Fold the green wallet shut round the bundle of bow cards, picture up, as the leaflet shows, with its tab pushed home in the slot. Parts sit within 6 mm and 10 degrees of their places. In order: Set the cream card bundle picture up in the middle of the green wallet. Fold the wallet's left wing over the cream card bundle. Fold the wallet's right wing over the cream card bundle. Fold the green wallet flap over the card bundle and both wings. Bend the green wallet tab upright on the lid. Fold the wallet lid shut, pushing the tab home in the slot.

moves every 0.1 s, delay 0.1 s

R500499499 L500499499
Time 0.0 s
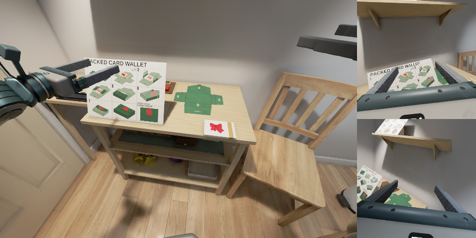C543 R592521356464507593593489536128e644596288 L434547372546507589589498454128e342579267

B502497501
B506488502
B511476504
B516465506
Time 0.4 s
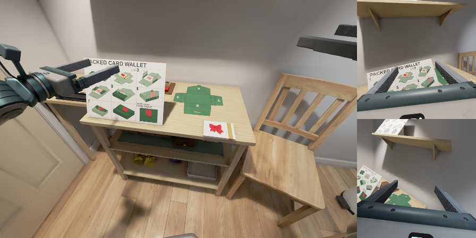C542 R592521356464507593593489536128e646596289 L434547372546507589589498454128e343579268

B521456508
B525450509
B527446510
B527445511
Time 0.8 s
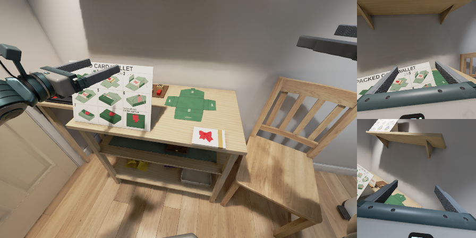C543 R592521356464507593593489536128e644596288 L434547372546507589589498454128e342579267

B526446511
B525449509
B522455508
B518464507
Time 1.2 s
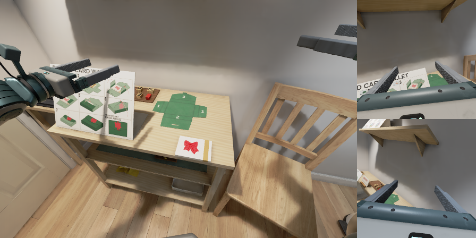C543 R592521356464507593593490536128e642596286 L434547372546507589589498454128e339579265

B512474505
B507486503
hold
hold
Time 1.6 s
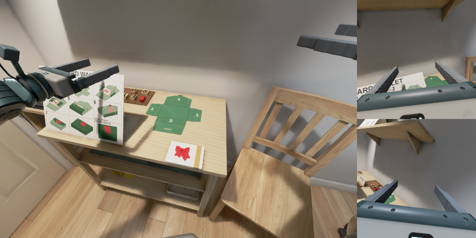C543 R591521355464507593592489537128e644595287 L434547371546507589589498454128e341579266

hold
hold
hold
hold
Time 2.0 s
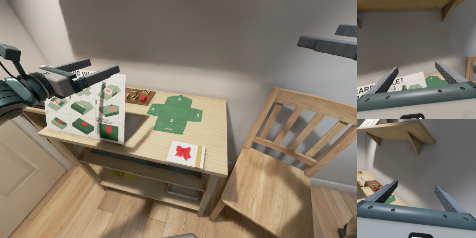C543 R592521356464507593593489536128e644596288 L434547372546507589589498454128e342579267

hold
hold
R492507506497497498500 L505493502505503499500
R484516513493493496500 L513486506511506498500
R473528523488488493500 L524482506518512499500
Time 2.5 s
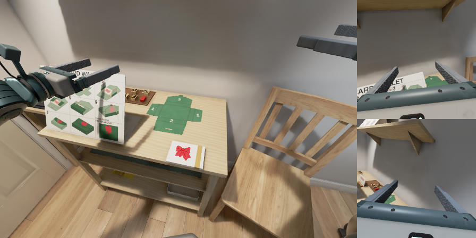C543 R591522356464508593592489537128e644596288 L434547372546506588589498454128e342580267

R465537528484484491500 L534482502522517500500
R463541528484483490500 L539490493522520502500
R464540524485484490500 L540499484519522504500
R466539521486485491500e495488517 L540505478517523505500
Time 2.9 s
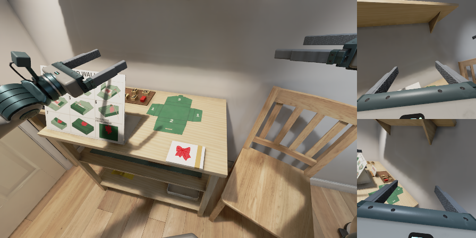C543 R580534366450528582583488555128e646590290 L446542373563486577578511438128e344583270

R469535517487486492500 L536509476513522506500
R472532514489488493500 L530515476509519507500
R475528512491490493500 L526519475505517508500
R477526511492491493500 L524521475503516509500e495447506
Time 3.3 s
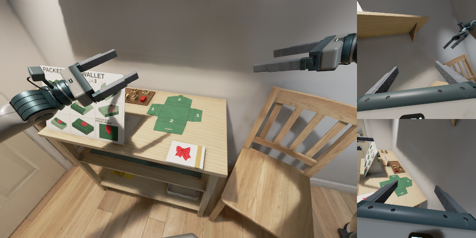C543 R571545372442543570574490567128e644588294 L457544366578481559562525426128e342574270

R476526510493491493500 L525522473503517510500e500455510
R471534513492490492500 L530532469500520514500e504453516
R465543516490489490500 L536543464498523519500
R459553518489487487500 L541553461495524524500e515446529
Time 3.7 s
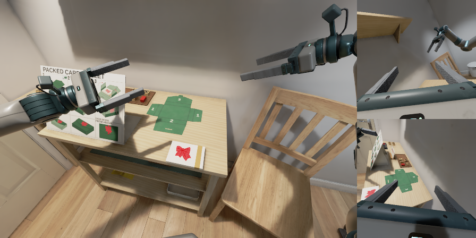C543 R561556377439555557564491576128e638587304 L467554357591490540541534415128e342555275

R455560520488486486500 L544560462491523528500e526439539
R452564520489486485500 L545563466489521531500
R450567520489486485500 L545563472487517533500
R450566519490486486500 L545561477487514533500
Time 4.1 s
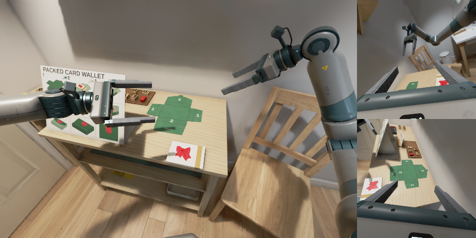C543 R547576384441571539550493587128e625590316 L482573345597521514507533406128e352535288

R452564518491487488500 L544560480487511533500
R454559516492488489500 L541558481489508532500e592423552
R457555514493490490500 L537555483491506531500
R461548513494491491500 L532551484492505530500
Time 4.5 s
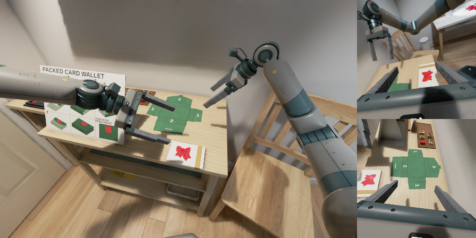C543 R531597390447582522535497594128e610593325 L496593338584554497485518403128e379511305

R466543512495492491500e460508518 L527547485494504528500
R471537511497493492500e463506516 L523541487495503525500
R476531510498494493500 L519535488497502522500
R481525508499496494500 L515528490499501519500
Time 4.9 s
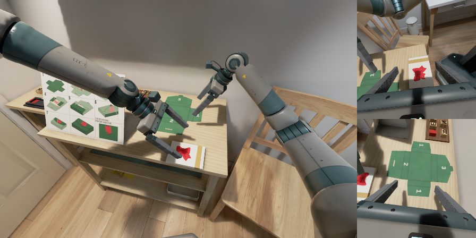C543 R520612394454588512526500597128e598595331 L505608333563577489477505403128e411496313

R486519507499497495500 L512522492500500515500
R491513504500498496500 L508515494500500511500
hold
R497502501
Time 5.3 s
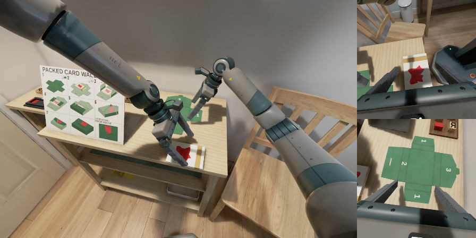C543 R516618397458590509522500598128e593595333 L509615331550586488476500403128e429491314

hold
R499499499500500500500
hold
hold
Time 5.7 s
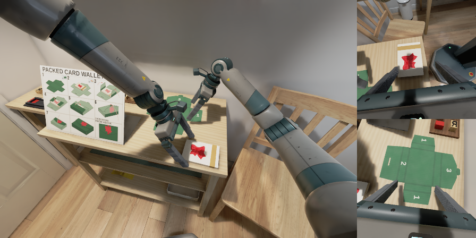C543 R515619397459591509522500598128e593595333 L510616331549587488476500403128e430491313

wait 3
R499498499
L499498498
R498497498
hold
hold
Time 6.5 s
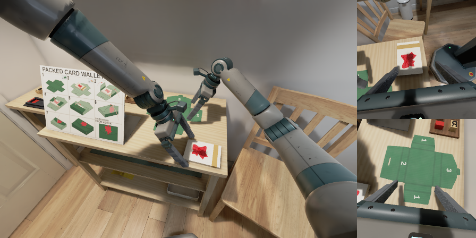C543 R515619397459591509522500598128e593595333 L509616331549587488476500403128e430491313

R499499499 L499499499
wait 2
R499506502 L510502501500501500500
R498512505500500500497 L522505503500502500497
R498518506 L535508506
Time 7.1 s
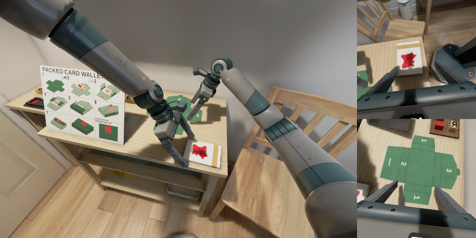C543 R515620397459591509522500598127e593596333 L511616331549587488476500403128e432492314

R499519505 L541510507501503500495
R499516503 L537514507
R499512501 L528517505
R499507499 L517519502e518520511
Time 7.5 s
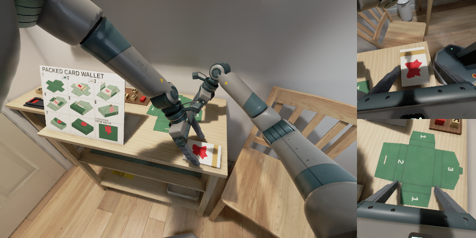C543 R515625399458591509522500598125e592597332 L522619333548587486473500404121e441495317

L508517501e511517509
L502512499e505512506
hold
hold
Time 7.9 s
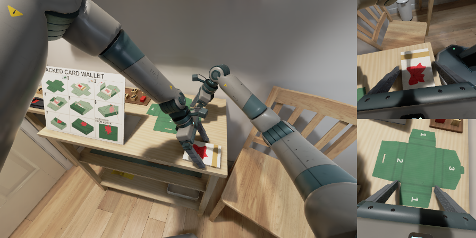C543 R515627399459591509522500598125e592598332 L526625334548587487473500404121e445501320

hold
hold
R499501499500500500482 L499499499500500500472
hold
hold
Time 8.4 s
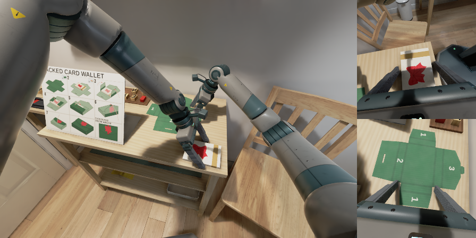C543 R515626399459590509522500598117e592598332 L526625334548587487473500404121e445501320

hold
hold
R499501499500500500494
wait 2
R499500499 L499492500
R499499498 L498485500
R501499494 L495475501
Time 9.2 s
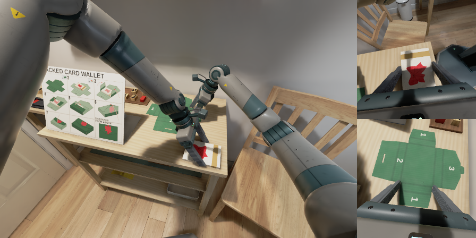C543 R515626399458590509522500598111e592598332 L526625334548587487473500404104e445500320

R503499488 L490469502
R507499480 L482468505
R511499473 L473470509
R514499466 L465479511
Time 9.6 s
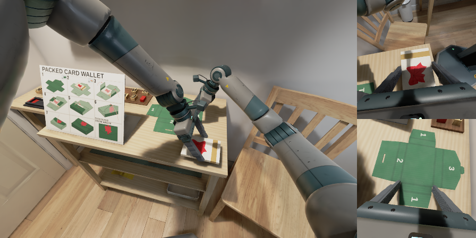C543 R516626396458590510522500598111e595599331 L524617335548587487473500404104e442494316

R516499462e524512481 L461486513e469496496
R518499459 L460493516e470502500
R518500457 L462496521e469508503
R518500457 L469499528e470517508
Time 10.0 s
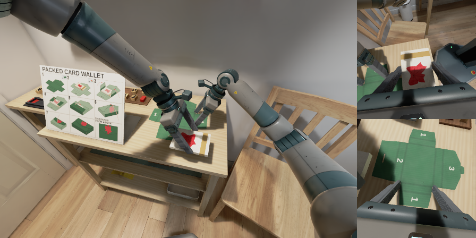C543 R521626385459590510522499597111e603602325 L512611340548587487473500404104e431491314

R517500459 L478500534500499500500e474524512
R516499464 L491501538500498500500e482530516
R513499469 L502501539500497500500e491532518
R510499475 L510502538e498533518
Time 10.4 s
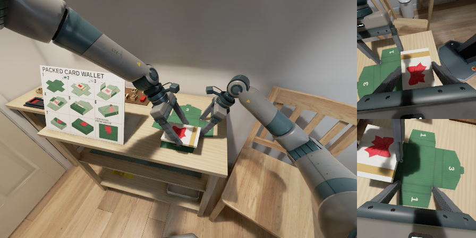C543 R527627372458590510523500597111e613605317 L504611350548586486473500404104e423497317

R507500482 L514503535501497500500e503532517
R504499488 L514506530e505532516
L512508526501498500500e504531515
R500499497500500499500 L510510520e502530513
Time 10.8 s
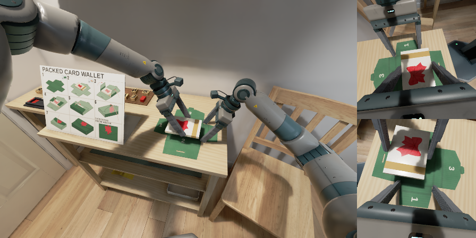C543 R530626365458590510522500598111e617605313 L509613363548587488476500403104e423510323

L507511515500498499500
L504512509
L502511504
L501507501
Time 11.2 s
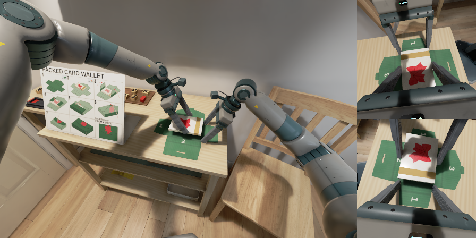C543 R530627365459591509522500598111e617605313 L511616368549587488477499403104e424515326

L500503500501500500500
hold
hold
hold
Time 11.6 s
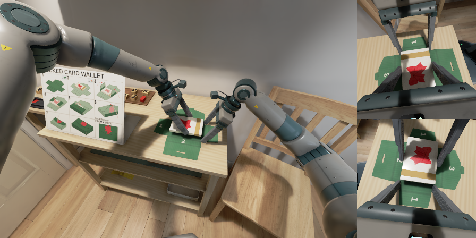C543 R530627365459591509522500598111e617605313 L511619369549587489478500403104e424517326

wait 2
L499507498
L499514498
L499518498
L499515499
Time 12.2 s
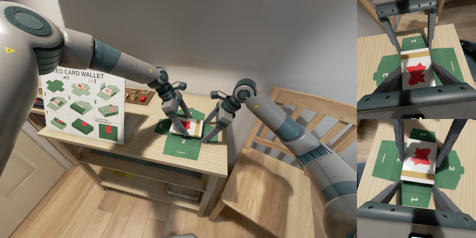C543 R530627365459591509522500598111e617605313 L511621369549587489478500403104e424518327

L499509499e499513504
R500499499500500500511 L499504499500500500514e499510503
hold
hold
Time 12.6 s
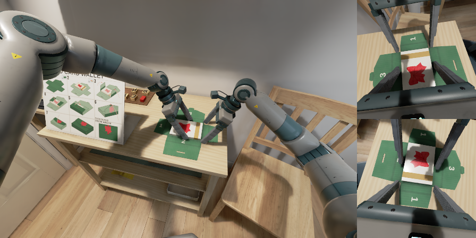C543 R530626365459591509522500598122e617605313 L511625369549587489478500403118e424522328

R499499499
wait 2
R499493500500505500500 L499493500500496500500
R500486500499510499500 L499486500500491500500
R500480501498516499500 L498480501500484499500
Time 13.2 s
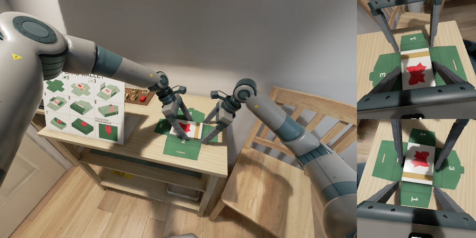C543 R530626365459591510523500597122e617605313 L511625369549587489479500402118e423521328

R500478501498520498500e497487511 L495478501500480499497
R500483503498522498500e500484510 L489483501500477499500
R501489505497524498491e503479510 L483490501500476499494
R501494505497524498500e501484509 L479496501500475499500
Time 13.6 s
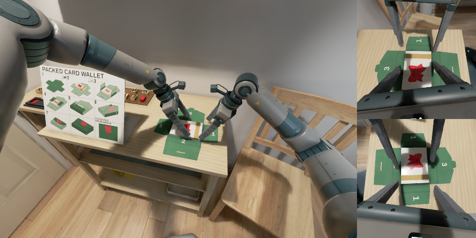C543 R530620366464592517546502589121e617600317 L509618370551586501502500400109e422509323

R501497506497525498493e497489509 L477499501500475499494
R500498505498525498500e497487509 L476500501500475499500
R500499505498524498493e497487509 L477500501501476499493
R500498504498520499500 L480500500501480499500
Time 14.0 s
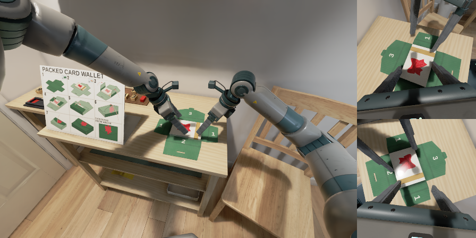C543 R530619368471593522566503575106e617597319 L503618370550586514527499404103e422503320

R500498503498515499500 L484500500500485499500e503490494
R500498502499512499500e496494506 L487500500500488500500e499496497
R500499501499510499500e499490506 L488500500500489500500e496499498
R500499501499510499493e501488505 L490499499500490500493e495499499
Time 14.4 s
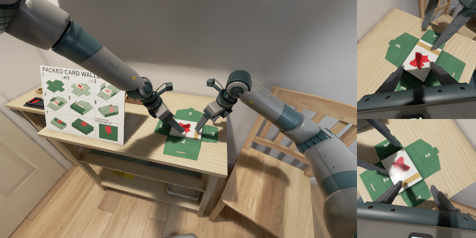C543 R531619369477594525581504559099e615593322 L497619371547585524547499412096e423497317

R500499501499509499500 L491499499500491500500e495500499
R500499501499508499500 L492499499500491499500e495501500
R500499501499508499500e496496504 L492500500500492499500e494502500
R500499501499508499500e498493504 L492499500500492499500e493503500
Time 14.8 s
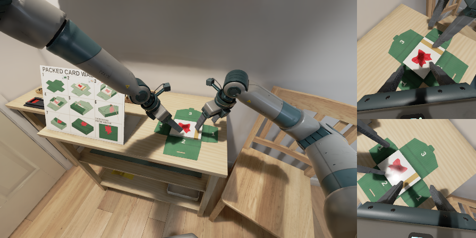C543 R531619370481595526586504550092e615591323 L494619371544585529556499417089e422496316

R500498501500508499500 L492500498500492500500e486507502
R500498501500508499493e499490505 L491500498500492500493e477513503
R499498501499511499500 L488501498500488499500
R500499502498517499488e496484509 L482501499500483499494e448536505
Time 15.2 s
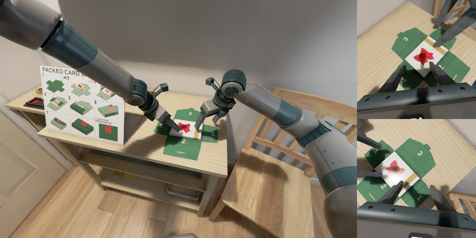C543 R531619371484595527590503543089e615589325 L492619371542585532562499422082e418497316

R500499503497521499500e495477512 L478501500501478499500e443545505
R501498504497524498493e494473513 L475500501501476498493e446548503
R501498504497524498500e492474514 L474500501501475498500e458541502
R501498504498524498493e490473514 L474500501501475498493
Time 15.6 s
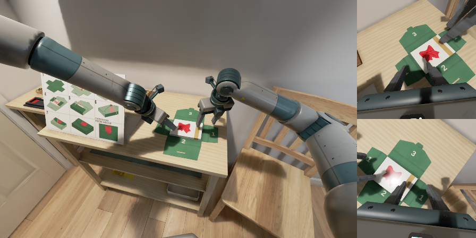C543 R532619372491596527597503523070e614582328 L486620371535585540577498437069e401510317

R502502503498523498500e489479512 L477503500501476499500
R502506502498522498497e490485510 L482507500500478499500
R502511500498519498500e491493507 L488512499500481499500
R501513499498516499500e491494506 L492515500500484500500
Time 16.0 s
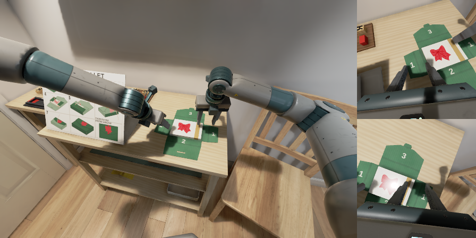C543 R532620373501597526600501493060e610574332 L478621372523584549593497463062e394519318

R501513499499512499500e495495504 L496514500500488500500
R501511499499509499500e497494503 L498511500500491500497
R500507499e498496502 L499506499501494500500
R500505499500503500500
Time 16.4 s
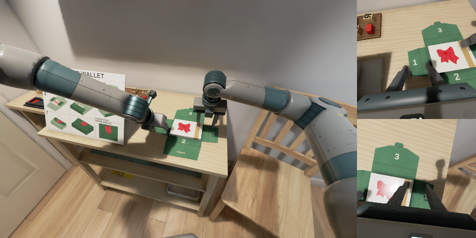C543 R532624373505597524598500480060e609572333 L476625372516584552597497475061e396523320

hold
L500501500
hold
hold
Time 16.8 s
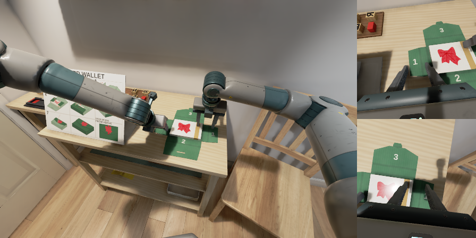C543 R532624373505597524597501478060e609572334 L476626372514584553597497478059e397524322

hold
L502501500
L505501500
L508500499
L510500499
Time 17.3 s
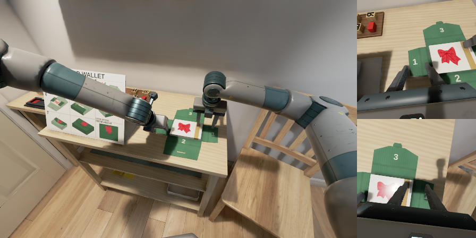C543 R533624373505597524597500478060e609572334 L477626372514584553598498478059e398524322

L508499499
L506498499
L506495499499501497500
L505491499499501496500
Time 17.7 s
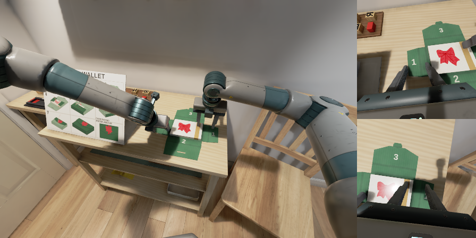C543 R533624373505597524597500478060e610572334 L478626372513584553598498479060e399524322

L505486499499501494500
L506482499499501492500
L509477498499501490500e484494490
L513474497500501489500e486495491
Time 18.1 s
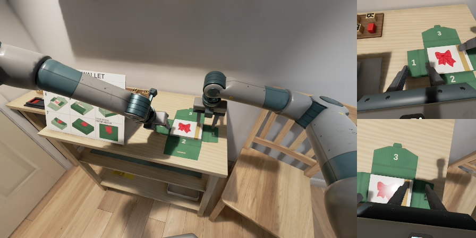C543 R533624373505597524597500478060e610572334 L479621372519583552597491478059e395522320

L515475496501501490500e489497493
L516479495501500490500e490501495
L515491495501500491500e492509499
L512505496501500493500
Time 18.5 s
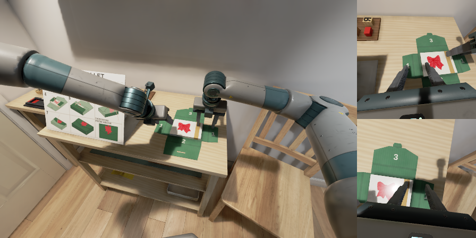C543 R532624374505597524597501478060e609572334 L484614370528580552596481478059e391522318

L509522498
L506533498501500498500e503535511
L507528498e505528510
L508515497e506516507
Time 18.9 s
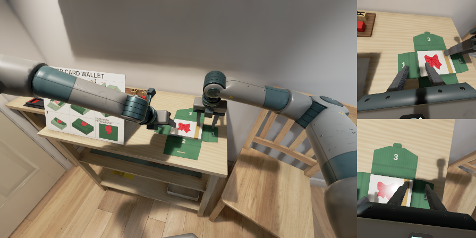C543 R533624373505597524597501478060e609572333 L487622370531579553595477478059e391531321

L507502498501499499500e505507504
L504496498502499499500e504502502
L503492499503499501500e504498502
L504490498504500502500e507493502
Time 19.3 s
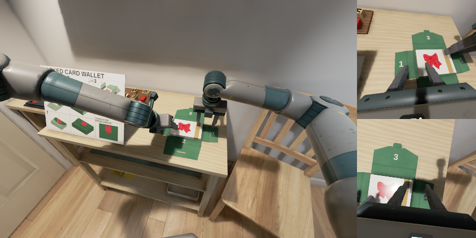C543 R533624373505597524597501478060e609572334 L489623369531578554595477479059e393532322

L507488498503500505500e517489505
L510487497503500507500e523483506
L513488496502500509500
L517489496503500511500
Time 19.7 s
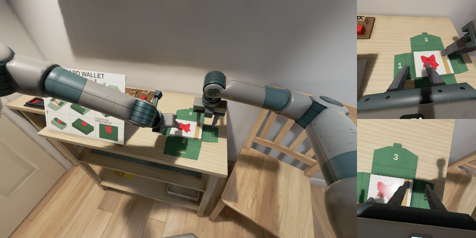C543 R533624373505597524597500478060e609572334 L492619369526578557596484478059e399527323

L520493495503500513500
L523497494504500516500
L520503495504500518500e566484511
L515508496504500519491
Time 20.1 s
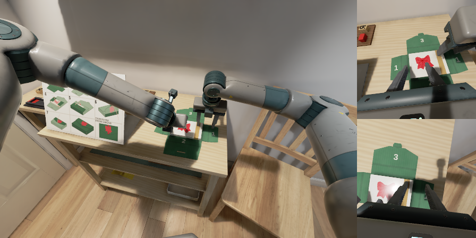C543 R533624373505597524597500477060e609572334 L498617367515579560597499477059e411523326

L508509497504500517500
R500504499 L504509498503500514500
R499499499 L501510499502500509500
R503495499 L500510499
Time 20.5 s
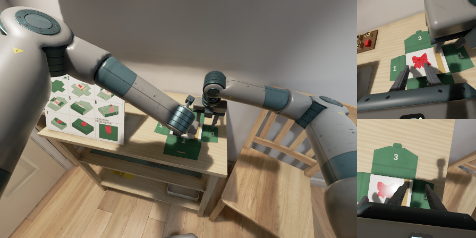C543 R532624373505597524597501478060e609572333 L501621367500578563596519478050e432520329

R518494497500500501500 L499508499
R533496495501500503500
R532504495501500504500
R520511496
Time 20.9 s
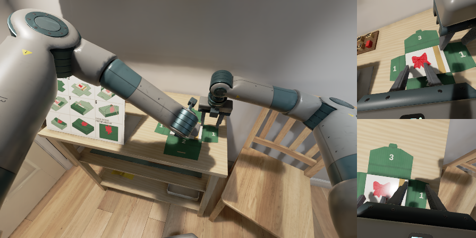C543 R540623372503597524597503477060e617572329 L501621367499577564596519478049e433521329

R507513498500500501500
R501511500
R500507500
hold
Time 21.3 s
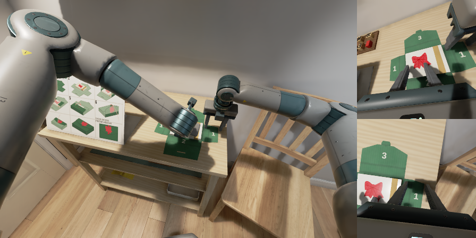C543 R542627372502597524597504477060e620573327 L501621367499577564596519478050e433521329

hold
L499507499
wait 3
R498493500 L494497500498500500500
R494485500500500499500 L487489502497500498500e482488494
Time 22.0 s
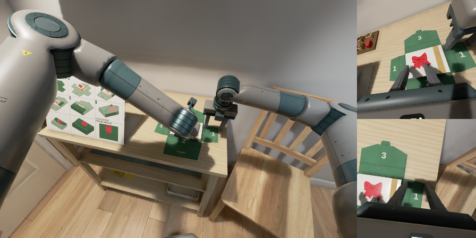C543 R542627372502597524597503477060e619573327 L501621367500577564596519478050e432521329

R485480502500500498500 L470490506495499495500
R476482501500500497500 L455493508493499490505
R474493502500500497500 L447501509492499488500e422508486
R477505502499500497500 L449507510492500487504e424512483
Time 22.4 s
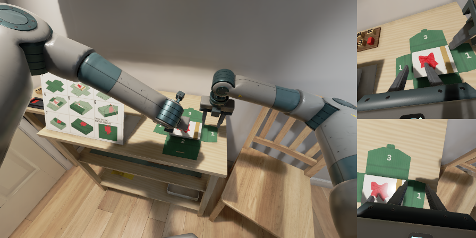C543 R537622373504597524597502477060e615571330 L491619369504580559597511478055e420518326

R486511502 L458511509494500490500
R494511500 L469514506495500492500
R498507499 L480516503497500495500
R499507499 L488515502
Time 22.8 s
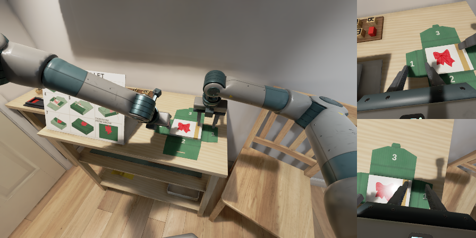C543 R533624374506597524597500477060e609572334 L478624372514584553597498477058e397524321

L494511501
hold
hold
hold
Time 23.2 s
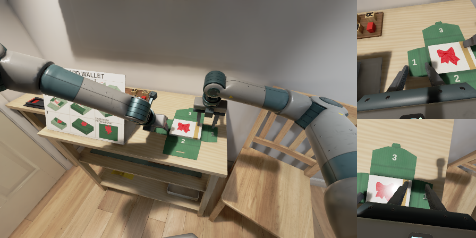C543 R533624374505597524597501477060e609572334 L476626373515584553597497477058e395526322

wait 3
L501501500499500499500
L503500499499500498500
L505500499
L506500498
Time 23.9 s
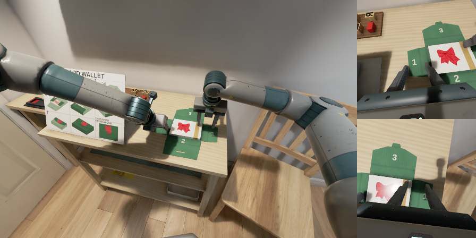C543 R533624374505597524597500477060e609572334 L477626373515584552597497478059e395526322

L506500498
hold
hold
hold
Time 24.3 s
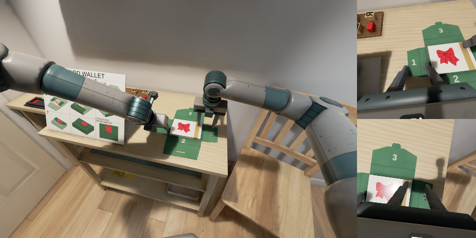C543 R533624374505597524597500477060e610572333 L477626372515584553598497478060e396526322

hold
L505499498
L505498498e501497500
L505495498
L505492499499501497500
L506487498499501495500
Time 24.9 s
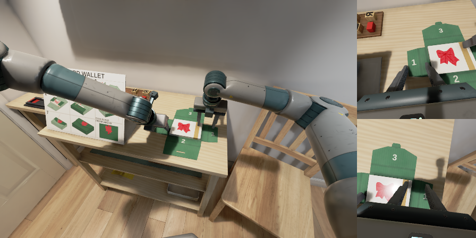C543 R533624374505597524597500477060e610572333 L477626372515584552598497478060e396525322

L507482498499501492500
L510478497499501491500
L512476497500500490500e487495492
L512482497500500492500
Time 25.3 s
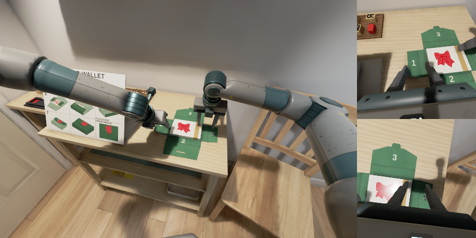C543 R533624374505597524597500477060e610572333 L479620372520583551597490478059e392523319

hold
hold
hold
hold
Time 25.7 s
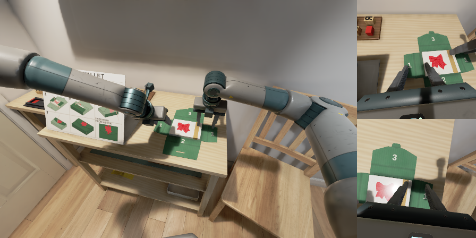C543 R533624374505597524597501477060e609573333 L481617371525582551596485478058e391523318

hold
L492503501500500503500
L484508502500500506500
L482515503500500508500
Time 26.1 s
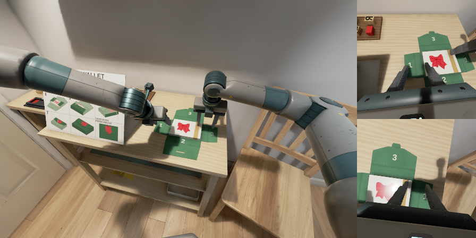C543 R533624374505597524597501477060e609573333 L480617372524582551597486478058e391523318

L485521503501500508500e508506506
L492521501501500506500
L498517500501500504500
L504511498
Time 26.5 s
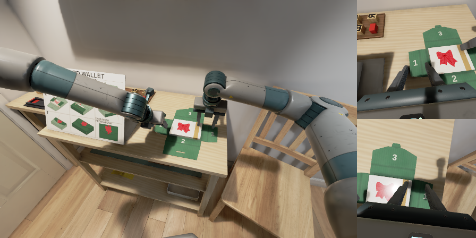C543 R533624374505597524597501477060e609572333 L476623372517584552597494478058e393524320

L508504498500500500500
L509495498499500497500
L507487498499500494500
L510480497499501492500e489495493
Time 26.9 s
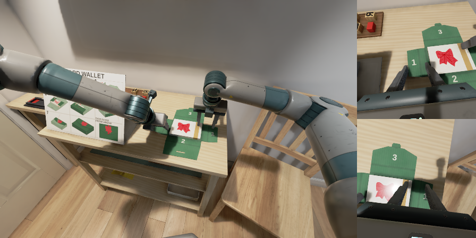C543 R533624374505597524597500477060e610572333 L478624372517584552597493478059e394525321

L513477496500501490500e487495492
L517476495500500489500e491497494
L520479495501500489500e492501496
L517488495501500491500
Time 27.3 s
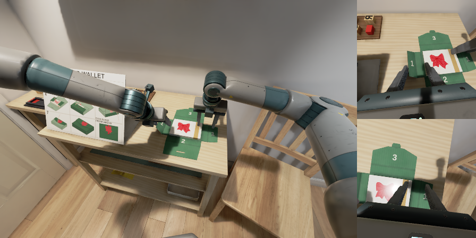C543 R533624374505597524597501477060e609572334 L482616371526581552596483478059e391523318

L514499496502500493500
L509518497501500495500
L507531498e500532509
L507528498
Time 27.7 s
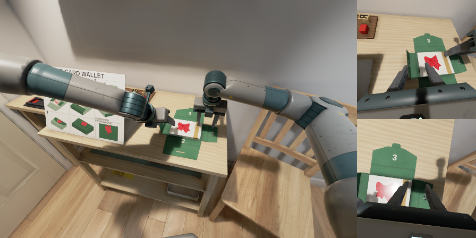C543 R533624374505597524597501477060e609572333 L486620370531579553595477478059e390530320

L509515498
L507503498501500500500
L504496498502499500500
L505492498503500500500
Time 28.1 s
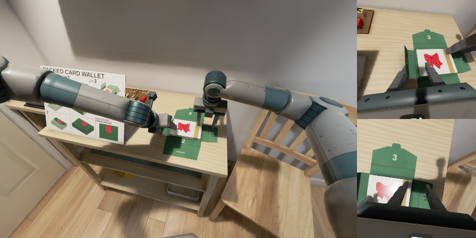C543 R533624374505597524597500477060e610572333 L488623370531579554595478479059e392533322

L506489497504500502500
L510487497503500504500
L513487496503500506500
L515488496502500508500e534480509
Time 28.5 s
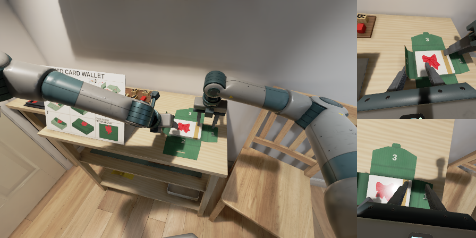C543 R533624374505597524597500477060e610572333 L490620369528578557596481478059e394532322

L517490495502500510500e540478510
L520493495503500513500e551479512
L523497494504500516500e560482513
L520503495504500518500e565484511
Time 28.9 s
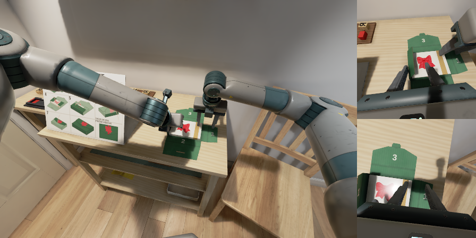C543 R533624374505597524597501477060e609573333 L495618368518579559597494478059e406526325

L515507496504500519491
L509509497504500517500
R500506499 L504509498503500514500
R500501499 L501510499502500509500
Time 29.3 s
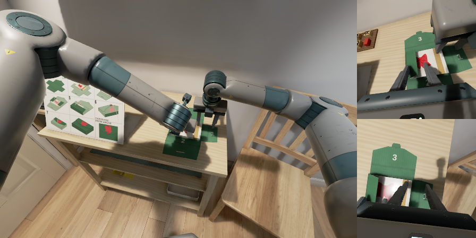C543 R533624374505597524597501477060e609572334 L500620367501578563596516478050e429521329

R503497498 L500511499
R516495496500499501500e519494490 L499509500
R530496494501499503500
R529503495
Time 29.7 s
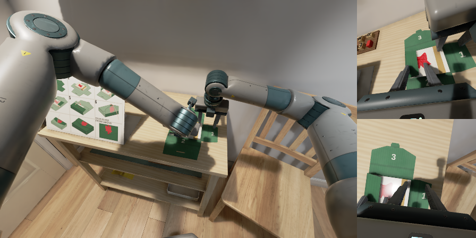C543 R536623373505597523597501478060e611572333 L501621367499577564596520478049e432521329

R518510497501500502500
R506513499
R501511500
hold
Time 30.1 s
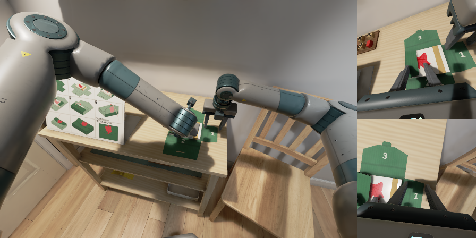C543 R541626372502597525597504478060e619572327 L501621367499577564596519478049e431522329

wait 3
R500502499
hold
hold
R498501500500500501500
R496501501
R493500501
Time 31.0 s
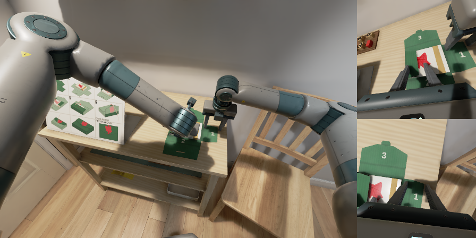C543 R542627373502597525597503478061e619573327 L501621367499577564596519478049e431522330

R490500502
R491499502500500501500
R494498501
R494495501501500503500
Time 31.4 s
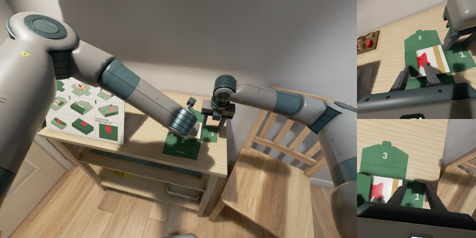C543 R540627373503597524597503478062e617573329 L500621367499577564596520478049e431522330

R494492500501500504500
R494487500500500506500
R492483500500500508500
R489480501499499510500
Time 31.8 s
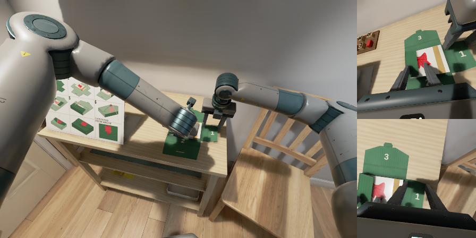C543 R540625373500597524597506477062e618573328 L500621367499577564596520479049e431522329

R486478502499499511500
R483480503498499511500
R482484504498499511500
R487489503
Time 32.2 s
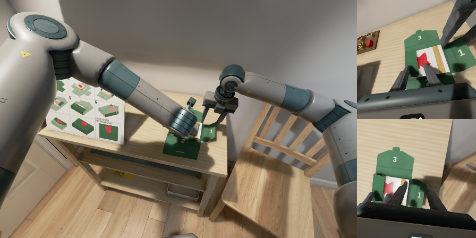C543 R536618374489597523596516478061e620571327 L501621367499577564596519478049e431522330

hold
hold
R498498500500500501500
hold
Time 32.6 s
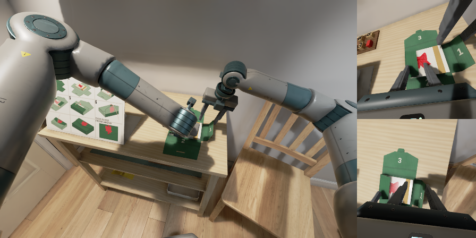C543 R534616374484596522595521478061e620571327 L501621367499577564596519478049e431522329

hold
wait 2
R500500500
hold
hold
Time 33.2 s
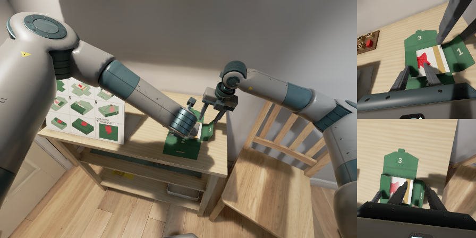C543 R534616374484596522595521478061e620571327 L501621367499577564596519478049e431522329

R500500500
hold
hold
R495502502498500502500
R491506503497499503500
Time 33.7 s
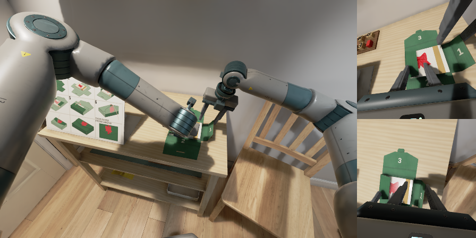C543 R534616374484596522595521478061e620571327 L501621367499577564596519478049e431522329

R490519503496499503500
R491531501497499502500
R491528501497499502500
R490516501497499501500
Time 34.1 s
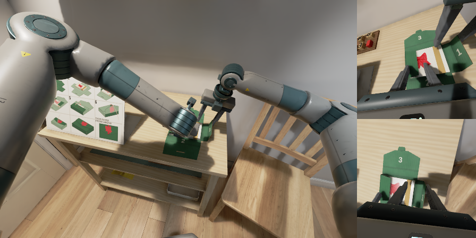C543 R531621375481597518595523478061e619574327 L501621367499577564596519478049e431522329

R492503501
R495497501497499501500
R494493501496499500500
R492490501495499499500
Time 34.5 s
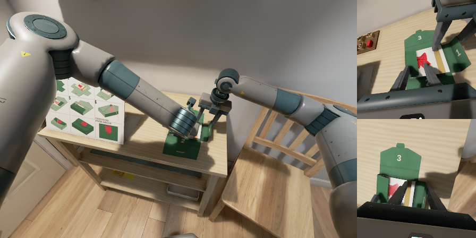C543 R530625376481597514595522478061e617576328 L500621367499577564596520478049e431522329

R489488502495499497500
R485487502495499495500
R482488503495499493500
R480491504495500491500
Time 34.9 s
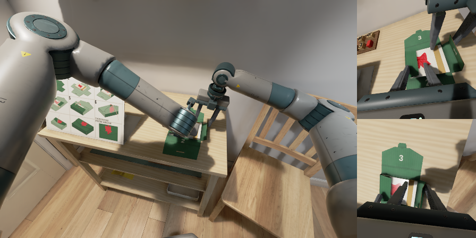C543 R528621376484598508596517478061e611573332 L500621367499577564596520479049e431522330

R478494504496500492500
R476496505496500494500
R474501505498500496500
R472506505499500498517
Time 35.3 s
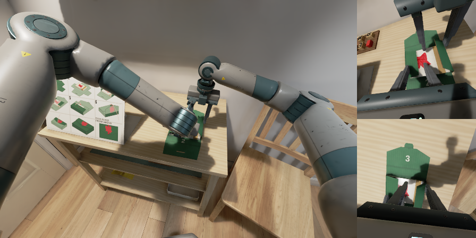C543 R521619377493600502597507478061e600570339 L501621367499577564596519478049e432522329

R474507505
R478505504500500500526
R486503503
hold
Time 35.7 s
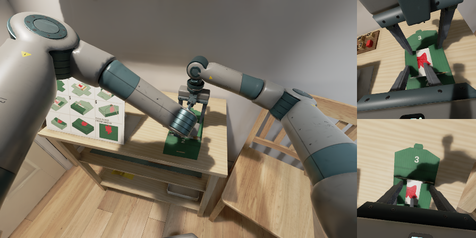C543 R513621379496600501597504478096e590570343 L501621367499577564596519478049e432522329

hold
hold
R497502500
hold
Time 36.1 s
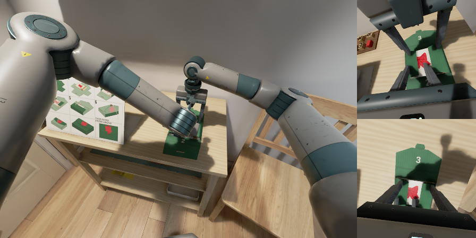C543 R512621380496600501597504477096e589570343 L501621367499577564596519479049e432522329

hold
hold
hold
hold
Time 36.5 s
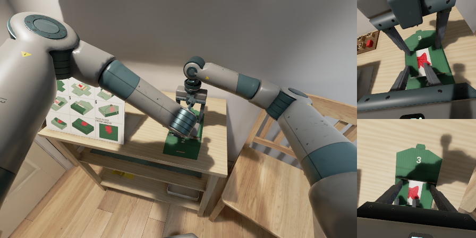C543 R512621380496600501597504477096e589570343 L501621367499577564596519479049e432522329

R499506499499499497500e492497503
R500509499497499493500e487491505 L499506499
R500509499497499493500e487491505 L499496497498500501500
L499487493495500501503
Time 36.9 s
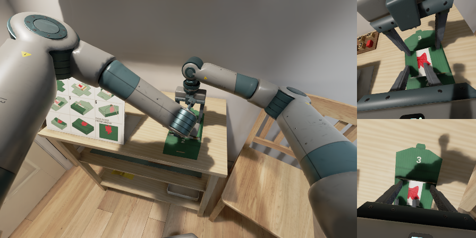C543 R511622380501600499598499478096e585567344 L501621367499577564596519478049e432522329

R500505499497500500500 L499484481489499501500
R500504499496500501511 L499484470484498500513e489481493
R500503499495500501500 L498493462480498499500e488486494
R499503499495500501521 L498498459478498498512e487492496
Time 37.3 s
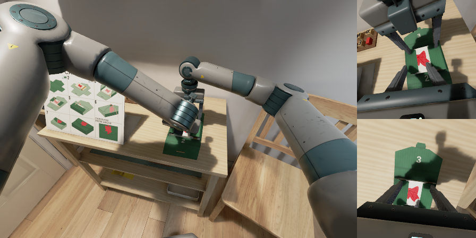C543 R511622380501600495598498478106e585567344 L500617360498584554596517477065e429516327

R499504499496500501500 L498502457477498498500
R500505499497500500500 L498502456476497498513
L499502456476497498500
L499503456477498498512
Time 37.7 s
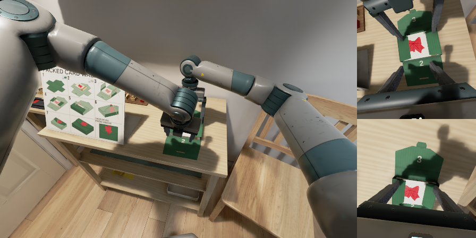C543 R511622380500600491598498478118e584567345 L500618347498595531597510477090e425516326

L499508459478498499500
L498513463481498499507
L498520471484498499500e495522506
L497524478488499499500
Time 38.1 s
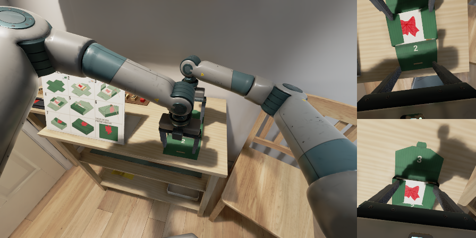C543 R511622380500600491598498478118e584567345 L499620335499599510597504477109e422520327

L498522485492499499500
L498518489495500500500
hold
L499505496499500500500
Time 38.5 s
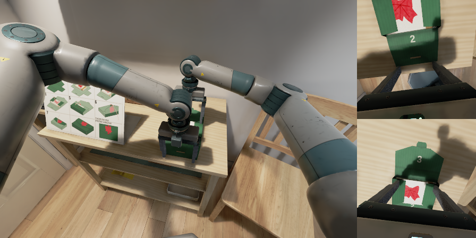C543 R511621380500600491598498478118e584567344 L499627329499600499598500478109e421526329

L499503498
hold
hold
hold
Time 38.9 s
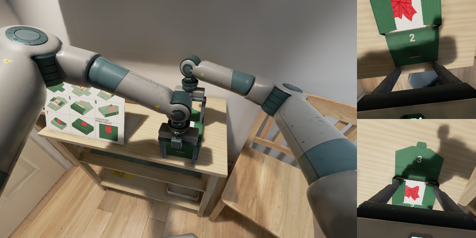C543 R511622380500600491598498478118e584567345 L499628329499600499598501478109e422526329

hold
R501506499 L500501498
L500501499
R501507499 L501501502
L501501505
L502500505500500499500
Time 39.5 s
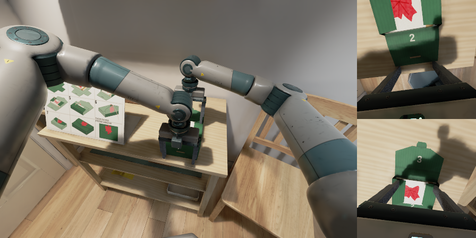C543 R511622380500600491598498478118e584567345 L499628329499600499598501478109e422527330

L501499505502500498500
L501495504504500498500
L501491504506499497500
L501484505509499497500
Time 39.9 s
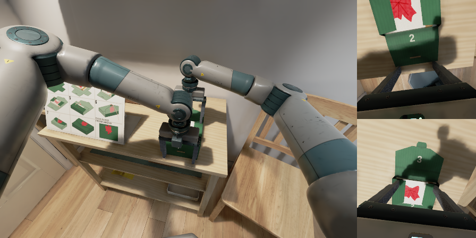C543 R511622380500600492598498479118e584567345 L499627329500600501597501477109e422526329

L501478507511499497500
L502473510514500497500
L503470516516500497500
L505473521516500496500
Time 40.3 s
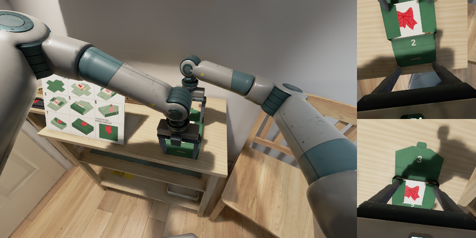C543 R511622380500600492598498479118e584567345 L500619333503599515598500478109e420518327

L505478524515500497500e500482493
L504486519510500497500e501488495
L502492511506500499500e501494498
Le500499500
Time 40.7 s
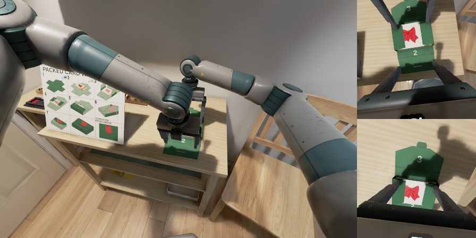C543 R511621380500600492598498479118e584567345 L501613339506596528598500478109e420513325

hold
hold
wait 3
L500501500
hold
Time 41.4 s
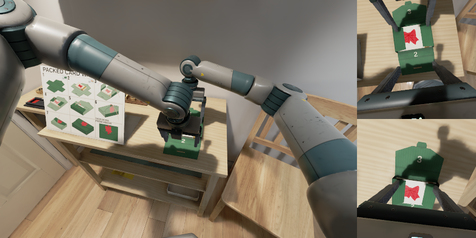C543 R511622380500600492598498479118e584567345 L501613340506596529598500478109e421513325

hold
hold
hold
L498503494496500501500
L497508488492500501500
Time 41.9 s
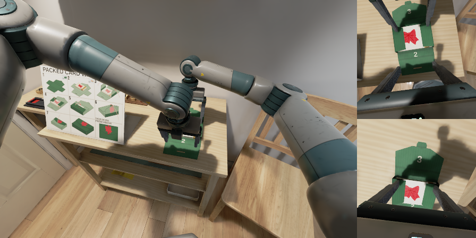C543 R511622380500600492598498479118e584567345 L501614340506596529598500478109e421514325

L496513481487500502500
L495516477483499503500
L495517475482499504500
L496518476483500504500
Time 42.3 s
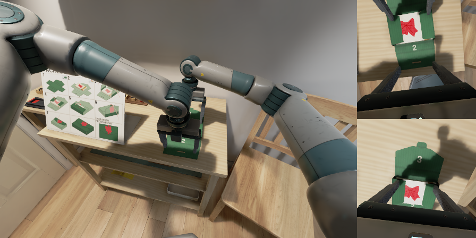C543 R511622380500600492598498479118e584567345 L500618334503599514598500479109e420517326

L497520481487500503500
L497523486491500502500
L498522491494500501500e503516505
L499518496e503513504
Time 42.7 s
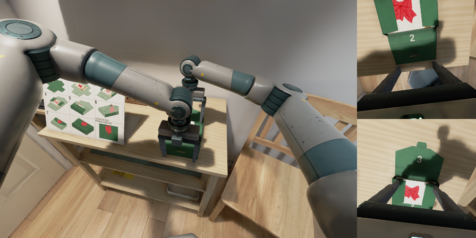C543 R511622380500600492598498479118e584567345 L499625328500600500598500479109e421524328

L500511498
L500505499
hold
hold
hold
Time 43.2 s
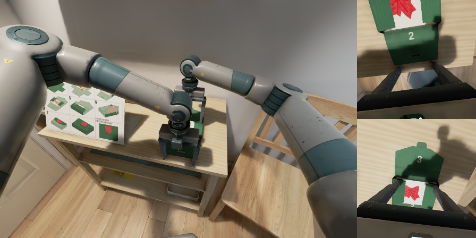C543 R511622380500600492598498479118e584567345 L499628328500600498598500479109e422526329

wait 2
L499502503
L500502506
L500502509
L501502511501500500500
L501501509
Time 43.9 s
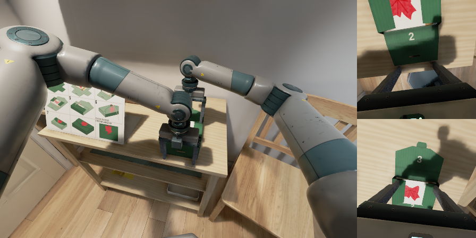C543 R511622380500600492598498479118e584567345 L499628329499600497598500478109e422527330

L501500507504500499500
L501496507505500499500
L501492507507500499500
L501484507509500498500
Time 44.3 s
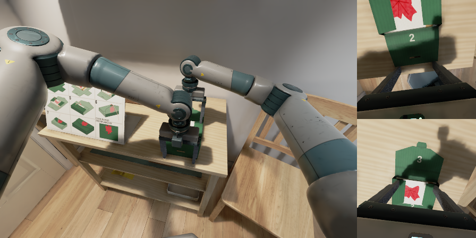C543 R511622381500600492598498478118e584567345 L499628330500600498598500479109e422527330

L502477509512500497500
L503472514515500497500
L504469520518500496500
L506472527518500496500
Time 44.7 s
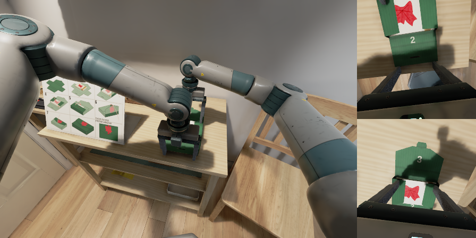C543 R511622381500600493598498478118e584567345 L500622331502600508598500478109e421521328

L506478529517500497500e501481493
L504486521512500498500e502489496
L502492512e501494498
Le499498499
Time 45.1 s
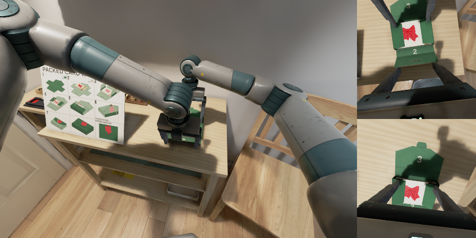C543 R511621380500600492598498478118e584567344 L501614339505596526598500479109e421514325

L500498501
hold
hold
L502502510504500499500
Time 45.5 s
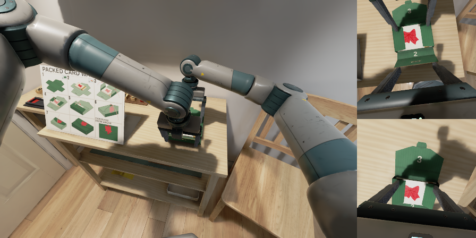C543 R511621380500600492598498478118e584567344 L502613340506596528598500479109e421513325

L504507519507500498500
L504522519507500498500
L502534512503500499500e506526511
L500536505494500501500e507525510
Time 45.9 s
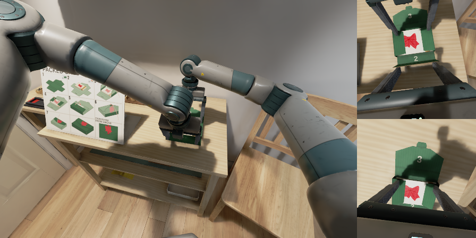C543 R511621380500600493598498478118e584567345 L503617345507594534598500479109e422515326

L499530501486500503500e507522508
L499519500480500505500e506521507
L500510500478500505500
L502505502481500504500
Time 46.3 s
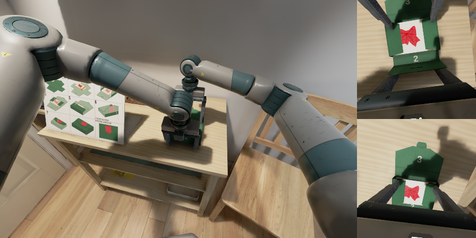C543 R511621380500600492598498478118e584567344 L503627346503599516598501478109e424524329

L502503505486500502500
L502499505
L502495505500500499500
L502492506508500498500
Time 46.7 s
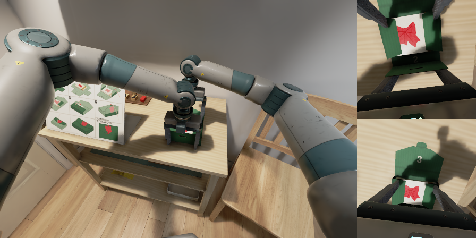C543 R511621380500600493598498478118e585567345 L503627346500600503598501478109e426528330

L502491507514500497500
L502490508520500496500
L502490509523500495500
L502489510525500494500
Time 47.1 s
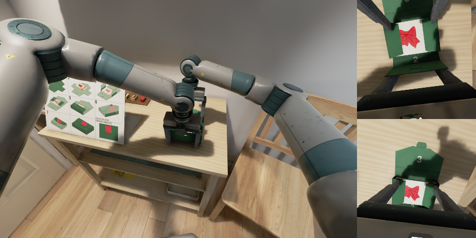C543 R511621381500600493598498478118e585567345 L503625348503598517598501479109e425524329

L501489510525500494500e501485495
L502490510524501494500
L502491511524501495500
L504494512525502496500
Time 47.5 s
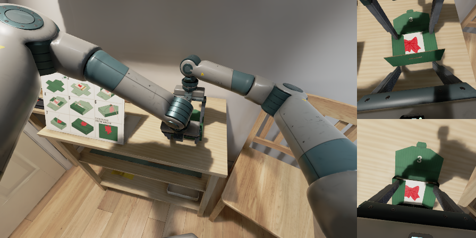C543 R511621380500600492598498478118e584567344 L504622351509590543598501479109e425518327

L504496512524503498500e513512506
L504496509518505502500e519503503
L504494506511508507500e521493499
L504493506506512511500
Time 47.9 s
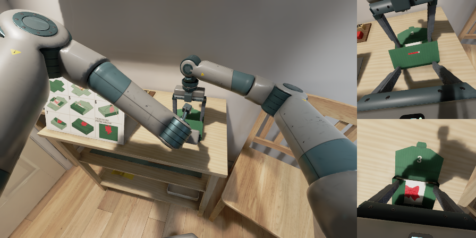C543 R511622380500600492598498478118e585567344 L505621355512577563597505475109e428521328

L504494507503517511500
L504496509502520506500
L503499509501521501500e471499497
L501503507500518497500e467506498
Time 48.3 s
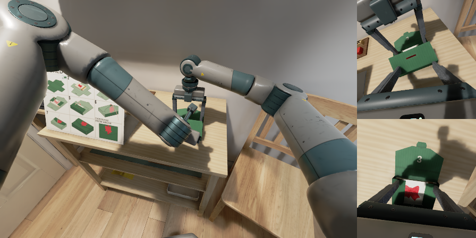C543 R511621380500600492598498478118e584567344 L506619357516575564590516458109e430516327

L500507504500513496500
L500507502
L500505501500504498500
hold
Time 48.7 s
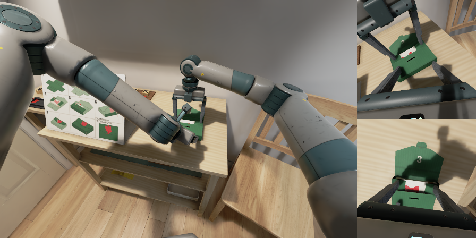C543 R511621380500600493598498478118e585567345 L507620359527574561583513446109e422518327

hold
hold
R501496499e499491501 L501505500
R502488504499500499496e497480503 L501506500
R505484520500500499500e493477504 L501506500499500500500
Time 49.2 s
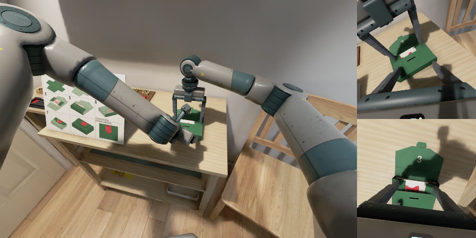C543 R511621381500600492598498478118e584566345 L507620359528574561583514446109e421519327

R508485539503500500470e490481504
R510492553504500500500
R511500559505500500468
R511504560505500500500
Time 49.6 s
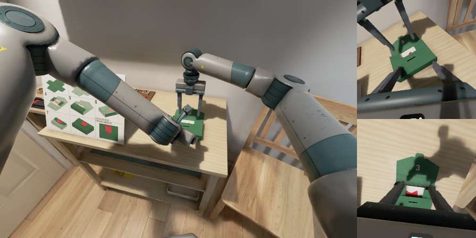C543 R513617390500600494598498478084e582560346 L507621359526574562583516446109e423518327

R512505559506500500469
R511509553
R509513545505499500484
R507519533
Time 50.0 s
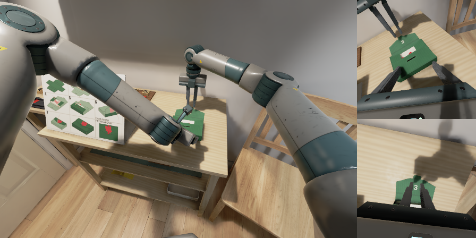C543 R517620411500600498598499478008e571558348 L507621359526574562583516446109e423518327

R504522522503500500495
R503521513
R501517506502500500500
R501510503
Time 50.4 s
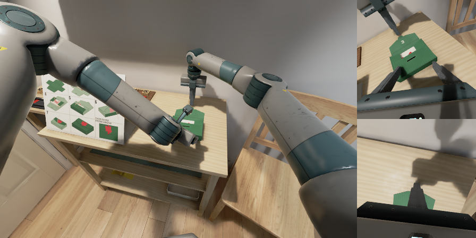C543 R519626419500600500598500478000e567561348 L507621359526574562583516446109e423518327

hold
hold
hold
hold
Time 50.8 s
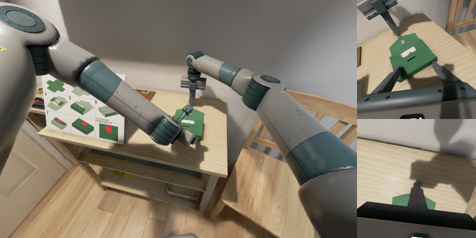C543 R519628419500600501598500478000e568562348 L507621359526574562583516446109e423518327

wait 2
R500501497 L501506499
R500501494 L501507499
R499501489
R498501486
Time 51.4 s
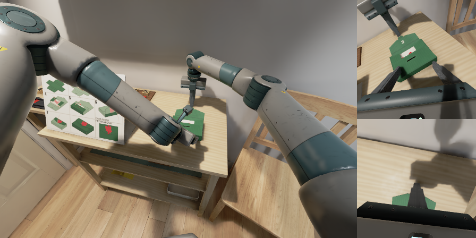C543 R519628418500600502598500478000e569562348 L507621359526574562583516446109e423519327

R498500488
R497498492
R496497493
R496495493
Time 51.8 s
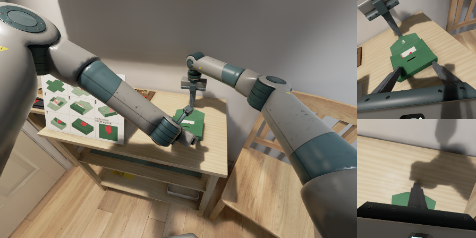C543 R519628417501600503598500478000e572562347 L506621359525574562583517447109e424518327

R496493493
R496493492
R496495491
R497498492
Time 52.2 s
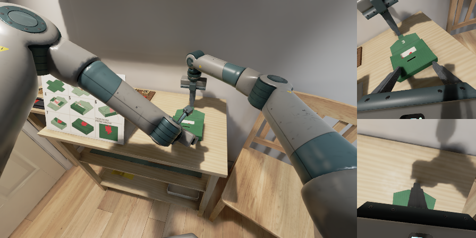C543 R519626415500600503598500478000e572561348 L507621359525574562583517447109e424518327

R497500492499500500500
R498503492
R498505492
R499506493
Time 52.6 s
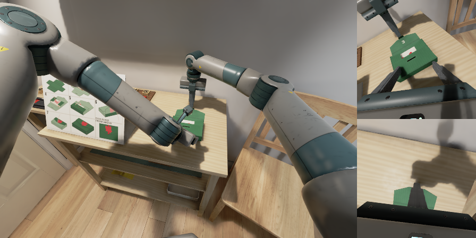C543 R518626413500600502598500478000e573561348 L507621359526574562583517446109e424519327

R499505495
R500502497
R500494499
R500487499
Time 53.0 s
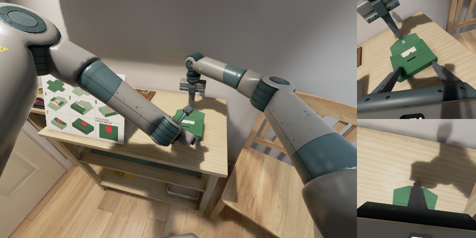C543 R518627412500600502598500478000e574562347 L507621359526574562583517446109e424519327

R500486501
R500490502501500500540
R500496502505500499500
R500500500508500498540
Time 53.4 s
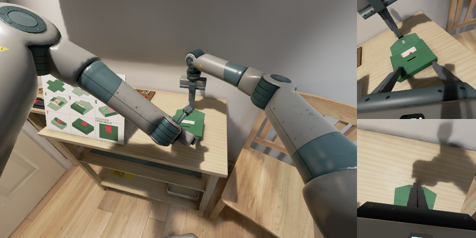C543 R518624412500600502598500478016e574561347 L507621359526574562583517446109e424519327

R500501499508500498540
R499501499505500499540
R500500499502500500515
hold
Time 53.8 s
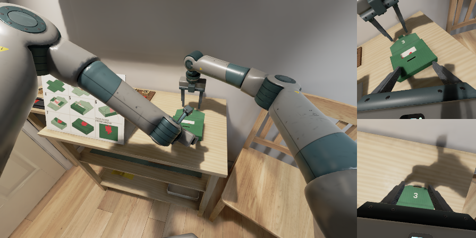C543 R518624412502599510598500478085e578561347 L507621359526574562583517446109e424519327

hold
R499500500500500500540
R499504500500500500540
R500509500500500500513
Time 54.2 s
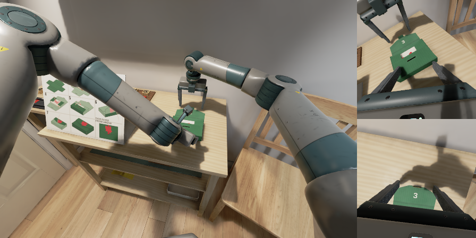C543 R518624412502599510598500478125e578561347 L507621359526574562583517446109e424519327

R500512499
R500511499
R500507500
R500503500
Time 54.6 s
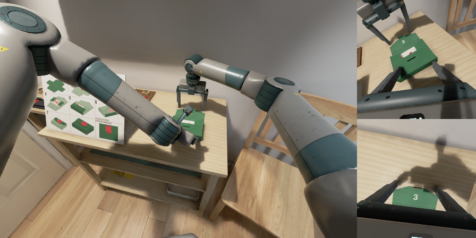C543 R518628412502599510598500478128e578563347 L507621359526574562583517446109e424519327

hold
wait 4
R501502495500501500500
R502501491
R501501489
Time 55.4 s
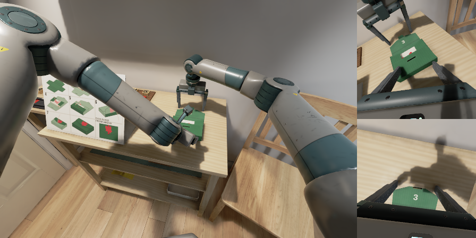C543 R518628412502599510598500478128e578563347 L507621359526574562583517446109e424519327

R500501489500501500500
R499500492
R499499494
R499496495498500501500
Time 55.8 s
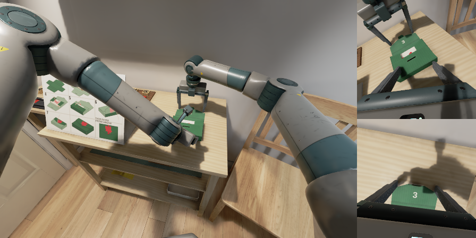C543 R518627410503599512597500477128e581563346 L507621359526574562583517446109e424518327

R498492495496500501500
R497486494495499501500
R496481492494499501500
R496478488492499502500
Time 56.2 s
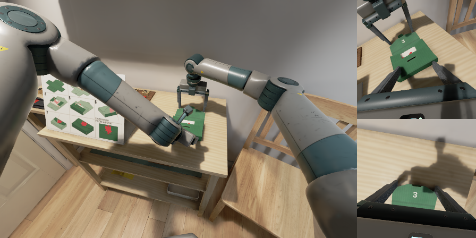C543 R518626409502600510597500476128e580562346 L507621359526574562583517446109e424518327

R495476484491499502500
R494479480
R493483478495499501500
R495489483
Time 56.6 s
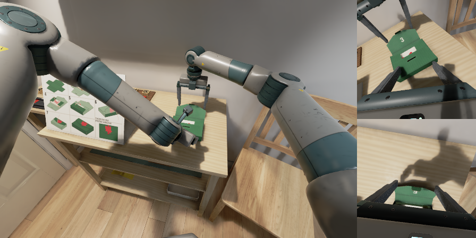C543 R518618406501600502597500476128e579558347 L507621359526574562583517446109e424518327

hold
hold
hold
hold
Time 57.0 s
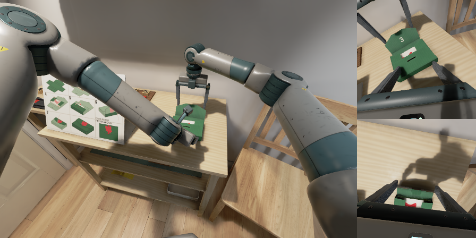C543 R516616402500600500597500477128e580558347 L507621359526574562583516446109e424519327

R499508498
R499516498
R499526498
R500529499
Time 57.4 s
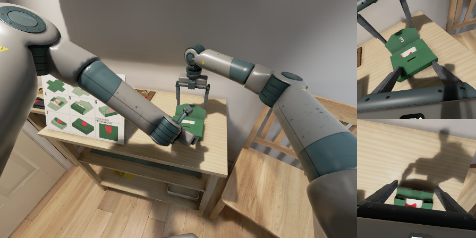C543 R516618402500600500597500477128e580560346 L507621359526574562583517446109e424519327

R500526498
R499520494
R498512489
R497509484
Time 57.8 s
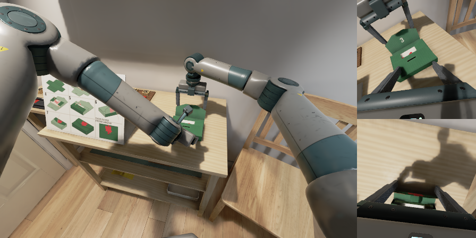C543 R516626401500600500597500477128e581564346 L507621359526574562583517446109e424519327

R497505484
R496501485
R497498489
R498494494500500499500
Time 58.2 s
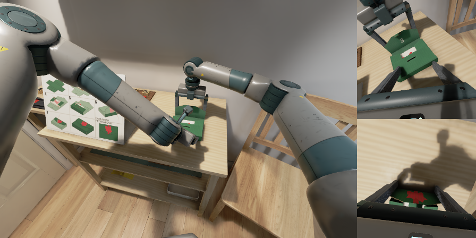C543 R515628397500600500597500477128e583565345 L507621359526574562583517446109e424519327

R499489495498500494500
R498484494497501489500
R498481491496504484500
R497480489497508483500e463475508
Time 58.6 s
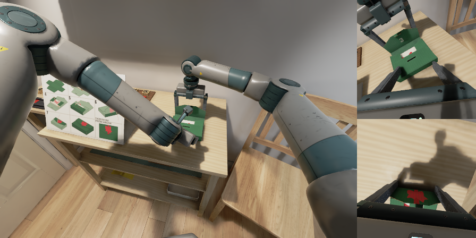C543 R515625395505600499597495476128e580563346 L507621359526574562583517446109e423518327

R497483486499512485500e470474506
R497487483501515490500e483474504
R497492479502516495500e496477500
R497496479503515500500
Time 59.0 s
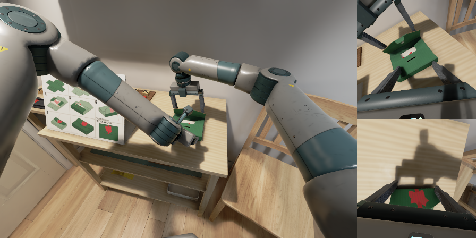C543 R514620391521598496592479466128e572555348 L507621359526574562583516446109e424519327

R498500484502510504500
R499501491501505506500
R500502496501501505500
R500502498500500504500
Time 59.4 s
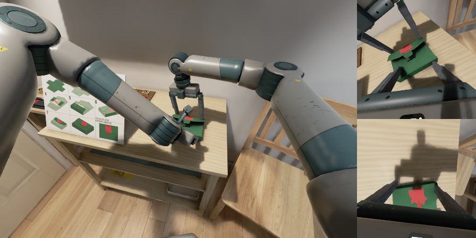C543 R513619386518598496587483454128e576551347 L507621359526574562583516446109e424518327

hold
R500500500500500501500
hold
hold
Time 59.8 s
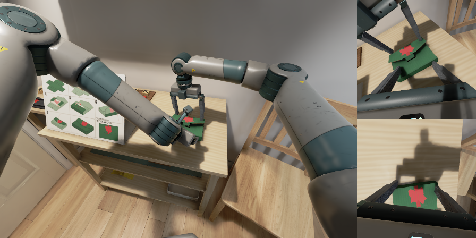C543 R513620385515599496587485454128e577552347 L507621359526574562583516446109e424518327

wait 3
R500501500
R500501501501500501500
R500502501501500502500
R500502501501501503500
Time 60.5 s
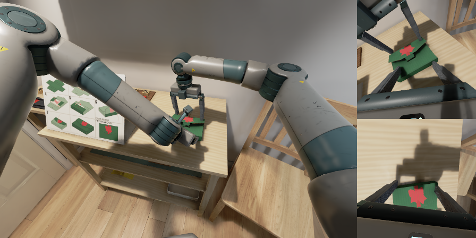C543 R513620386515599497587485454128e578552347 L507621359526574562583516446109e424519327

R500502500
R500502499501500503500
R500502499501500503500
R500502498501500503500
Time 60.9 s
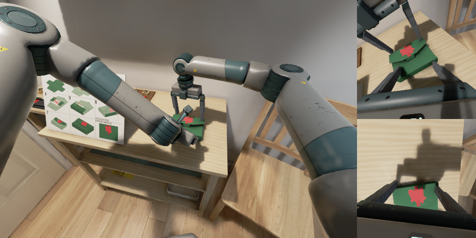C543 R513620386513599497587487453128e579552347 L507621359526574562583516446109e424519327

R500502498501500503500
R500502497501500504500
R500502498501500504500
R500502498501500504500
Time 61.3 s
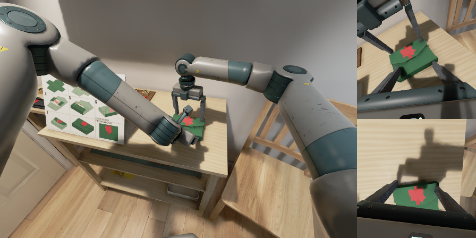C543 R513621385508600498588492453128e583553346 L507621359526574562583516446109e424519327

hold
hold
hold
R500501501
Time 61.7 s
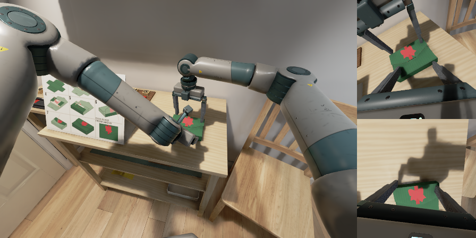C543 R513621385506600499588494453128e584554346 L507621359526574562582516446109e424519327

R501497502
R503487503501499501500
R506475502503498501500 L500505499497500498500
R513464496506493501500 L499497497
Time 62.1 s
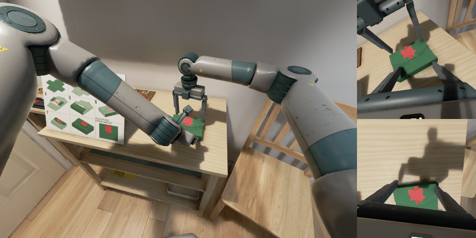C543 R514617386506600500588495453128e585552345 L507621359526574562582517446109e423518327

R522459489509489500500 L497486494496499498500e491487494
R529458484512485499500 L491471490495498498500e486471486
R533460480513483498500 L485457487493496498505e481456478
R534462478514482498500 L478451486490495499500e476448470
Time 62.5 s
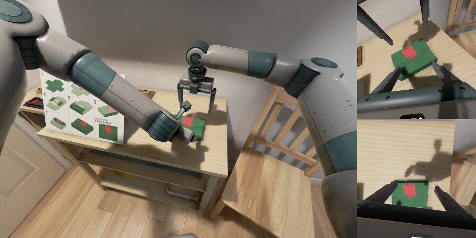C543 R521606382505599510593499464128e593546342 L505615357526576560583514446111e421514325

R534464478514482498500 L472451487487493499505e473445464
R533466478513482498500 L469453488486492499500e473449462
R532468479513483498500 L470455489486492499509e474454461
R528471481511485498500 L473460490488493499500
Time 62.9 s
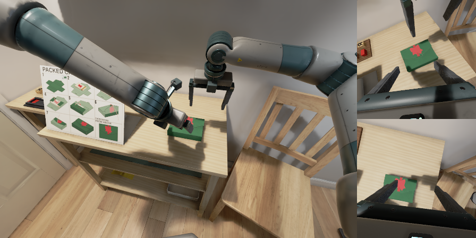C543 R532595375503596527599501484128e609540334 L496600353523583551587506452128e413497314

R522476484509488498500 L479468491490494499500
R514484490506492499500 L486479493493496500500
hold
hold
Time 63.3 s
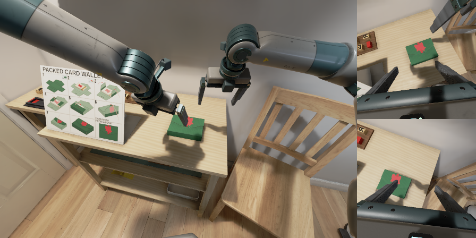C543 R539587371500593538600501498128e620538327 L490590351520588543590500457128e406487305

hold
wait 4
R499499498
hold
L499499498
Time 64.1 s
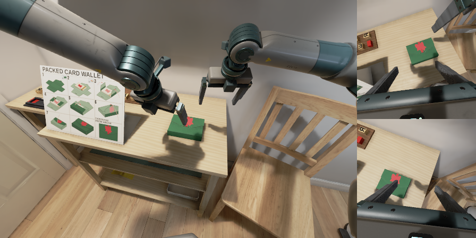C543 R539587371500593538600501498128e621537326 L489590351520588542590500457128e405486304

hold
hold
hold
hold
hold
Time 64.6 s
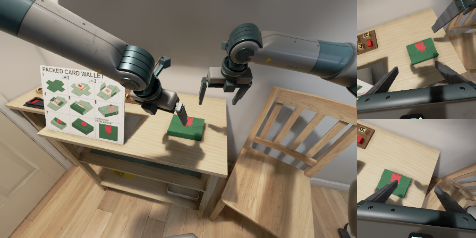C543 R539587371500593538600501498128e621537326 L489590351520588542590500457128e405486304

hold
hold
hold
hold
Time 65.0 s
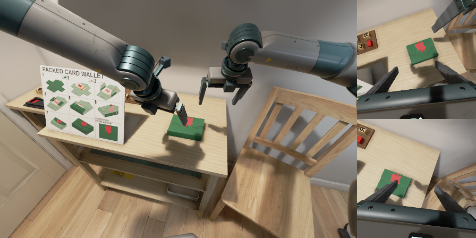C543 R539587371500593538600501498128e621537326 L489590351520588542590500457128e405486304

done
